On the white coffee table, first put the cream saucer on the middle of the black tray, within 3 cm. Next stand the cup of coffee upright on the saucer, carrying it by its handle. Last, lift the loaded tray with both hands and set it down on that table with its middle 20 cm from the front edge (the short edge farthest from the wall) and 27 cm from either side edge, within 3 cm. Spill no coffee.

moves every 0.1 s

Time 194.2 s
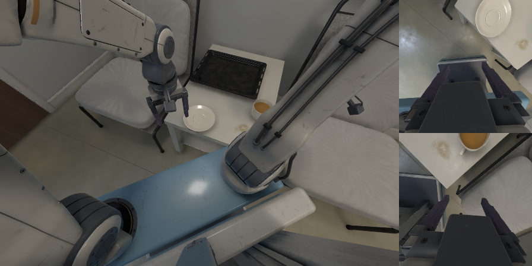C562 R599626331500600500593500538080e559510299 L480610322500600500593500537080e456507265

hold
R500502500 L500502500
R500507500e500507500 L500507500e500507500
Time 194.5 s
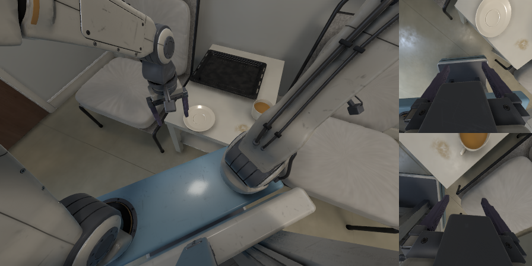C562 R599627331500600500593500538080e559510299 L480610322500600500593500537080e456507265

R500514500e500515500 L500514500e500515500
R500523500e500523500 L500523500e500523500
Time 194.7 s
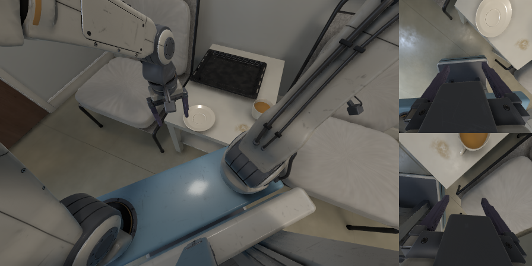C562 R599628331500600500593500538080e559511299 L480611322500600500593500537080e456507265

R500530500e501528501 L500530500e501528501
R500535500e503531503 L500535500e501530503
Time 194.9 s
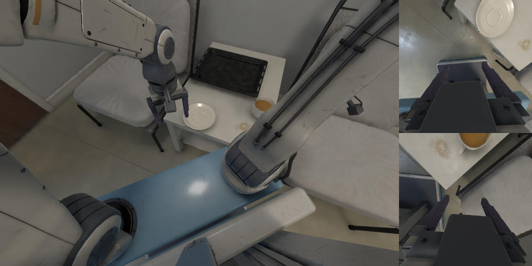C561 R594620332500600500592500538080e555503301 L476604323500600500592500538080e452500266

R500534500e503531502 L500534500e501530502
R500532500e501530501 L500532500e501530501
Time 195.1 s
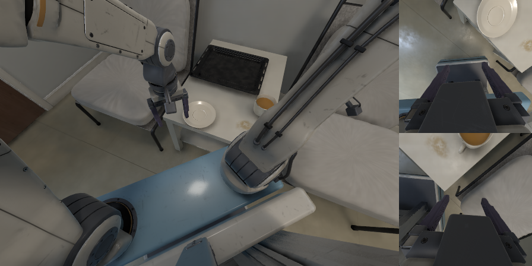C561 R595624332500600500593500538080e556506301 L477608323500600500593500538080e453503267

R500529500e500529500 L500529500e500529500
R500529500e500529500 L500529500e500529500
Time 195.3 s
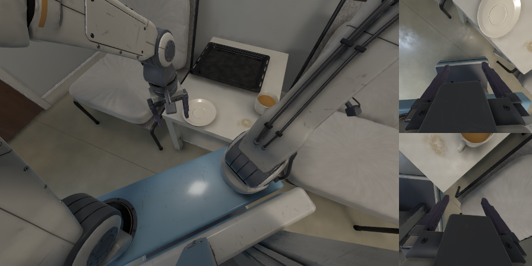C561 R597622331500600500592500538080e558504300 L479606321500600500592500538080e456501265

R500528500e500529500 L500528500e500529500
R500528500e499529499 L500528500e500529499
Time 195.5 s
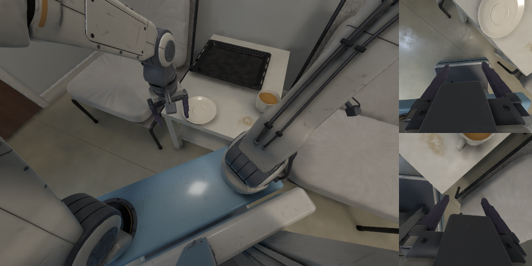C561 R597625330500600500593500538080e558508299 L478609321500600500593500538080e455505265

R500529500e500529500 L500530500e500530500
R500529500e499529500 L500529500e500529499
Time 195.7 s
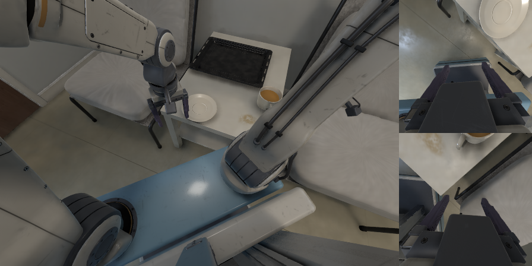C561 R597624329500600500592500538080e558507298 L479608320500600500592500538080e455503264

R500529500e500529500 L500529500e500529500
R500528500e499528499 L500527499e500529499
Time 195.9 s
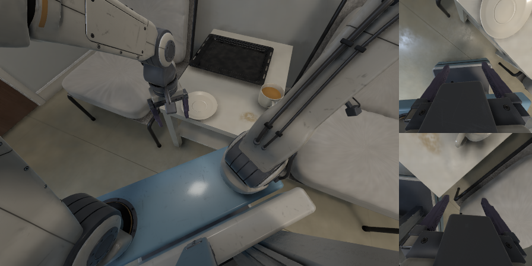C561 R597624331500600500593500538080e558507300 L479608322500600500593500538080e456503266

R500523500e497527497 L500523500e499528497
R500516500e496521497 L500516500e498522496
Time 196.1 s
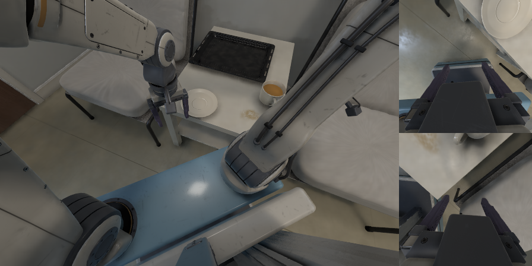C561 R596623333500600500592500539080e557505302 L478606322500600500592500539080e455502266

L500509500
hold
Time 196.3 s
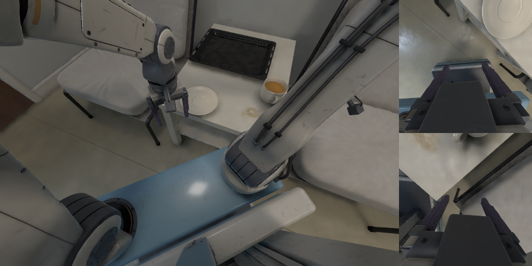C561 R597622327500600500593500537080e556505296 L478606319500600500593500537080e453502263

hold
hold
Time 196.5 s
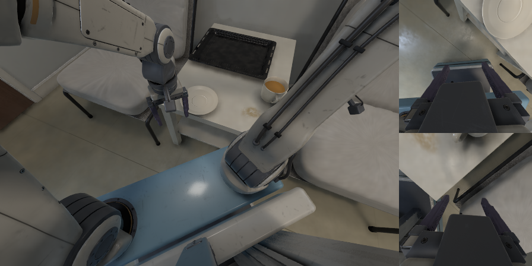C561 R597621327500600500593500537080e556505296 L478605319500600500593500537080e453502263

R494498505501499499500
R488495511502497498500
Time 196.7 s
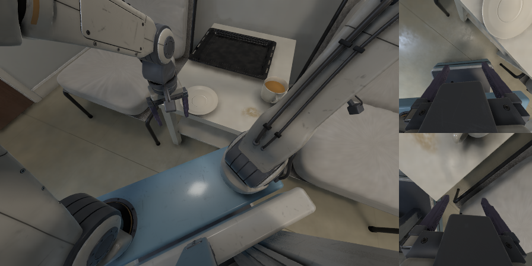C561 R596621328500600500593499537080e556505296 L478605319500600500593500537080e453502263

R476489523503494497500
R466484533505492496500 L500500501
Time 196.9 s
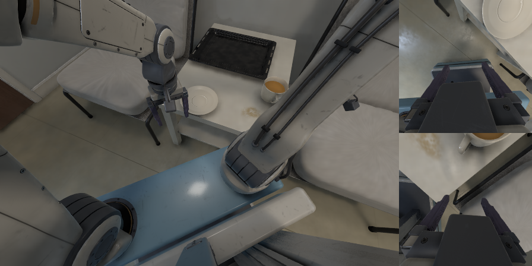C561 R592620331502600502592497540080e553504296 L478605319500600500593500537080e453502263

R457480541506490495500 L499501504500501497500
R452478545506489494500 L499503508501502494492
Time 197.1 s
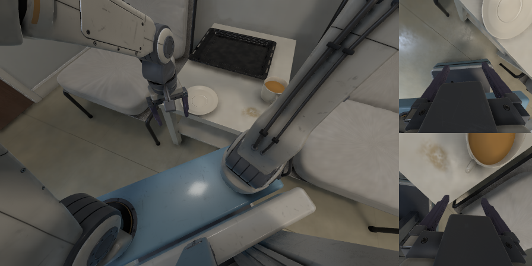C561 R586616338505600505589493544080e548503295 L478605320501600500593499536077e453502263

R451477547507488493500 L498506516501504488500
R450478548507488493497 L497508523502506483494
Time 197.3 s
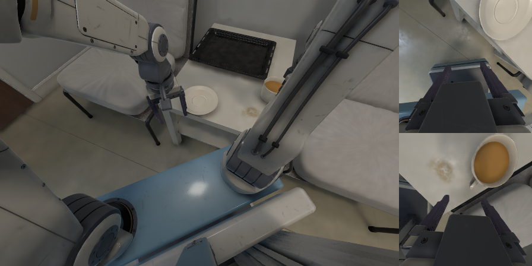C561 R578613345509599509586488550079e543501294 L478606322507600500594493534066e453502264

R449480548507488494500 L495509529503507479500
R448482549507488494497 L494509533504508477494
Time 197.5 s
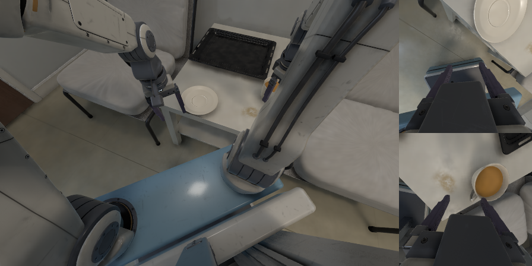C561 R571610353512598513582483555074e539501293 L477608327519598501594482530060e451503267

R448484550508488494500 L494509534504508476500
R447486550508488494495 L494508535504509476493
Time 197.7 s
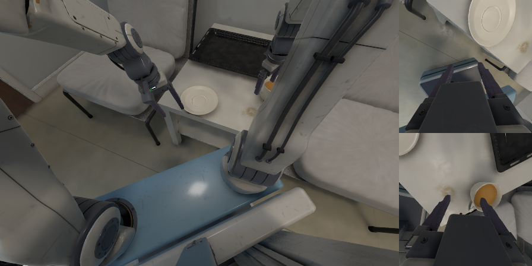C561 R563607361515597517578478559069e537501294 L477609332531595501592470526053e449504272

R447489550508488494500 L494508534504509475500
R446492550507488494493 L494508534504509475494
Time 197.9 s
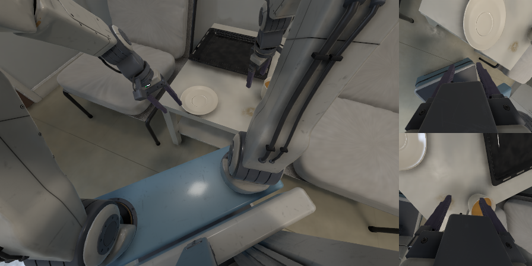C561 R555605368517596522573473563062e534501295 L476610337544590501588457521047e447506278

R446495551507488493500 L493508534504508475500
R446498551508487493493 L493508534504508475494
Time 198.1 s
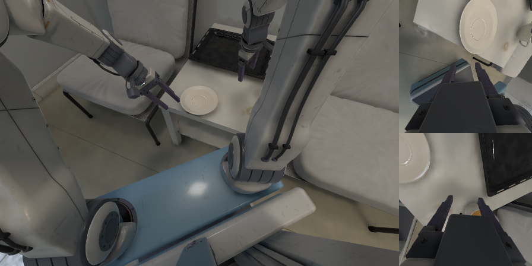C561 R547605376519595526568468566055e532502299 L475612342555583500582446517041e443510285

R446501551508487493500 L493507533504508475500
R446504551508487494490 L493507533504509476494
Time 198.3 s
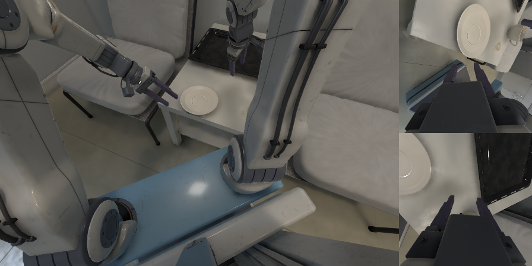C561 R539605384521593532561462570046e530503303 L474613348566575498575435512035e439515292

R446507551507488494500 L493506532504509476500
R447510550507488494490 L492506532504509476493
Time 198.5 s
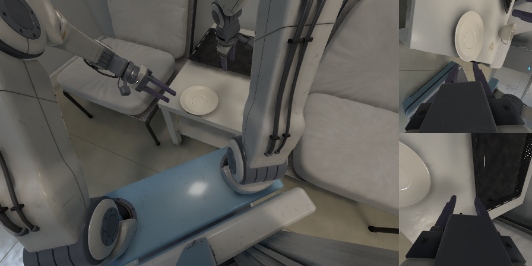C561 R533606390521591535557459571045e526505309 L473613351572569496569428509035e436521299

R447512550508488493500 L492506532504508475500
R447514549508487493490 L492506532504508475494
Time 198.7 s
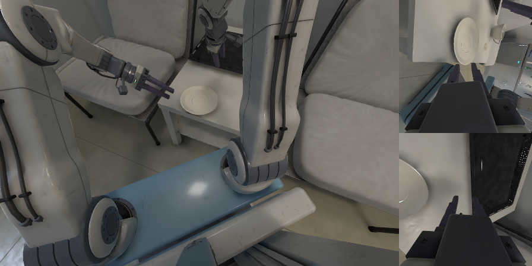C561 R523608400523588541549453574026e523508314 L472615358582556493556417503022e432529306

R447515549508487493500 L492507532503508475500
R448516548507488494495 L492508530503508476500
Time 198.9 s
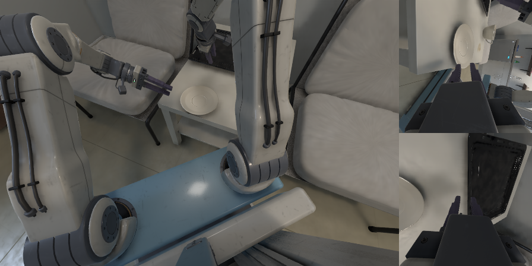C561 R514610408523586546542449575020e518512320 L471616363589545490545411500022e428539312

R457521545506490495500 L497516524503506480500
R467525540505492496500 L501524517502505485500
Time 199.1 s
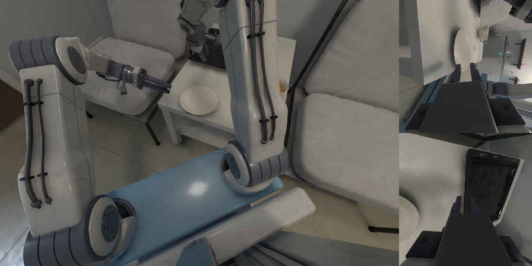C561 R508613415523584550536445575020e514517325 L470618367593535487535406497022e426550317

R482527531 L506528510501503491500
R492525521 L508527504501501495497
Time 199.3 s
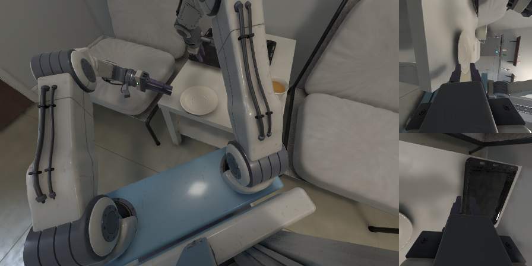C561 R505618420523583551533444576020e511522330 L471622368594530485530405496020e425558319

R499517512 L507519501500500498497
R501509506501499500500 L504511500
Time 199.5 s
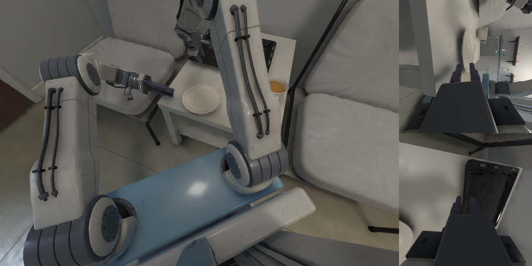C561 R505620422523582552533443575020e510524333 L472625368595529486529404496019e425562321

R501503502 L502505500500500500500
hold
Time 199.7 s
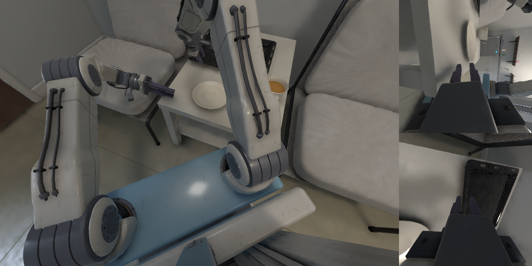C561 R505621422523582552533443575020e510525333 L472626368595529486529404496019e426563321

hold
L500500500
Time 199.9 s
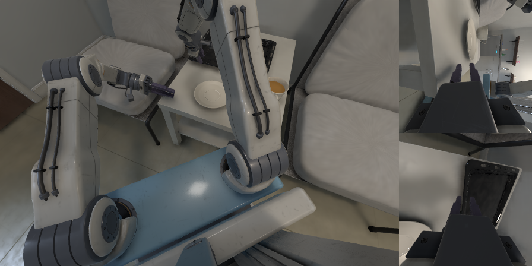C561 R505621422523582553532443575020e510525333 L472626368595529486529404496019e426563321

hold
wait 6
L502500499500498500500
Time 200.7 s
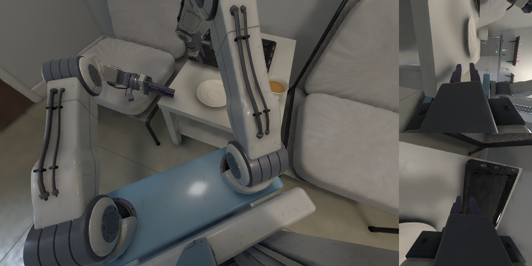C561 R505621422523582553533443575020e510525333 L472626368594529486529404496019e426563321

L506500499500496500500
L513500498500491500500
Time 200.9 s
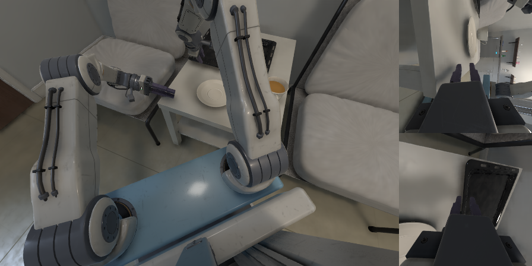C561 R505621422523582553532443575020e510525333 L473626368595529488529404496019e426562321

L520499498500486500500
L527499496500481500500
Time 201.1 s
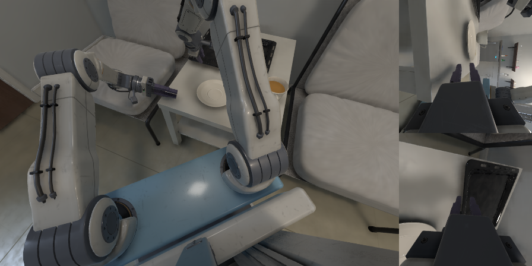C561 R505621422523582553532443575020e510525333 L475626368595529493529404498019e427558320

L532499495500478500500
L534500494500476500500
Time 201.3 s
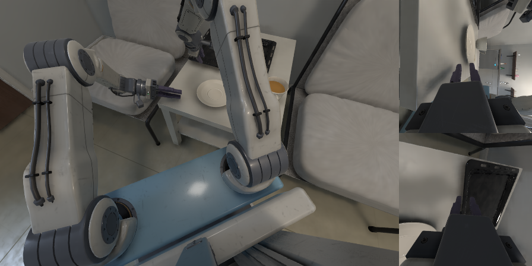C561 R505621422523582553532443575020e510525333 L480626367596529503529404501019e429552318

L533501494500476500500
L530502494500479501500
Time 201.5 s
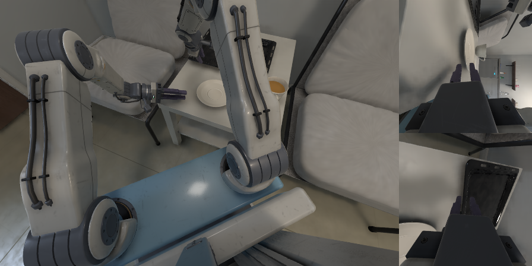C561 R505621422523582553532443575020e510525333 L487626366594528519528404506019e432546316

L527503496500483501500
L527506500500488501500
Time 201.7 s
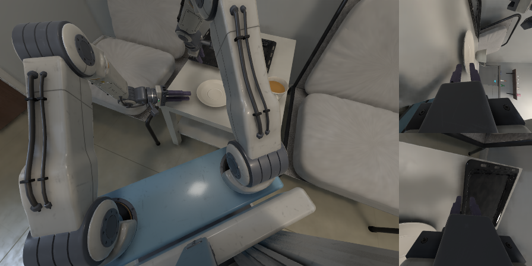C561 R505621422523582553532443575020e510525333 L491626365592529528528404508019e435543315

L529509505
L528508508500496500500
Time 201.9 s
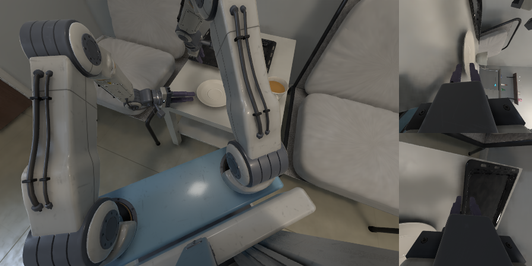C561 R505621422523582553532443575020e510525333 L495628366590529531528404509019e439542315

L526506509
L522503507
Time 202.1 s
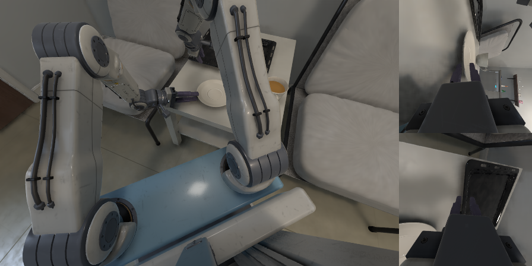C561 R505621422523582553532443575020e510525333 L499629368590529532528404510019e442543316

L518502506
hold
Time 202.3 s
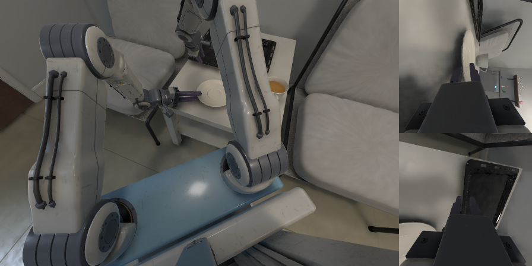C561 R505621422523582553532443575020e510525333 L502629368590529532528404510019e444544316

L506501502
hold
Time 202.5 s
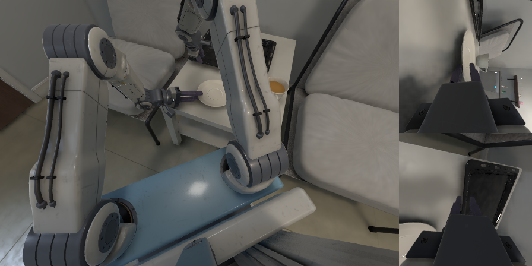C561 R505621422523582553532443575020e510525333 L503629369590529532528404510019e445544317

hold
hold
L500499500500500500481
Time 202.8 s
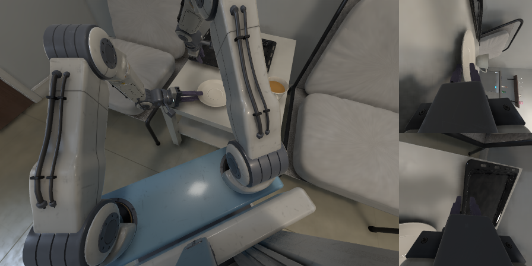C561 R505621422523582553533443575020e510525333 L503629369590529532528404510019e445544317

hold
hold
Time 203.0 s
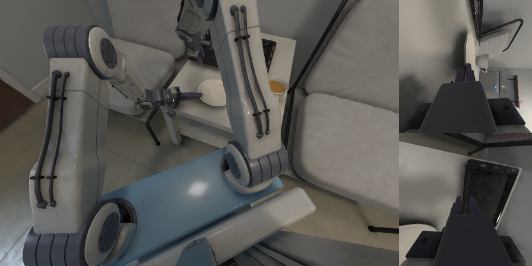C561 R505621422523582553533443575020e510525333 L503629369590529532528404510004e445544317

hold
L500497500
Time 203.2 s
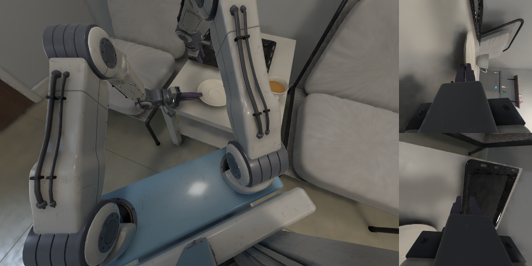C561 R505621422523582553533443575020e510525333 L503629369590530532528404510003e445544316

L500492500
L500483499
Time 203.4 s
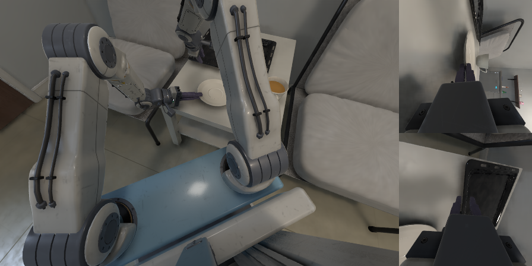C561 R505621422523582553532443575020e510525333 L503629369590530532528405510003e446544316

L500474497
L500470489
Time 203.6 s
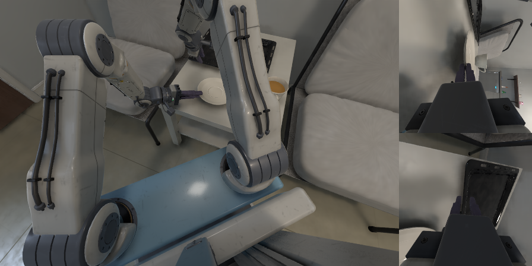C561 R505621422523582553532443575020e510525333 L503626368590530532528405510003e446541315

L500472477
L501479465
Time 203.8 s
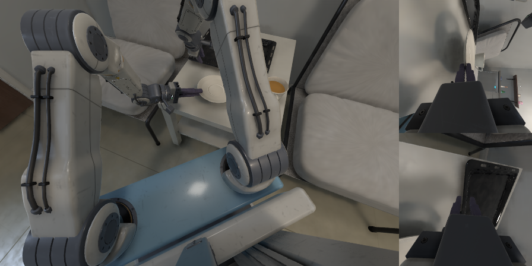C561 R505621422523582553532443575020e510525333 L503622367590530532528405510003e445537312

L501487456
L502494456
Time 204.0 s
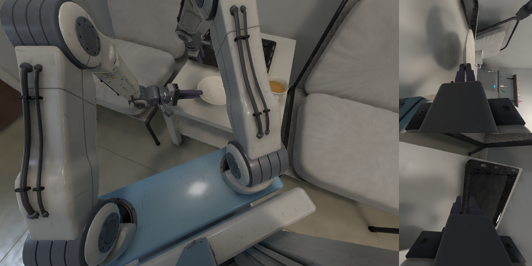C561 R505621422523582553532443575020e510525333 L503618360590530532528405510003e445532309

L501498462
L501499474500501499500
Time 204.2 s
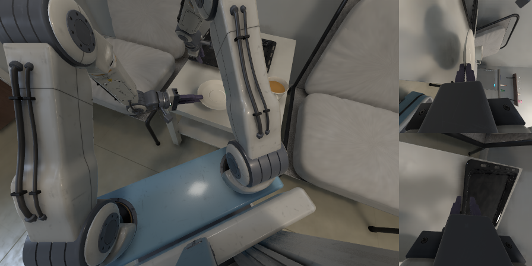C561 R505621422523582553532443575020e510525333 L503618353590530532528405510003e446530307

L500499485
hold
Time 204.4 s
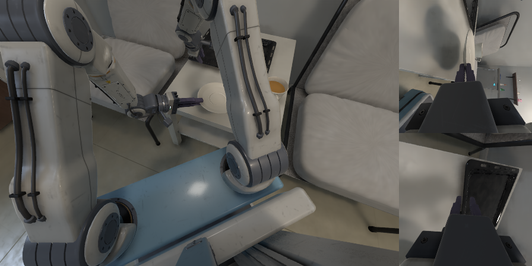C561 R505621422523582553532443575020e510525333 L503618350590530532528405510003e446529307

L500499498
hold
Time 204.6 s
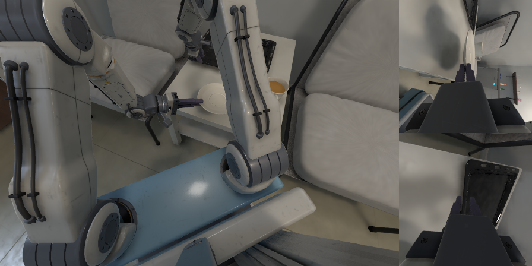C561 R505621422523582553532443575020e510525333 L503618349590530532528405510003e445529307

hold
R501504502
R502508505
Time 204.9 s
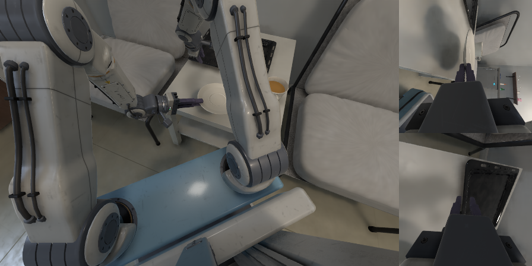C561 R505621422523582553532443575020e510525333 L503618349590530532528405510003e446529307

R504516509
R505520512
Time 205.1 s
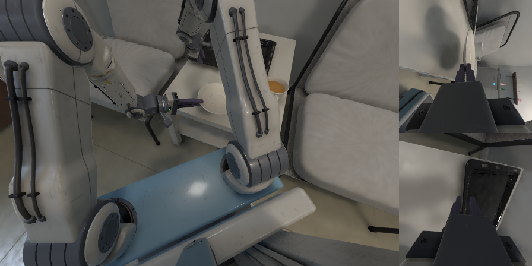C561 R505623423523582553533443575020e510526335 L503618349590530532528405510003e446529307

R505521513
R505518512
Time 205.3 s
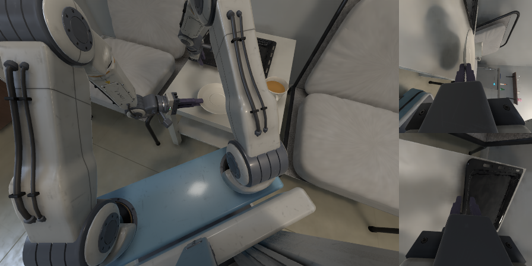C561 R506627426523582552533443575020e510529337 L503618349590530532528405510003e446529307

R504515509
R503511507
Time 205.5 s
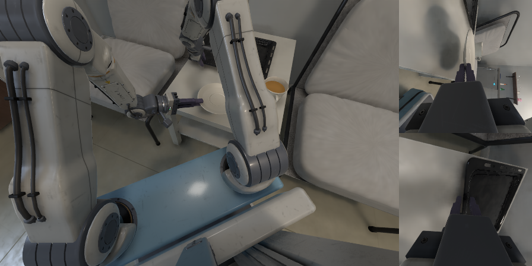C561 R507630427523582552533443575020e510531339 L503618349590530532528405510003e446529307

R502508505
hold
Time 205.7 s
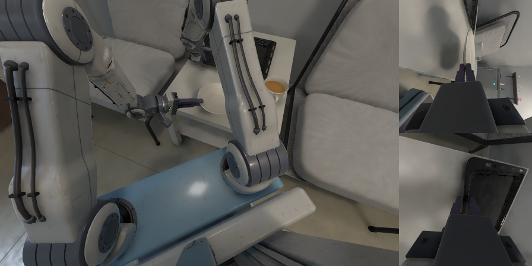C561 R507631428523582552533443575020e510532340 L503618349590530532528405510003e446529307

hold
hold
hold
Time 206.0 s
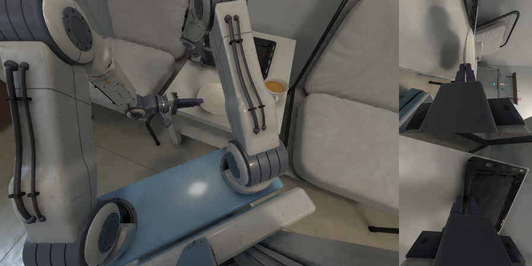C561 R507631428523582553533443575020e510533340 L503618349590530532528405510003e446529307

R500499500500500500480
hold
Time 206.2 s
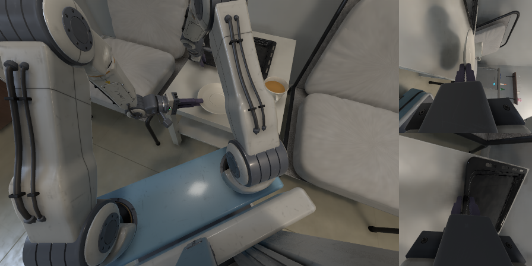C561 R507631428523582553533443575018e510533340 L503618349590530532528405510003e446529307

hold
R499500499
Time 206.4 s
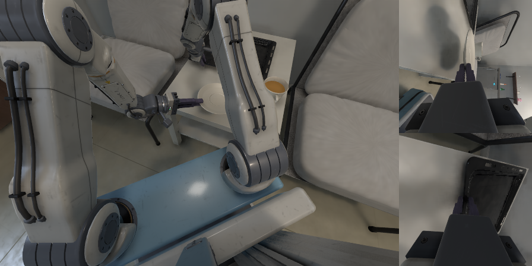C561 R508631428523582553532442575012e510533340 L503618349590530532528405510003e446529307

R499500498
R498500495499499500500
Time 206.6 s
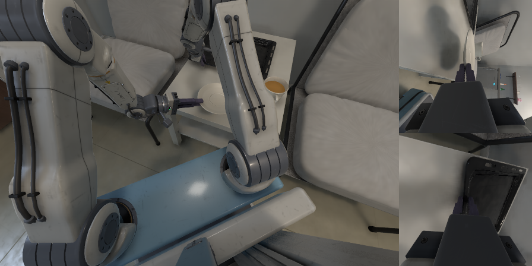C561 R507631428523581553532442575012e510533340 L503618349590530532528405510003e446529307

R495500488499497500500
R492500480499496500500
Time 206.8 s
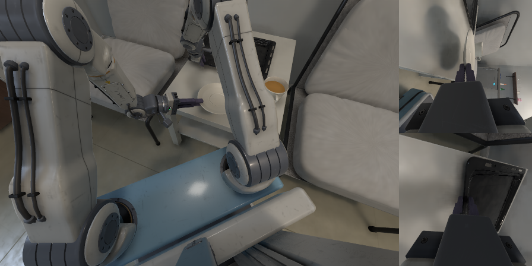C561 R507631427522581554531442575012e510532340 L503618349590530532528405510003e446529307

R489500472499494500500
R487500465498493501500
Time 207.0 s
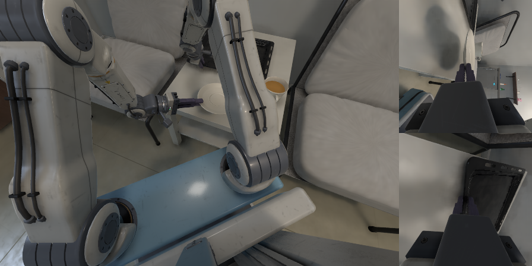C561 R506631424521581555530441575012e510530338 L503618349590530532528405510003e446529307

R485499461498492501500
R484499458498492500500
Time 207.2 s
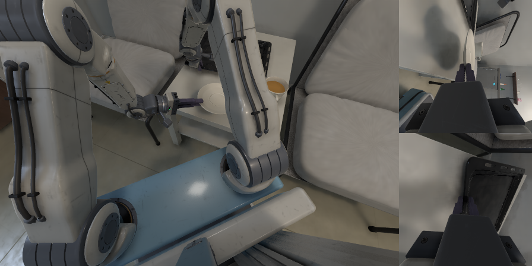C561 R503631417518581556526441577012e509527335 L503618349590530532528405510003e445529307

R485500457498491500500
R486501456498491500500
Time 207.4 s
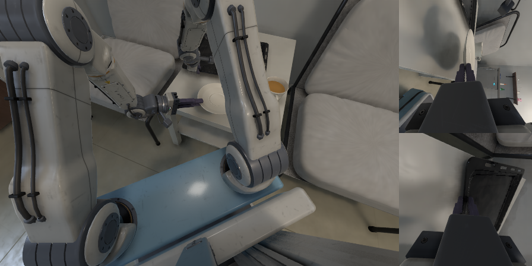C561 R500630411516581557522441578012e508524332 L503618349590530532528405510003e445529307

R487501458498492500500
R488501462498492500500
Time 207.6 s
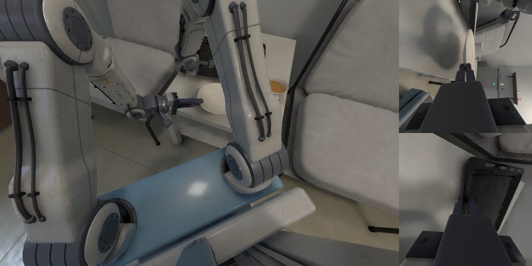C561 R498630405513581557519441579012e508521328 L503618349590530532528405510003e445529307

R490501469498494500500
R493501477498495500500
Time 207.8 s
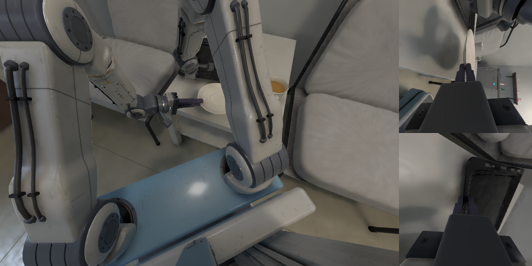C561 R496630400511581558516441579012e507519326 L503618349590530532528405510003e446529307

R496501484
hold
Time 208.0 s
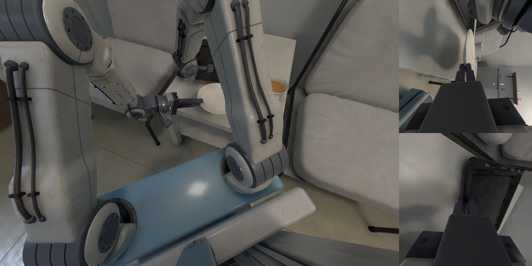C561 R495630398511581558515441579012e507518324 L503618349590530532528405510003e446529307

R500501495497499500510
R500501497497499500508
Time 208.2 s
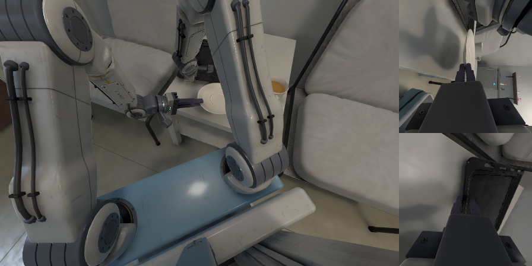C561 R495630398510581557515442580022e507518324 L503618349590530532528405510003e446529307

hold
R501501499499500500500
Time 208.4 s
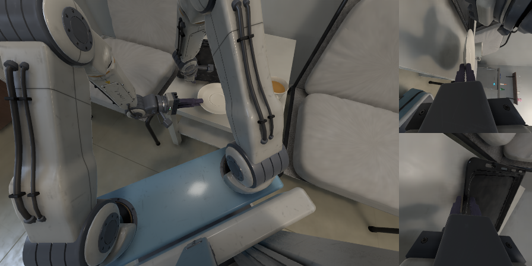C561 R495631397510582556514443581020e507518324 L503618349590530532528405510003e446529307

hold
hold
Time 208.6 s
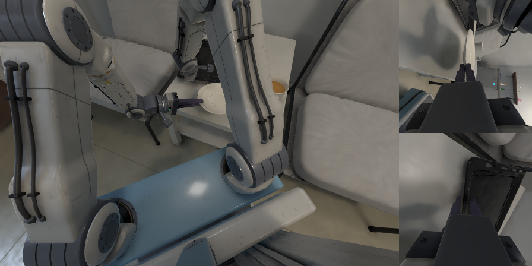C561 R495631397510582556515443581020e507518324 L503618349590530532528405510003e446529307

hold
hold
R499494496
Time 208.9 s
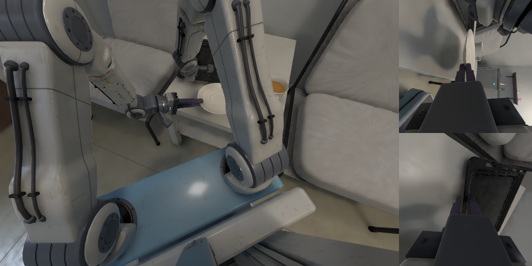C561 R495631397510582556515443581020e507518324 L503618349590530532528405510003e446529307

R499486490
R499472481
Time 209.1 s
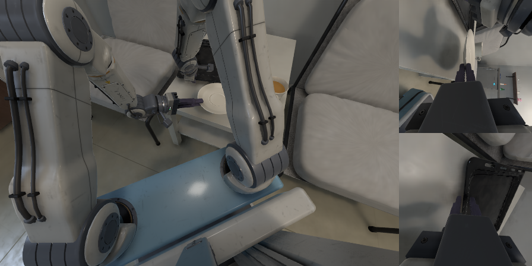C561 R495628396510582556515443581020e507517323 L503618349590530532528405510003e446529307

R503461473500502501500
R515456470499507502500
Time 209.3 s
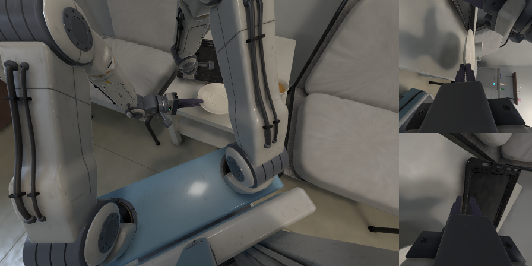C561 R495622392510582557516443580020e509513318 L503618349590530532528404510003e446529307

R531457470498512503500
R545460472498517505500
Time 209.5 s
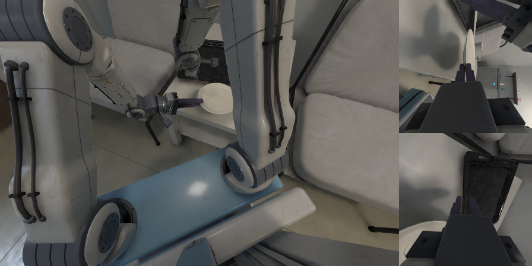C561 R498617388512582556520443580020e513508311 L503618349590530532528404510003e446529307

R555463473498520506500
R559465473498522508500
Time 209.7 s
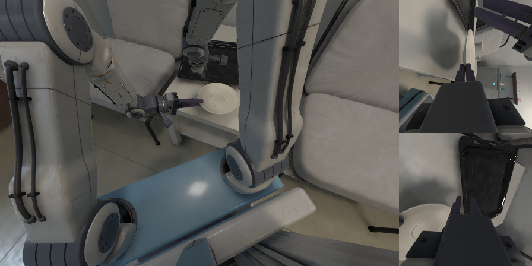C561 R508610383515583553532445577020e518504304 L503618349590530532528404510003e446529307

R560468473498523508500 L500499501
R559472474498523509500 L501499506500499499500
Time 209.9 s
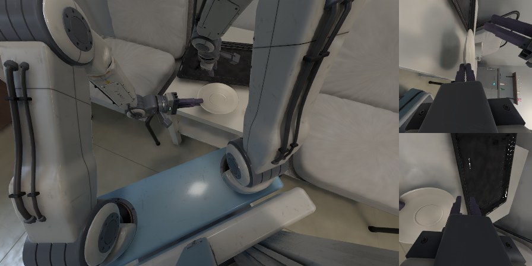C561 R518604379518585550544447573020e523502297 L503618349590530532528404510003e445529307

R556477475498524510500 L503499515500498499500
R554482476497524510500 L506499530500497500500
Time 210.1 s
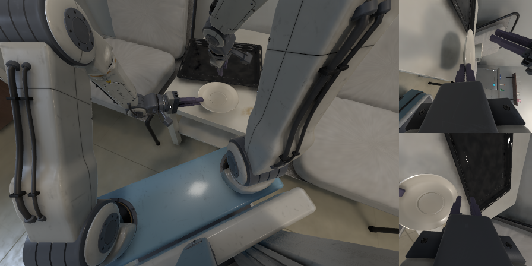C561 R527601375519586547556451567020e527500291 L504618352590530533528404510003e446530307

R552485476497524510500 L509499545500495501500
R550490477497523510500 L512498558500494501500
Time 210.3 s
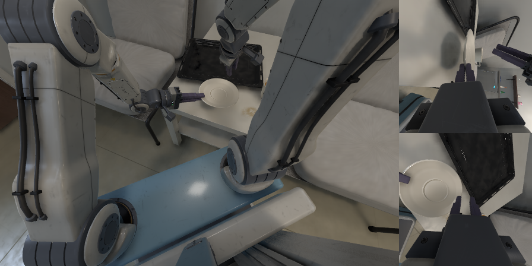C561 R533599372520587544564454562020e529499286 L505618357589530534528405511003e447531308

R549494478498523511500 L513498566499493501500
R547497479497523511500 L514498571499492501500
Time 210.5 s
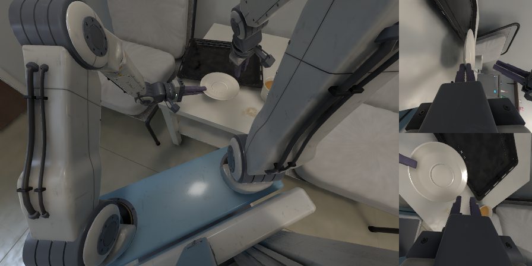C561 R542598367520590540576460552020e530499282 L508618369587532537529405513003e449533309

R546499479497523511500 L514498572499492501500
R544502479497523512500 L514498573500491501500
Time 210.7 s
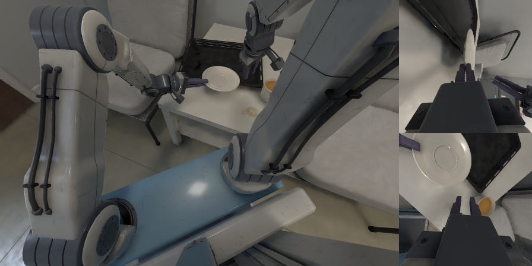C561 R549598364519591536584466543020e531499280 L510618380585533541529406515003e451536311

R542505480498523512500 L514498573500492501500
R541507481498523512500 L513497573499492502500
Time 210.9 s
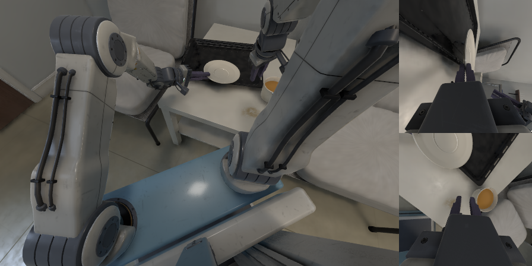C561 R556599361516593533591472532020e531499280 L512618391583534544530406516003e453540314

R541509481498523512505 L513497573499492502500
R541511482498523512500 L513498572499492502500
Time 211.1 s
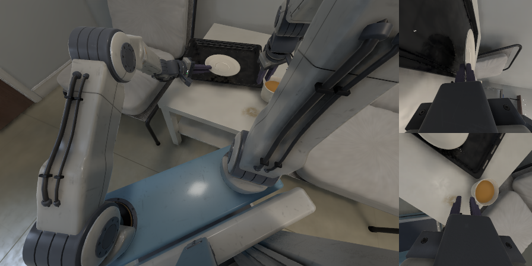C561 R562600358514594530596479521020e532499281 L515618402581536547531407519003e455546316

R540512482499522513512 L513501570500492501500
R539513482500522513500 L511507560500493500500
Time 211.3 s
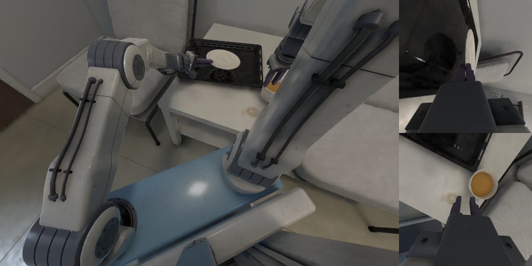C561 R568602355511595528599486509020e534499283 L517618413578537550531407520003e457553319

R538514483500521513516 L509514547501494500500
R534517486500519511500 L505521530
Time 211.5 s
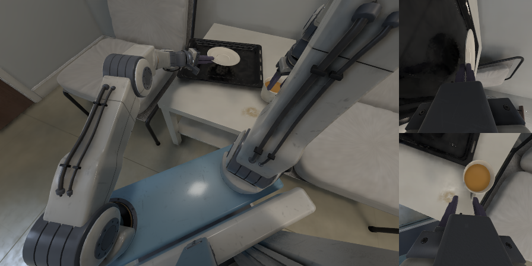C561 R574604352507596528600493498036e536499285 L519620420577537552531407521003e458562322

R528521490500516509500 L502525516501497500500
R519524495500511506500 L500524507
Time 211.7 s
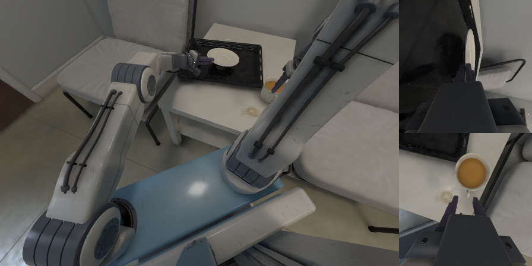C561 R577606351505596527600497491036e539500288 L519623422576537553531407522003e459569323

R511524500 L500519502
R505518501 L500512501
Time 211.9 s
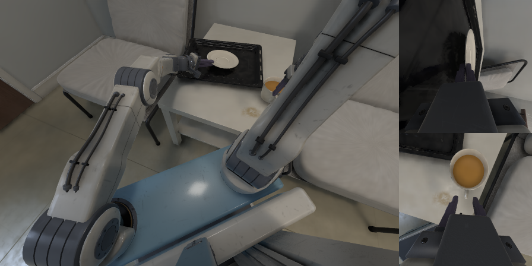C561 R580611351504596527599500486036e542501291 L519627423576537554530407521003e459572323

L500507500500500500517
hold
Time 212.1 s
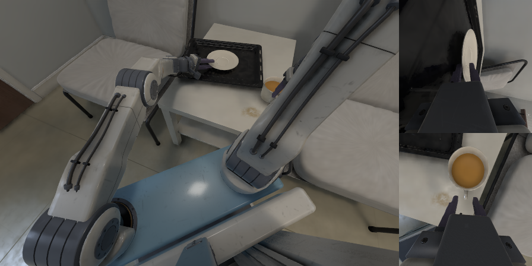C561 R580613351504596527599500486036e544501292 L519628423576537554530407521020e459573324

hold
L500500500
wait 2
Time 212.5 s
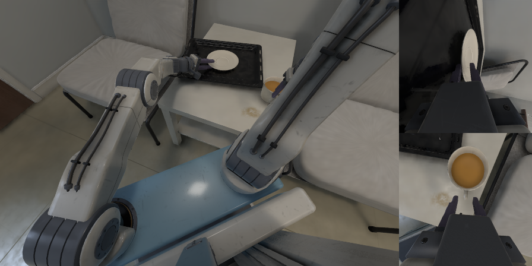C561 R580613351504596527599500486036e544501292 L519628423576537553530407522021e459574324

L494498495
L487496490
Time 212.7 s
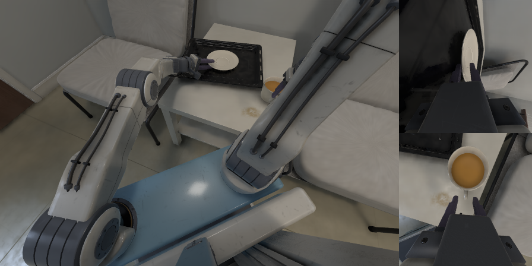C561 R580613351504596527599500486036e544501292 L519628423576537553531407522020e459573324

L478486484
L471476482
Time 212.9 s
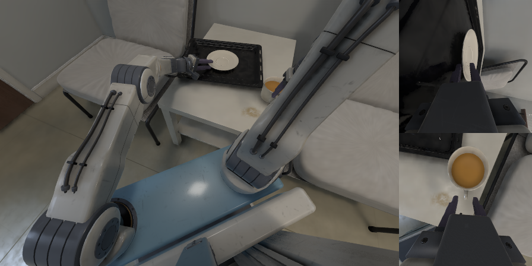C561 R580613351504596527599500486036e544501292 L516627421576537554530407522020e457568323

L462468483502501501500
L454467486504502502500
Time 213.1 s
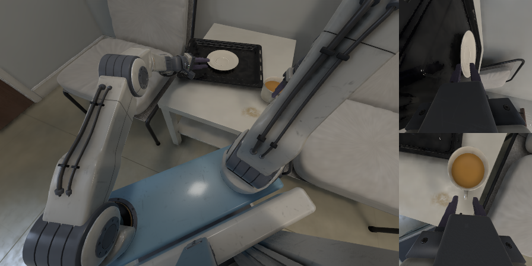C561 R580613351504596527599500486036e544501292 L511623418576537554530407521020e455561322

L442477494507503503500
L434490500510503503500
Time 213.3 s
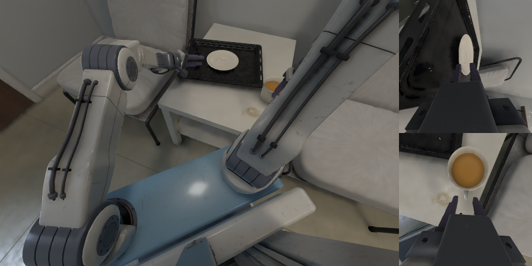C561 R580613351504596527599500486036e544501292 L503618417576536554532407518020e450555321

L428501505512503503500
L426505508513504503500
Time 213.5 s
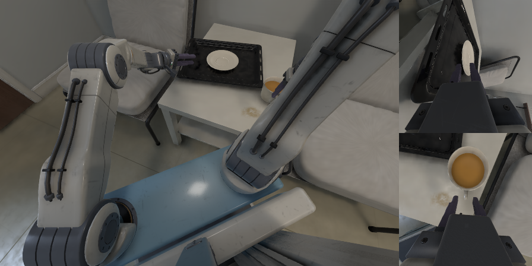C561 R580613351504596527599500486036e544501292 L492617417576534555534407512020e444555321

L426506508513504504500
L430507508513504504500
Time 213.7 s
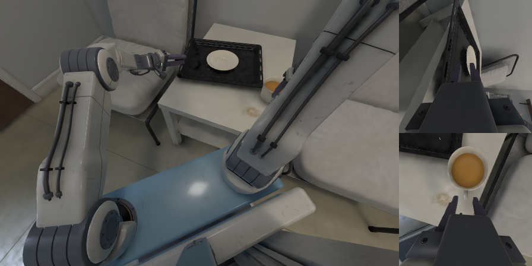C561 R580613351504596527599500486036e544501292 L480618419577532556535407504020e437559322

L446510508511503503500
L465513508509502502500
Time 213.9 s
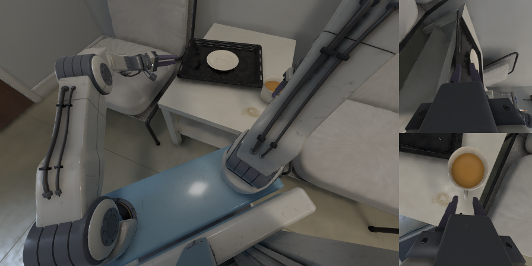C561 R580613351504596527599500486036e544501292 L472619420577530556537407499020e431564322

L488515507
L503514506
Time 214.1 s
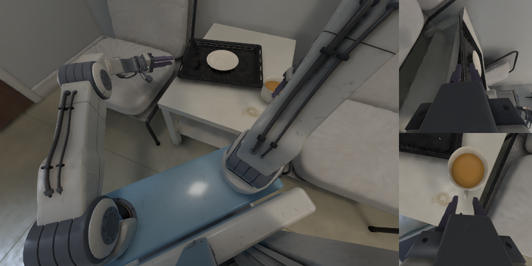C561 R580613351504596527599500486036e544501292 L467622422578528556538408493020e429568323

L508511504
L507506503
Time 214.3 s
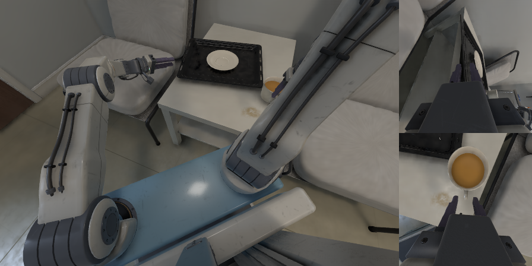C561 R580613351504596527599500486036e544501292 L468624422578527557538408493020e430571323

hold
hold
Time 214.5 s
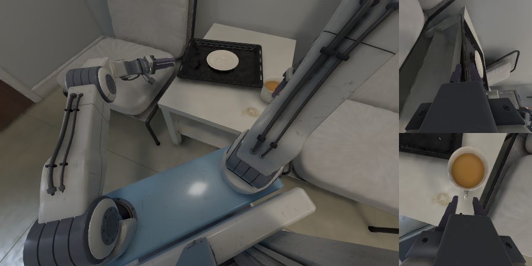C561 R580613351504596527599500486036e544501292 L469625423578527557538408493020e430571323

hold
R500500500 L500500500
hold
R500502501
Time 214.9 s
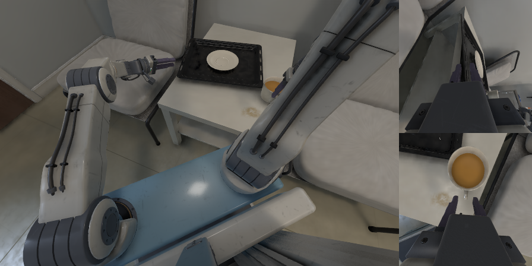C561 R580613351504596527599500486036e544501292 L469625423578527557538408493020e430571323

R500507502
R500516505
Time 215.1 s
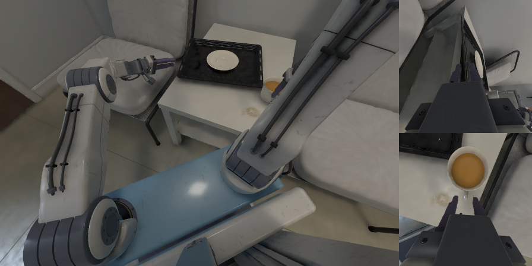C561 R580613351504596527599500486036e544501293 L469625423578527557538408493020e430572323

R501526507
R502531509
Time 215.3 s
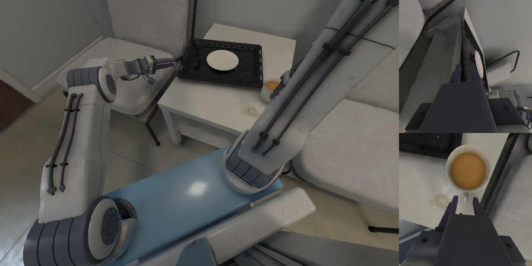C561 R580618352504596527599500486036e546502295 L469625423578527557538408493020e430572323

R501530508
R501524506
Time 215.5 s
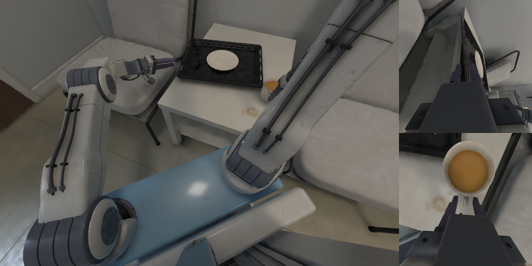C561 R580622353504596527599500486036e549504300 L469625423578527557538408493020e430571323

R500519505
R501513503
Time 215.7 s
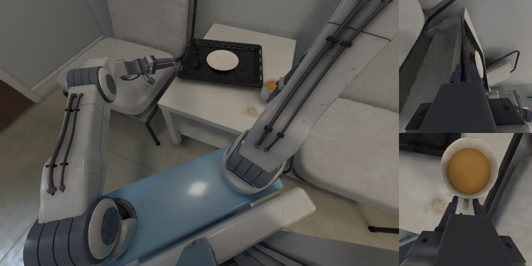C561 R580626354504596527599500486036e551505302 L469625423578527557538408493020e430571323

hold
R500503501
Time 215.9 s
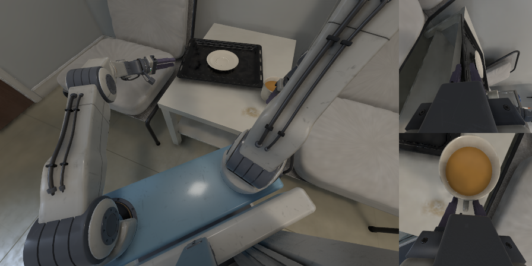C561 R581627355504596527599500486036e552506304 L469625423578527557538408493020e430571323

hold
hold
hold
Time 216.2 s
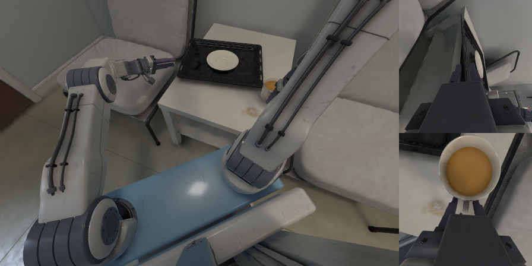C561 R581627355504596527599500486036e552506304 L469625423578527557538408493020e430571323

R500500500500500500464
hold
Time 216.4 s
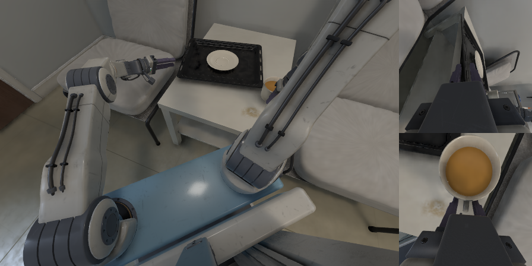C561 R580627355504596527599500486034e552506304 L469625423578527557538408493020e430571323

hold
hold
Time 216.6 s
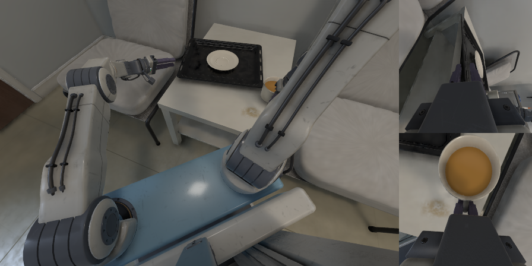C561 R581627355504596527599500486010e552506304 L469625423578527557538408493020e430571323

hold
hold
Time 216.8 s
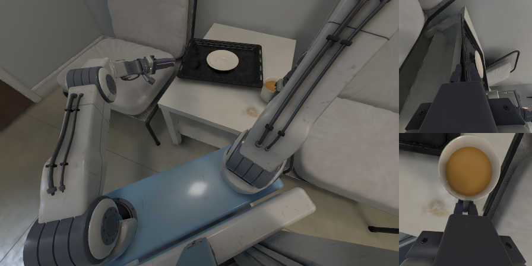C561 R581627355504596527599500486010e552506304 L469625423578527557538408493020e430572323

R500498500
R500495500
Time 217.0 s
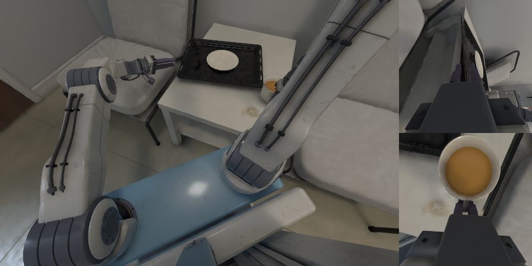C561 R581627355504596527599500486010e552506304 L469625423578527557538408493020e430571323

R500489500
R500480500
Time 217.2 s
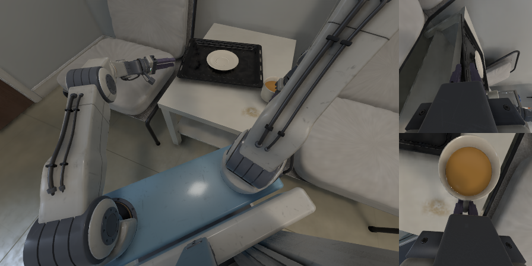C561 R580626354503597526599500486010e552506303 L469625423578527557538408493020e430571323

R500472501
R501468501
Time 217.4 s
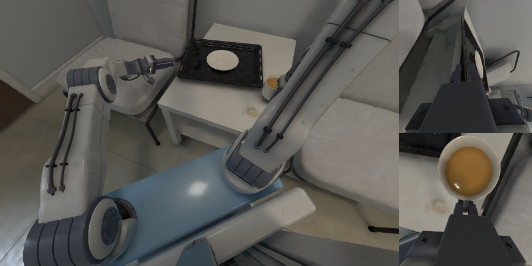C561 R580622354504597526599500486010e550505301 L469625423578527557538408493020e430571323

R500470501
R500475501
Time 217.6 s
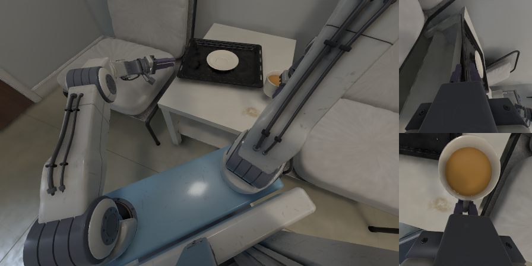C561 R581619354504596526599500486010e548503298 L469625423578527557538408493020e430571323

R500483500
R500490500
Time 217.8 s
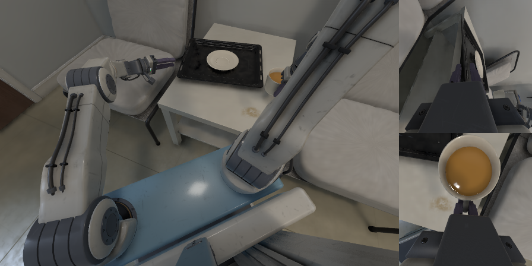C561 R580615355504596526599500486010e546503296 L469625423578527557538408493020e430571323

hold
hold
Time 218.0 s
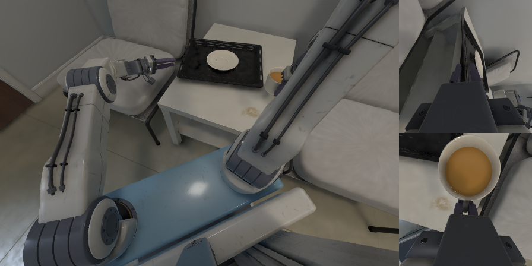C561 R581615354504596526599500486010e546502296 L469625423578527557538408493020e430571323

R500498500502500500500
hold
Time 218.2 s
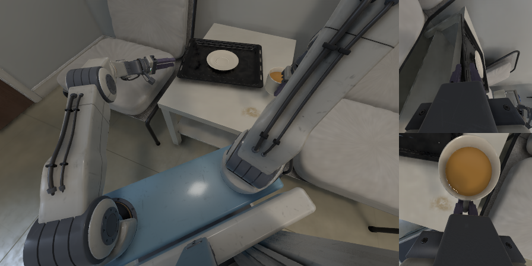C561 R581615355504596526599500486010e546502296 L469625423578527557538408493020e430571323

hold
hold
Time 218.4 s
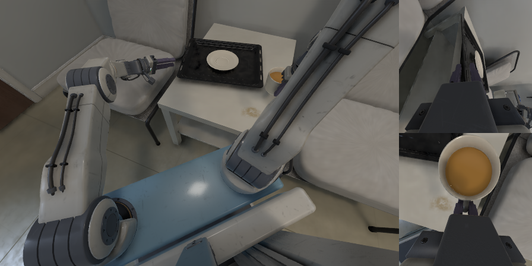C561 R581615354504596527599500486010e546502296 L469625423578527557538408493020e430571323

hold
R497498504
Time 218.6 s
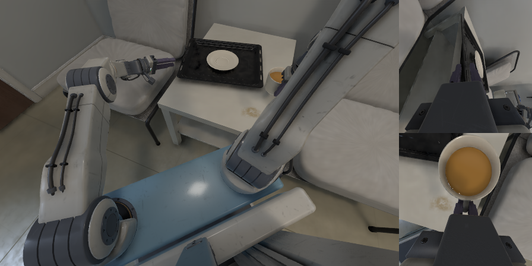C561 R581615354504596527599500486010e546502296 L469625423578527557538408493020e430571323

R494498509502500500500
R487498517502499500500
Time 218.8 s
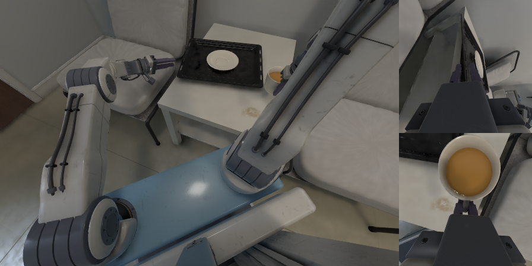C561 R580615356503596527599500486010e546502296 L469625423578527557538408493020e430571323

R481498525
R473498535502498500500
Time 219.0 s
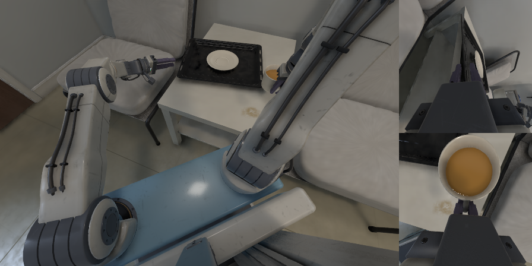C561 R577615360503596527599500487010e545503298 L469625423578527557538408493020e430571323

R467498543502497499500
R462497549502497500500
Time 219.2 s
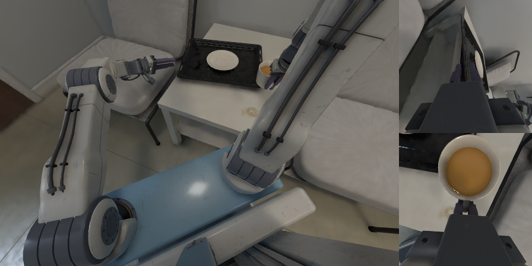C561 R573615364503596527599500488010e544503301 L469625423578527557538408493020e430571323

R460497552502497500500
R459497553502497500500
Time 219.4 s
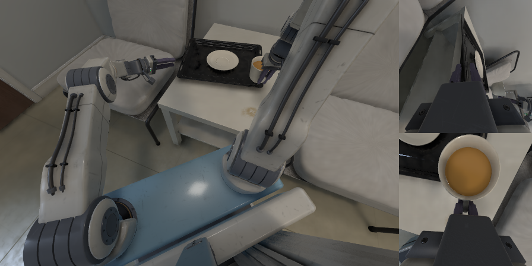C561 R566615375503596528599500490010e543505305 L469625423578527557538408493020e430571323

R459498553502497500500
R458498553502497500500
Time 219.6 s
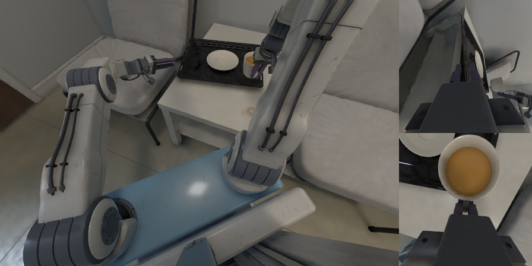C561 R560615383503596528600500491010e542506310 L469625423578527557538408493020e430571323

R458498554502497500500
R458498553502497500500
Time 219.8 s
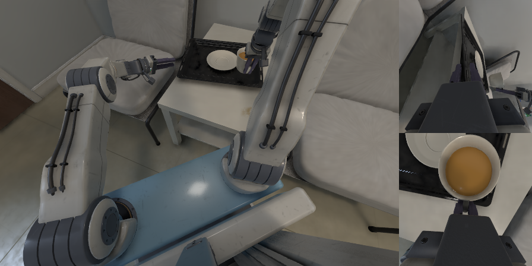C561 R555615389502596528600500493010e540509315 L469625423578528557538408493020e430571323

R459498554502496500500
R459498553
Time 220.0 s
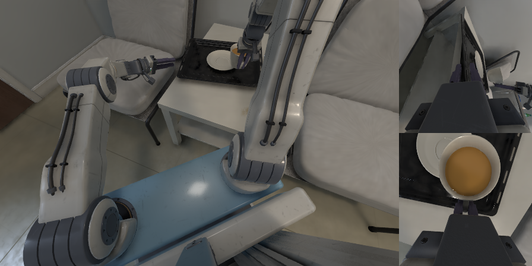C561 R547615400502596528600500495010e538511320 L469625423578528557538408493020e430571323

R459498553502497500500
R462500548502497500500
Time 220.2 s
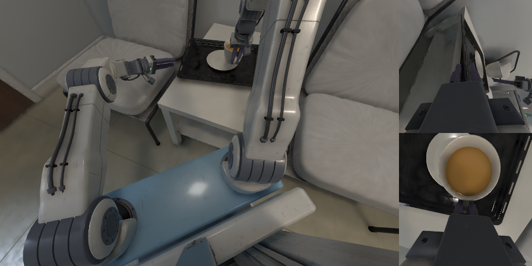C561 R541615408501596528600500496010e535515326 L469625423577528557538408493020e430571323

R467503543
R476510532502498500500
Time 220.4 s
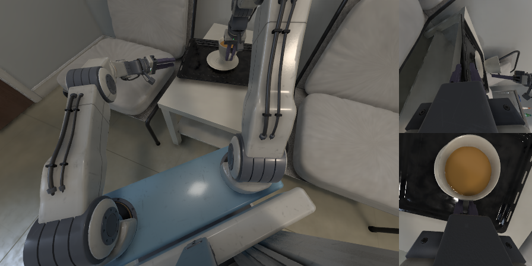C561 R536616414501596528600500498010e533519331 L469625423578528557538408493020e430571323

R484516522
R491519511
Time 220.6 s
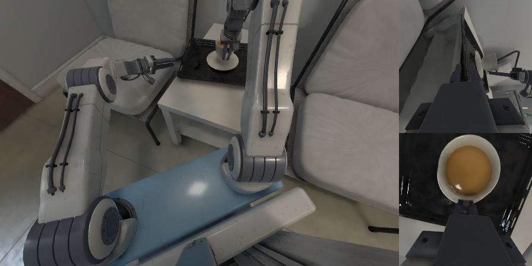C561 R533619418501596528600500498010e532522334 L469625423578528557538408493020e430571323

R496519505
R498516502
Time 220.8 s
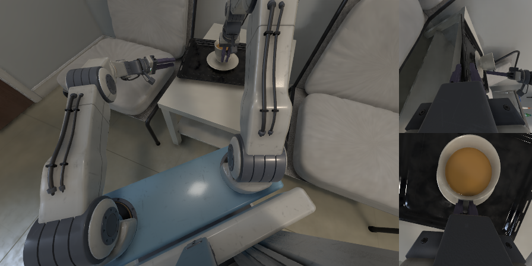C561 R533622419501596529600500498010e531524336 L469625423578527557538408493020e430571323

R499512501
R500507500
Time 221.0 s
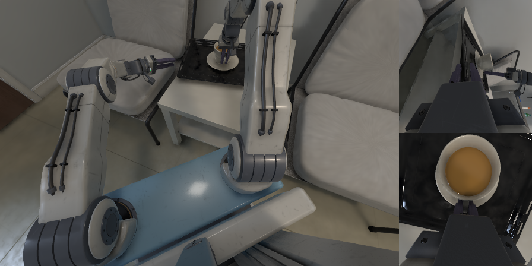C561 R533624419501596529600500498010e531525337 L469625423578527557538408493020e430571323

R500504500500500500526
hold
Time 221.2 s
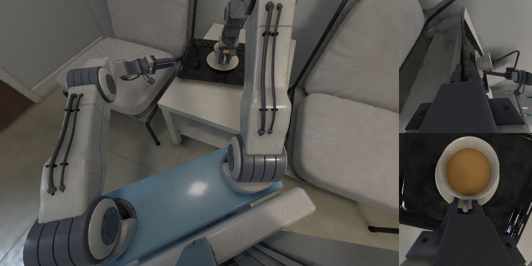C561 R533624419501596529600500498036e531526338 L469625423578527557538408493020e430571323

hold
hold
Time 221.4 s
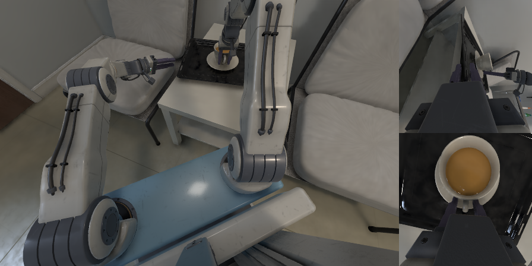C561 R533625419501596529600500498036e531526338 L469625423578527557538408493020e430572323

hold
R500500500
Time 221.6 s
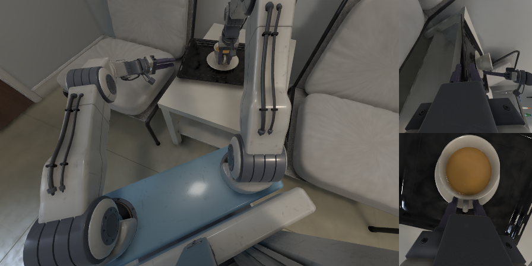C561 R533625419501596529600500498036e531526338 L469625423578527557538408493020e430572323

hold
hold
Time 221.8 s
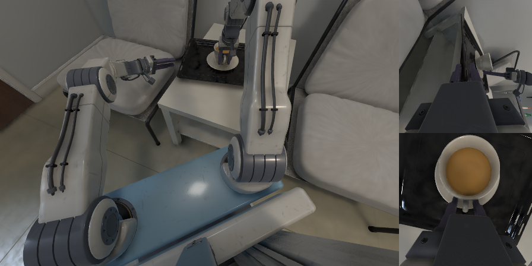C561 R533625419501596529600500498036e531526338 L469625423578527557538408493020e430572323

hold
hold
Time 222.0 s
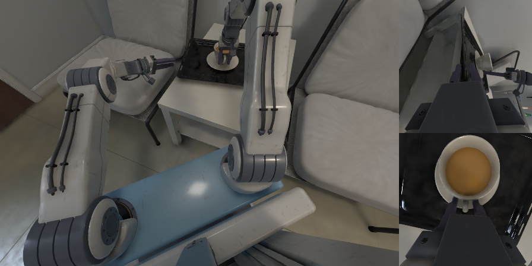C561 R533625419501596529600500498036e531526338 L469625423578527557538408493020e430572323

hold
R500492497
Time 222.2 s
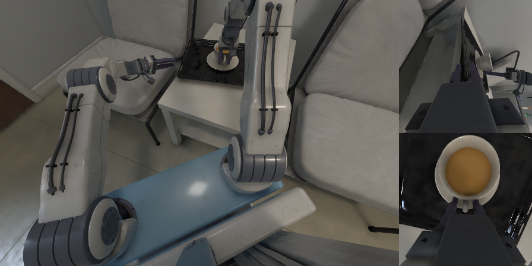C561 R533625419501596529600500498036e531526338 L469625423578527557538408493020e430572323

R500482494
R501466490501500501500
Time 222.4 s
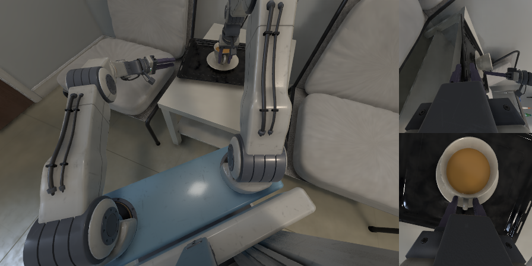C561 R533622418501596529600500498036e531525337 L469625423578527557538408493020e430571323

R503457488501500502500
R510460491503502505500
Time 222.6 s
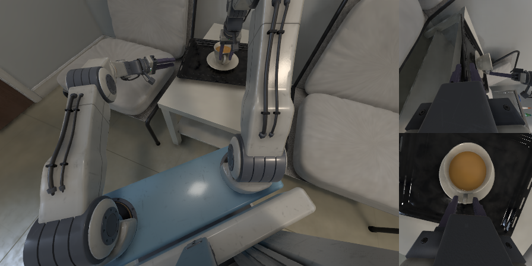C561 R533615416500596530600501498036e532521333 L469625423578527557538408493020e430572323

R518472496504503509497
R529488504506505514500
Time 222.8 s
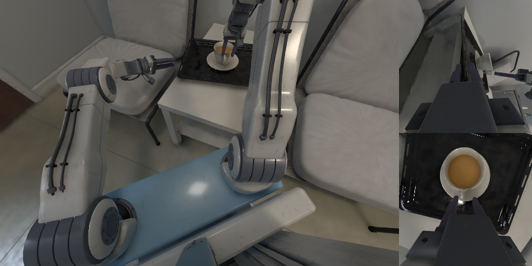C561 R535611415497595531600504497035e533518330 L469625423578527557538408493020e430572323

R537499510508507519497
R543506515510508521500
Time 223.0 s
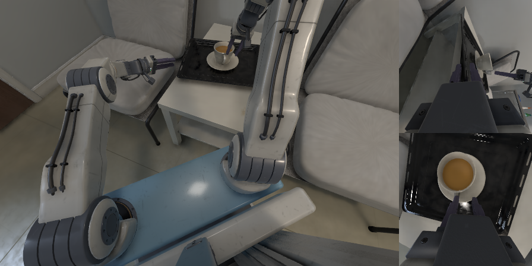C561 R540610416490593535599513494032e538518329 L469625423578527557538408493020e430572323

R546509516511509522500
R547509517511509522500
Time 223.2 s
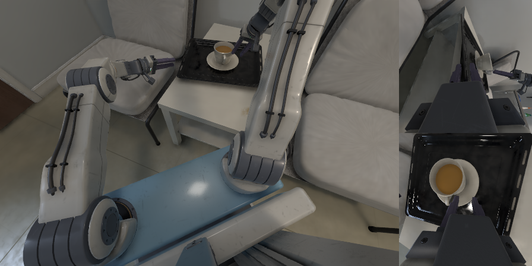C561 R549612419479588542596528490032e544520330 L469625423578527557538408493020e430572323

R548508517511510522496
R548507517512510523500
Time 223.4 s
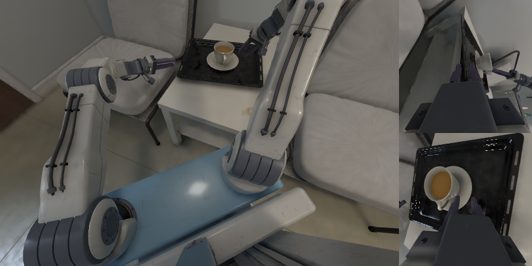C561 R556614422471583548591539487028e550523332 L469625423578527557538408493020e430571323

R548507517512510523500
R548507517512509523500
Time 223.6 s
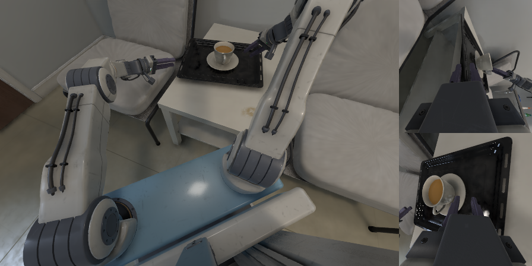C561 R563615424464575555585551485028e557527333 L469625423578527557538408493020e430571323

R548507517512509522496
R549507516512509522500
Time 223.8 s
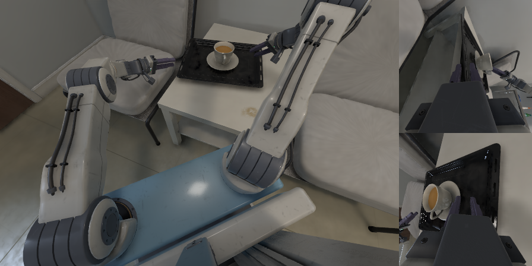C561 R571616427458567561577562485024e564532334 L469625423578527557538408493020e430571323

R549507516512509522500
R550507515512509523500
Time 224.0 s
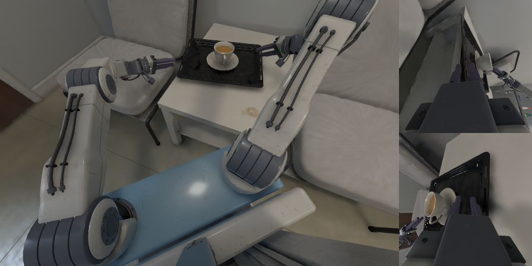C561 R579617429454558567569571486024e571539335 L469625423578527557538408493020e430571323

R549507516511509523497
R550507515511509523500
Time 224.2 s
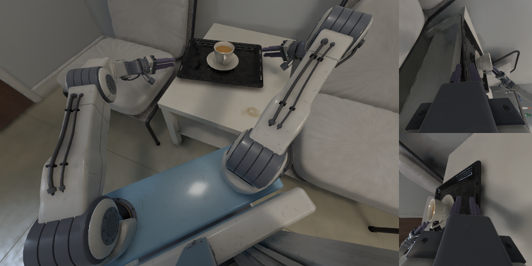C561 R586618431451548573559580487021e577548336 L469625423578527557538408493020e430571323

R547507515511509522500
R537509515510508519500
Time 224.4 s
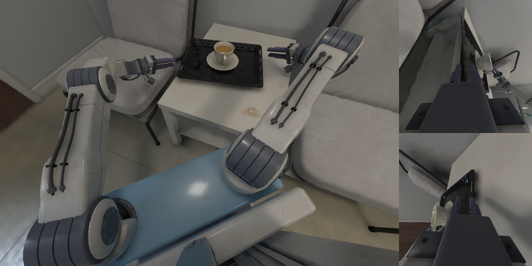C561 R594619434449538577548587490021e582557336 L469625423578527557538408493020e430571323

R523512515508507514500
R507514515505504509500
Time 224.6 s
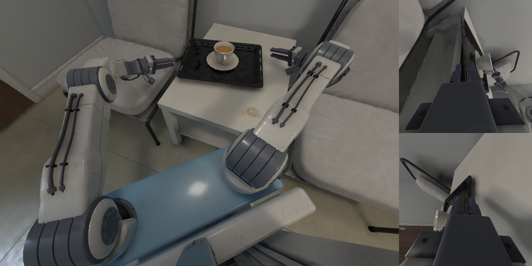C561 R597621436449530581541591492021e585566336 L469625423578527557538408493020e430571323

R496515514
R492511510501501502500
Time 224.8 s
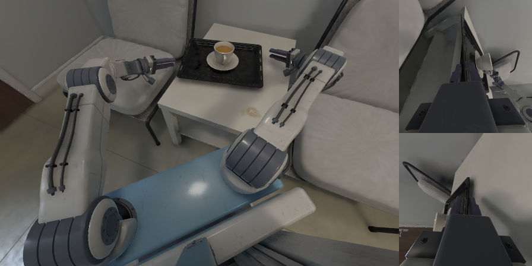C561 R597624438449528581539592493021e586571337 L469625423578527557538408493020e430571323

hold
hold
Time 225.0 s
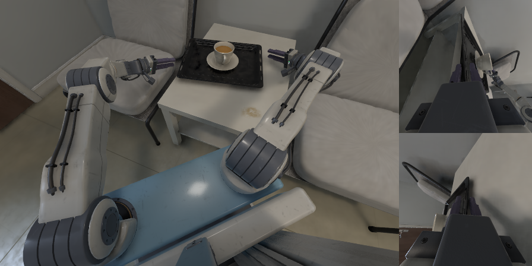C561 R596624439449528582538592493021e585573338 L469625423578527557538408493020e430571323

hold
hold
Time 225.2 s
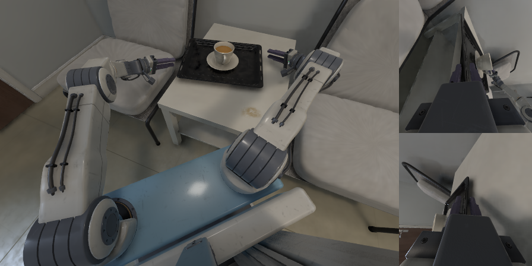C561 R595625439449528582538592493021e585573338 L469625423578527557538408493020e430571323

hold
R496502502 L504501501
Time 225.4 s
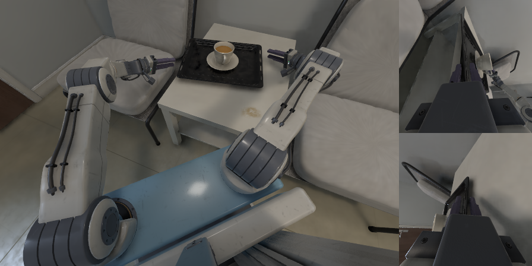C561 R595625439449528582538592493021e585573338 L469625423578527557538408493020e430572323

R492504505 L509503502
R485507510 L517507504
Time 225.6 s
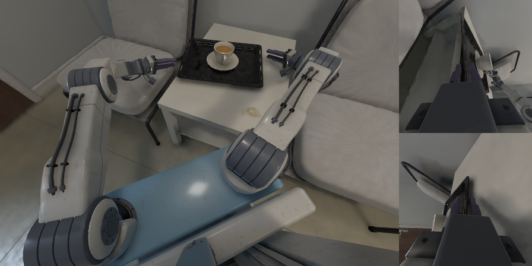C561 R595625440449528582539592493021e584573339 L470625423578527557538408493020e431572323

R481509513 L522509505
R480509513 L523509505
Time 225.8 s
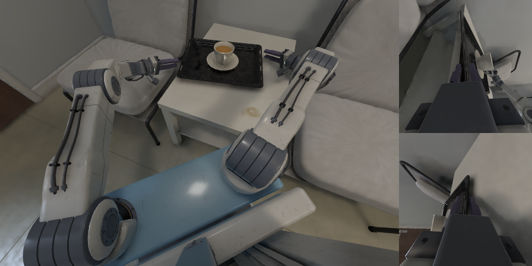C561 R591627442449528582538592493021e583574340 L474627424578527557538408493020e433573324

R482508511 L520508505
R486506509 L516507504
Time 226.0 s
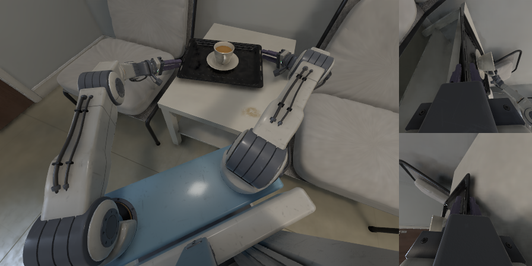C561 R589628444450528582538592493021e582574341 L477628425578527557538408493020e435575324

R489505507 L513505503
R493503505 L508503502
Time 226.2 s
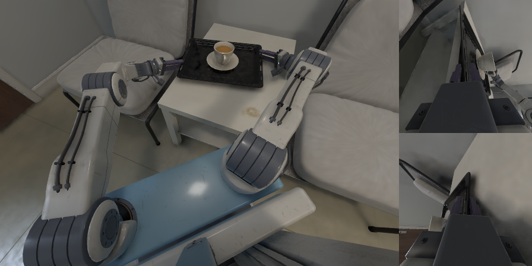C561 R587629445449528582538592493021e581575342 L479629425578527557538408493020e436576325

hold
hold
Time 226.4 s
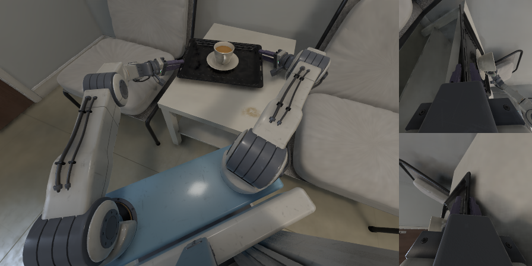C561 R586629445449528582538592493021e580575342 L479629425578527557538408493020e436577325

hold
hold
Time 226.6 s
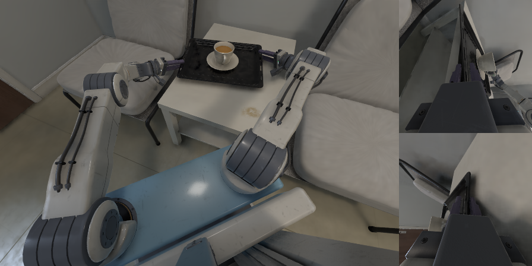C561 R586629445450528582538592493021e580575342 L480629425578527557538408493020e436577325

R499500500500500500480 L500500500500500500480
hold
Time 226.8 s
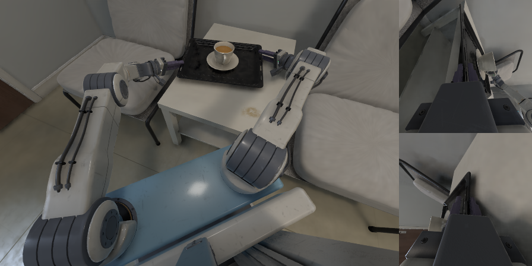C561 R587630445450528582539592492010e580575342 L479630425578527557538408493009e436577325

hold
hold
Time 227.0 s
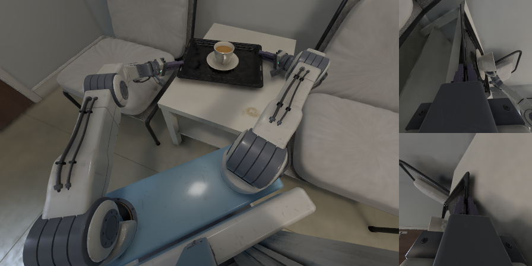C561 R586630445449527582537593493011e580576342 L479629425578527557537407493009e436577325

R499496500 L501496500
R499492500 L501493500
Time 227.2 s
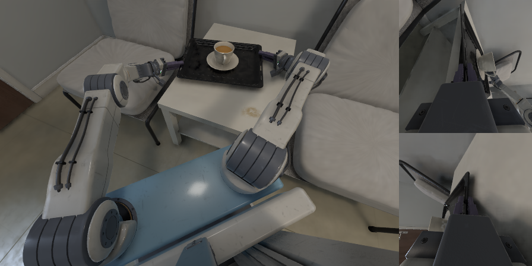C561 R586630445449526582537593493010e580576342 L479629425578526557536407493009e436577325

R499485500 L501486500
R499475501 L502476501
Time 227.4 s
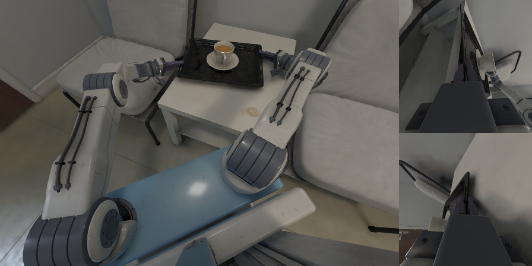C561 R586629445449527582536593492010e580575342 L479629425578527557536407494009e436577324

R499467501 L502467501
R499462502 L502462502
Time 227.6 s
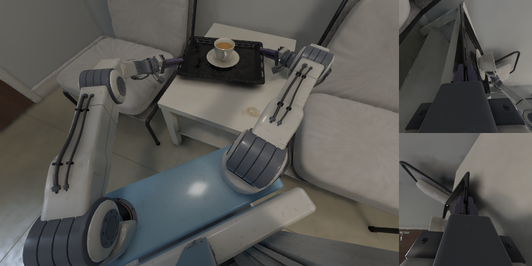C561 R586625445449527582536593492010e580572342 L479625425578527557536407494009e436573324

R499465501 L502464501
R499470501 L502470501
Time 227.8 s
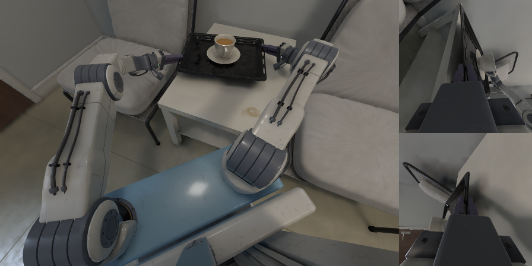C561 R586619445449527582536593492010e580568341 L479619425578527557536407494009e436569324

R499479501 L502478501
R499486501
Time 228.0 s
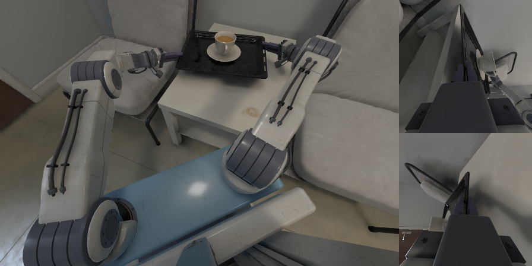C561 R586617445449527582536593492010e580566341 L479617425578527557536407494009e436567323

hold
hold
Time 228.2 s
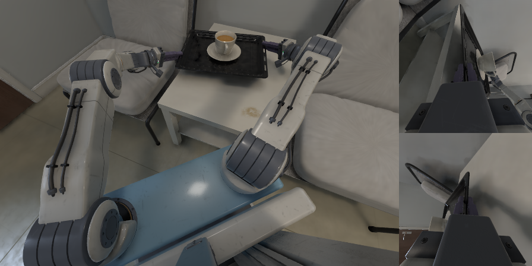C561 R586617445449527582536593492010e580565341 L479616425578527557536407494009e436566323

hold
hold
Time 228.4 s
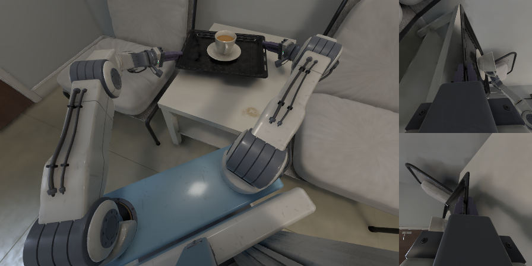C561 R586616445449527582536593492010e580565341 L479616425578527557536407494009e436566323

R500494496 L502494498
R500494490501501497500 L502494494502501502500
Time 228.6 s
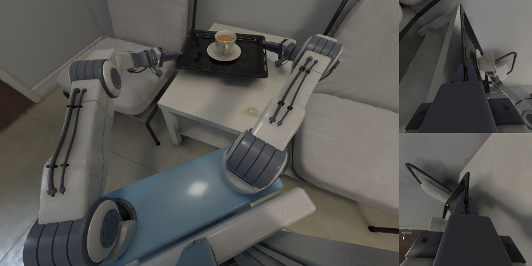C561 R586616445449527582536593492010e580565341 L479616425578527557536407494009e436566323

R501494478501502498500 L502494487502502502500
R502494467501503498500 L502494480502504502500
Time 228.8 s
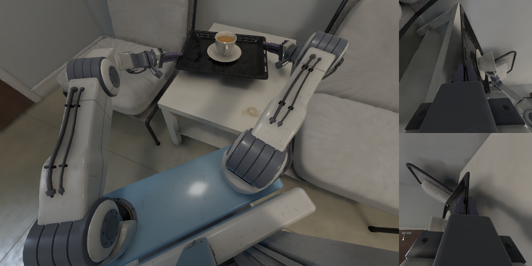C561 R587616441450527583536593492010e580562340 L479616422578527556536407494009e436565323

R503495453501504498500 L503494471502505502500
R504494442500505497500 L503494464502506502500
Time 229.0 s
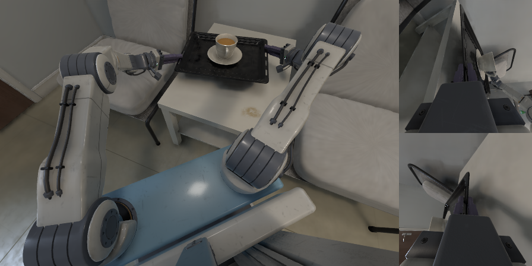C561 R587616434453526584536593491010e580556337 L479616418580527554536407493009e436561322

R504493434500506497500 L503494459502507502500
R504493430500506497500 L503494457502507502500
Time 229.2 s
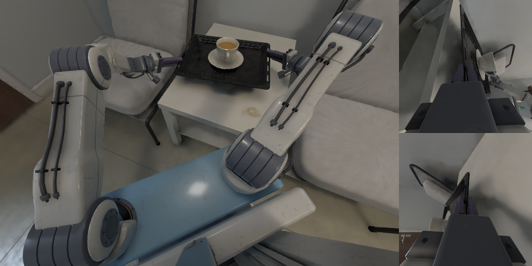C561 R588616424456527586536593490010e581548333 L480616412582527551536407492009e435557321

R503494429500506497500 L503494456502507502500
R503495428500505498500 L504495455502507502500
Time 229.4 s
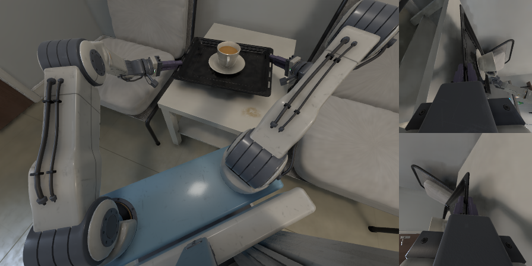C561 R589616413460527588535593488010e582542328 L480616405583527548536407490009e434552319

R503495428500505498500 L504495455502508502500
R503496429500505498500 L504496456502508502500
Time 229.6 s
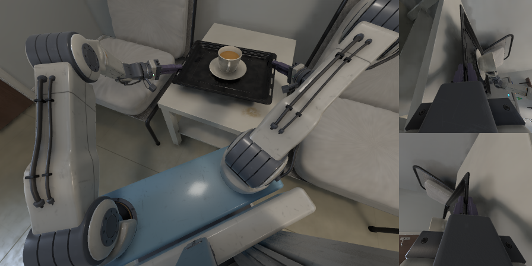C561 R589616402463527589535593487010e583537322 L480616398585527545536407489009e434548317

R502499434500505498500 L504498459502507502500
R501504441500504497500 L504503463502506502500
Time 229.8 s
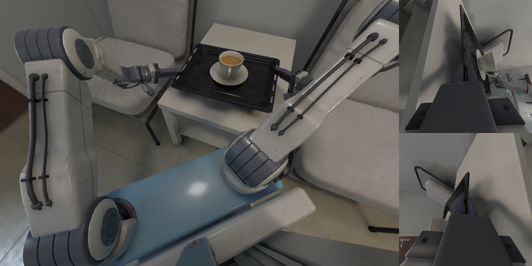C561 R590616392466527590534593486010e585534317 L480617391587527542535407488009e433545316

R501512455500503497500 L503511472502505502500
R500519469 L503518481
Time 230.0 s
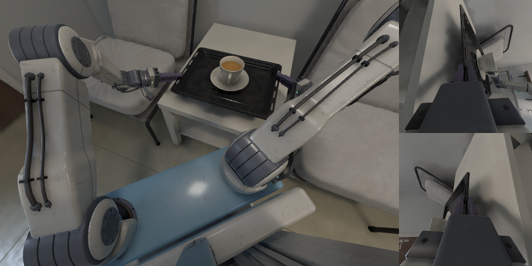C561 R590617386468527591534593485010e587533313 L481618388587527540535407487009e433544315

R499523483 L502522490
R499523492 L502523495
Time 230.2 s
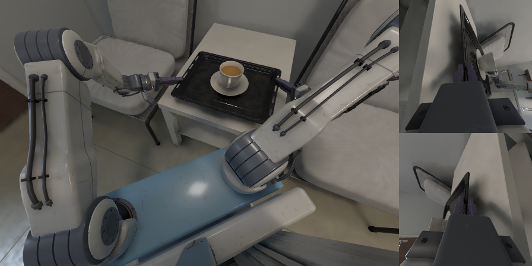C561 R590621382469527591534593485010e589535312 L481622385588527539535407486009e432546316

R499520497 L502519498502501501500
R499516499 L502515500
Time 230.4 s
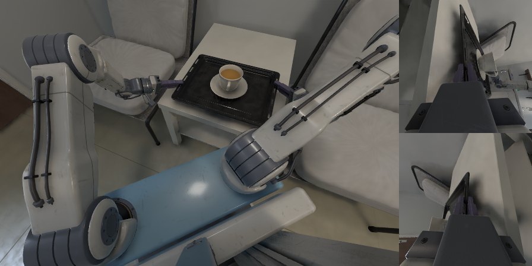C561 R590626381469527591534593484010e591538312 L481627385588527539535407486009e432549317

R499512499 L502510500
R499508499500499498500 L501507501
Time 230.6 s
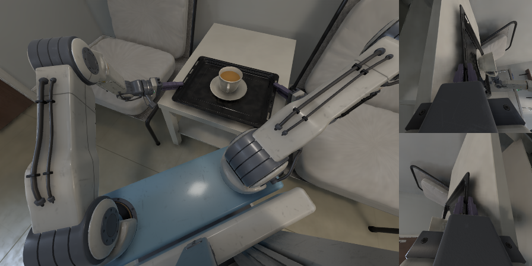C561 R590628381469527591534593484010e592540313 L481629385588527539535407486009e432551318

R499504500
R499503501499499498510 L501501501501501502510
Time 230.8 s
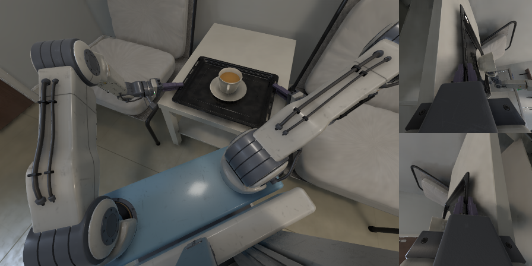C561 R590629381469526592534593486010e593542313 L481629385588526539534407485011e432552319

R499501501499499497509
L501500500
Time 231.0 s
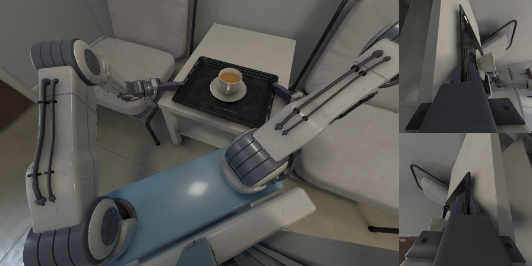C561 R590629382469526591535593485019e593542314 L481629385588527539535408485019e432552319

hold
hold
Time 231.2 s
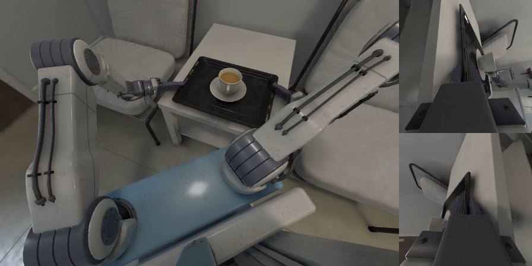C561 R590629382469527591536592485019e593541314 L481629385588528539536408485019e432552319

R500500500
hold
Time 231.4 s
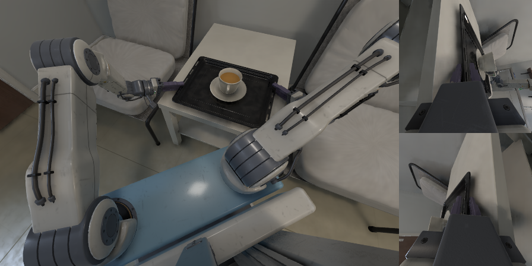C561 R590629382469527591536592485019e593541314 L481629385588528539536408485019e432551319

hold
R505497494 L492497499
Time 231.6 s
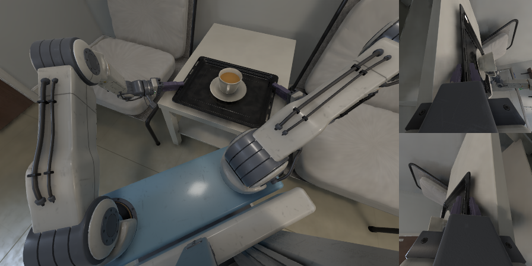C561 R590629382469527591536592485019e593541314 L481629385588528539536408485019e432551319

R511493488500500500512 L484493499500500500511
R520482479 L470482499
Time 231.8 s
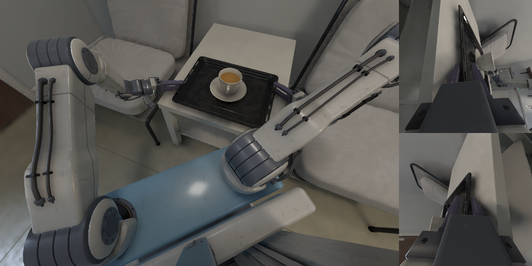C561 R591628380469527591536592485031e593541312 L479628385588528539536408485030e431551318

R527473472499500500537 L461473500500499500537
R525455474 L464454499
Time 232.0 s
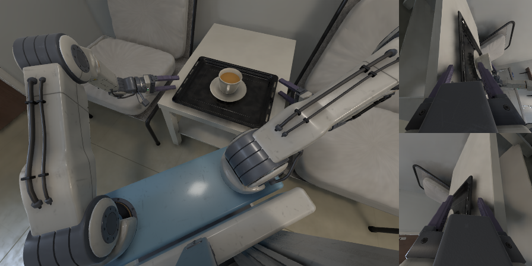C561 R595624376468527591536592485065e593538309 L473623385588528539536408485066e428549317

R521448479499500500519 L470448500500500500520
R512446487500500500500 L483446499
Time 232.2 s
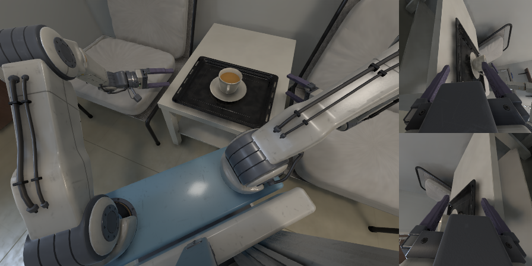C561 R598618373468527591536592485080e592533303 L469617385588528539536408485080e425544314

R506456493 L491457500500500500500
R502473496 L495473499
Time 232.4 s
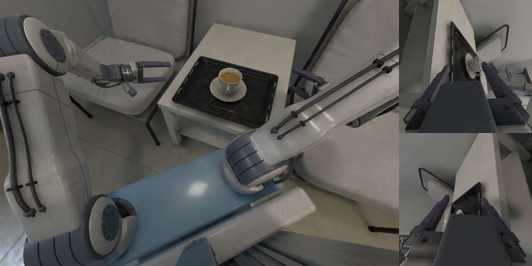C561 R599610371469527591536592485080e588527300 L467610385588528539536408485080e425539311

hold
L499494500
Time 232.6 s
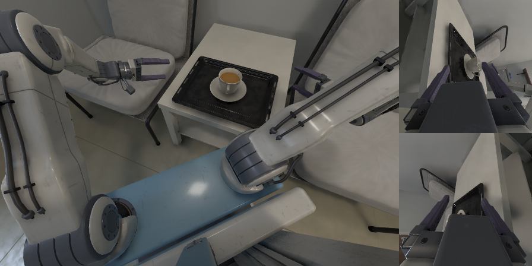C561 R599606371469527591536592485080e586525299 L467606385588528539536408485080e425537310

hold
hold
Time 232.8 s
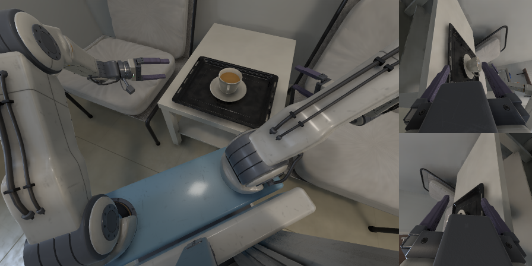C561 R599606371469527591536592485080e586525299 L467606385588528539536408485080e425537310

hold
hold
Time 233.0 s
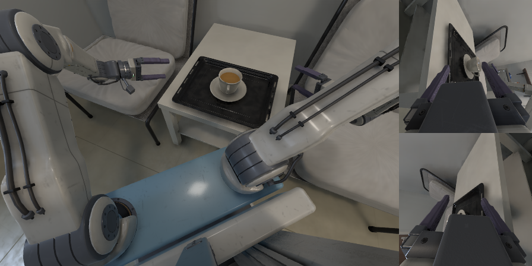C561 R599606371469527591536592485080e586525299 L467606385588528539536408485080e425537310

hold
hold
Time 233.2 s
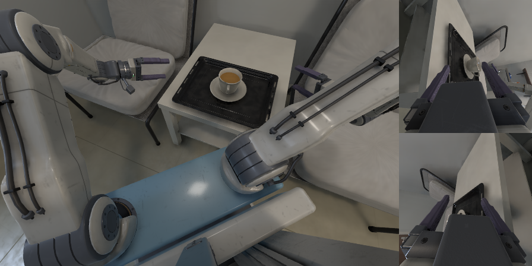C561 R599606371469527591536592485080e586525299 L467606385588528539536408485080e425537310

hold
hold
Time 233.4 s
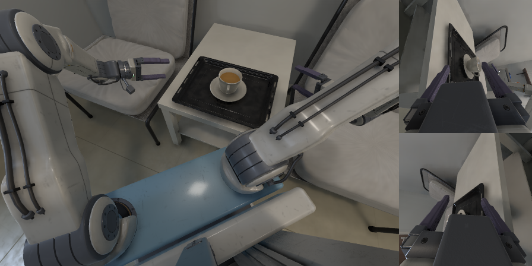C561 R599606371469527591536592485080e586525299 L467606385588528539536408485080e425537310

hold
hold
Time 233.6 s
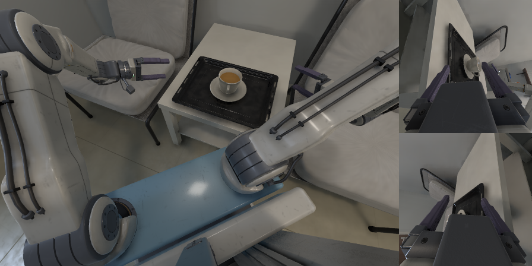C561 R599606371469527591536592485080e586525299 L467606385588528539536408485080e425537310

hold
hold
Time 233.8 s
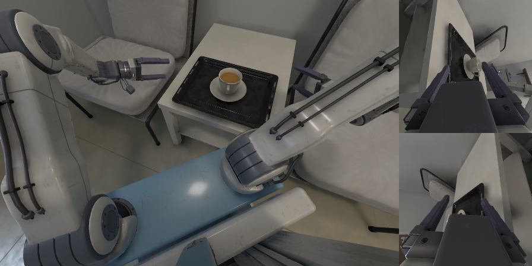C561 R599606371469527591536592485080e586525299 L467606385588528539536408485080e425537310

hold
hold
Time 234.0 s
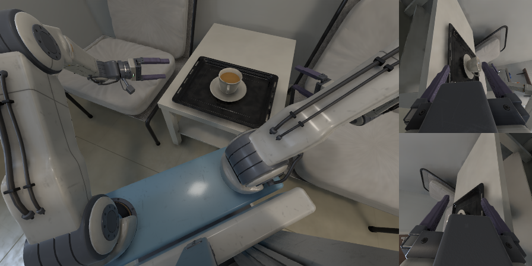C561 R599606371469527591536592485080e586525299 L467606385588528539536408485080e425537310

done
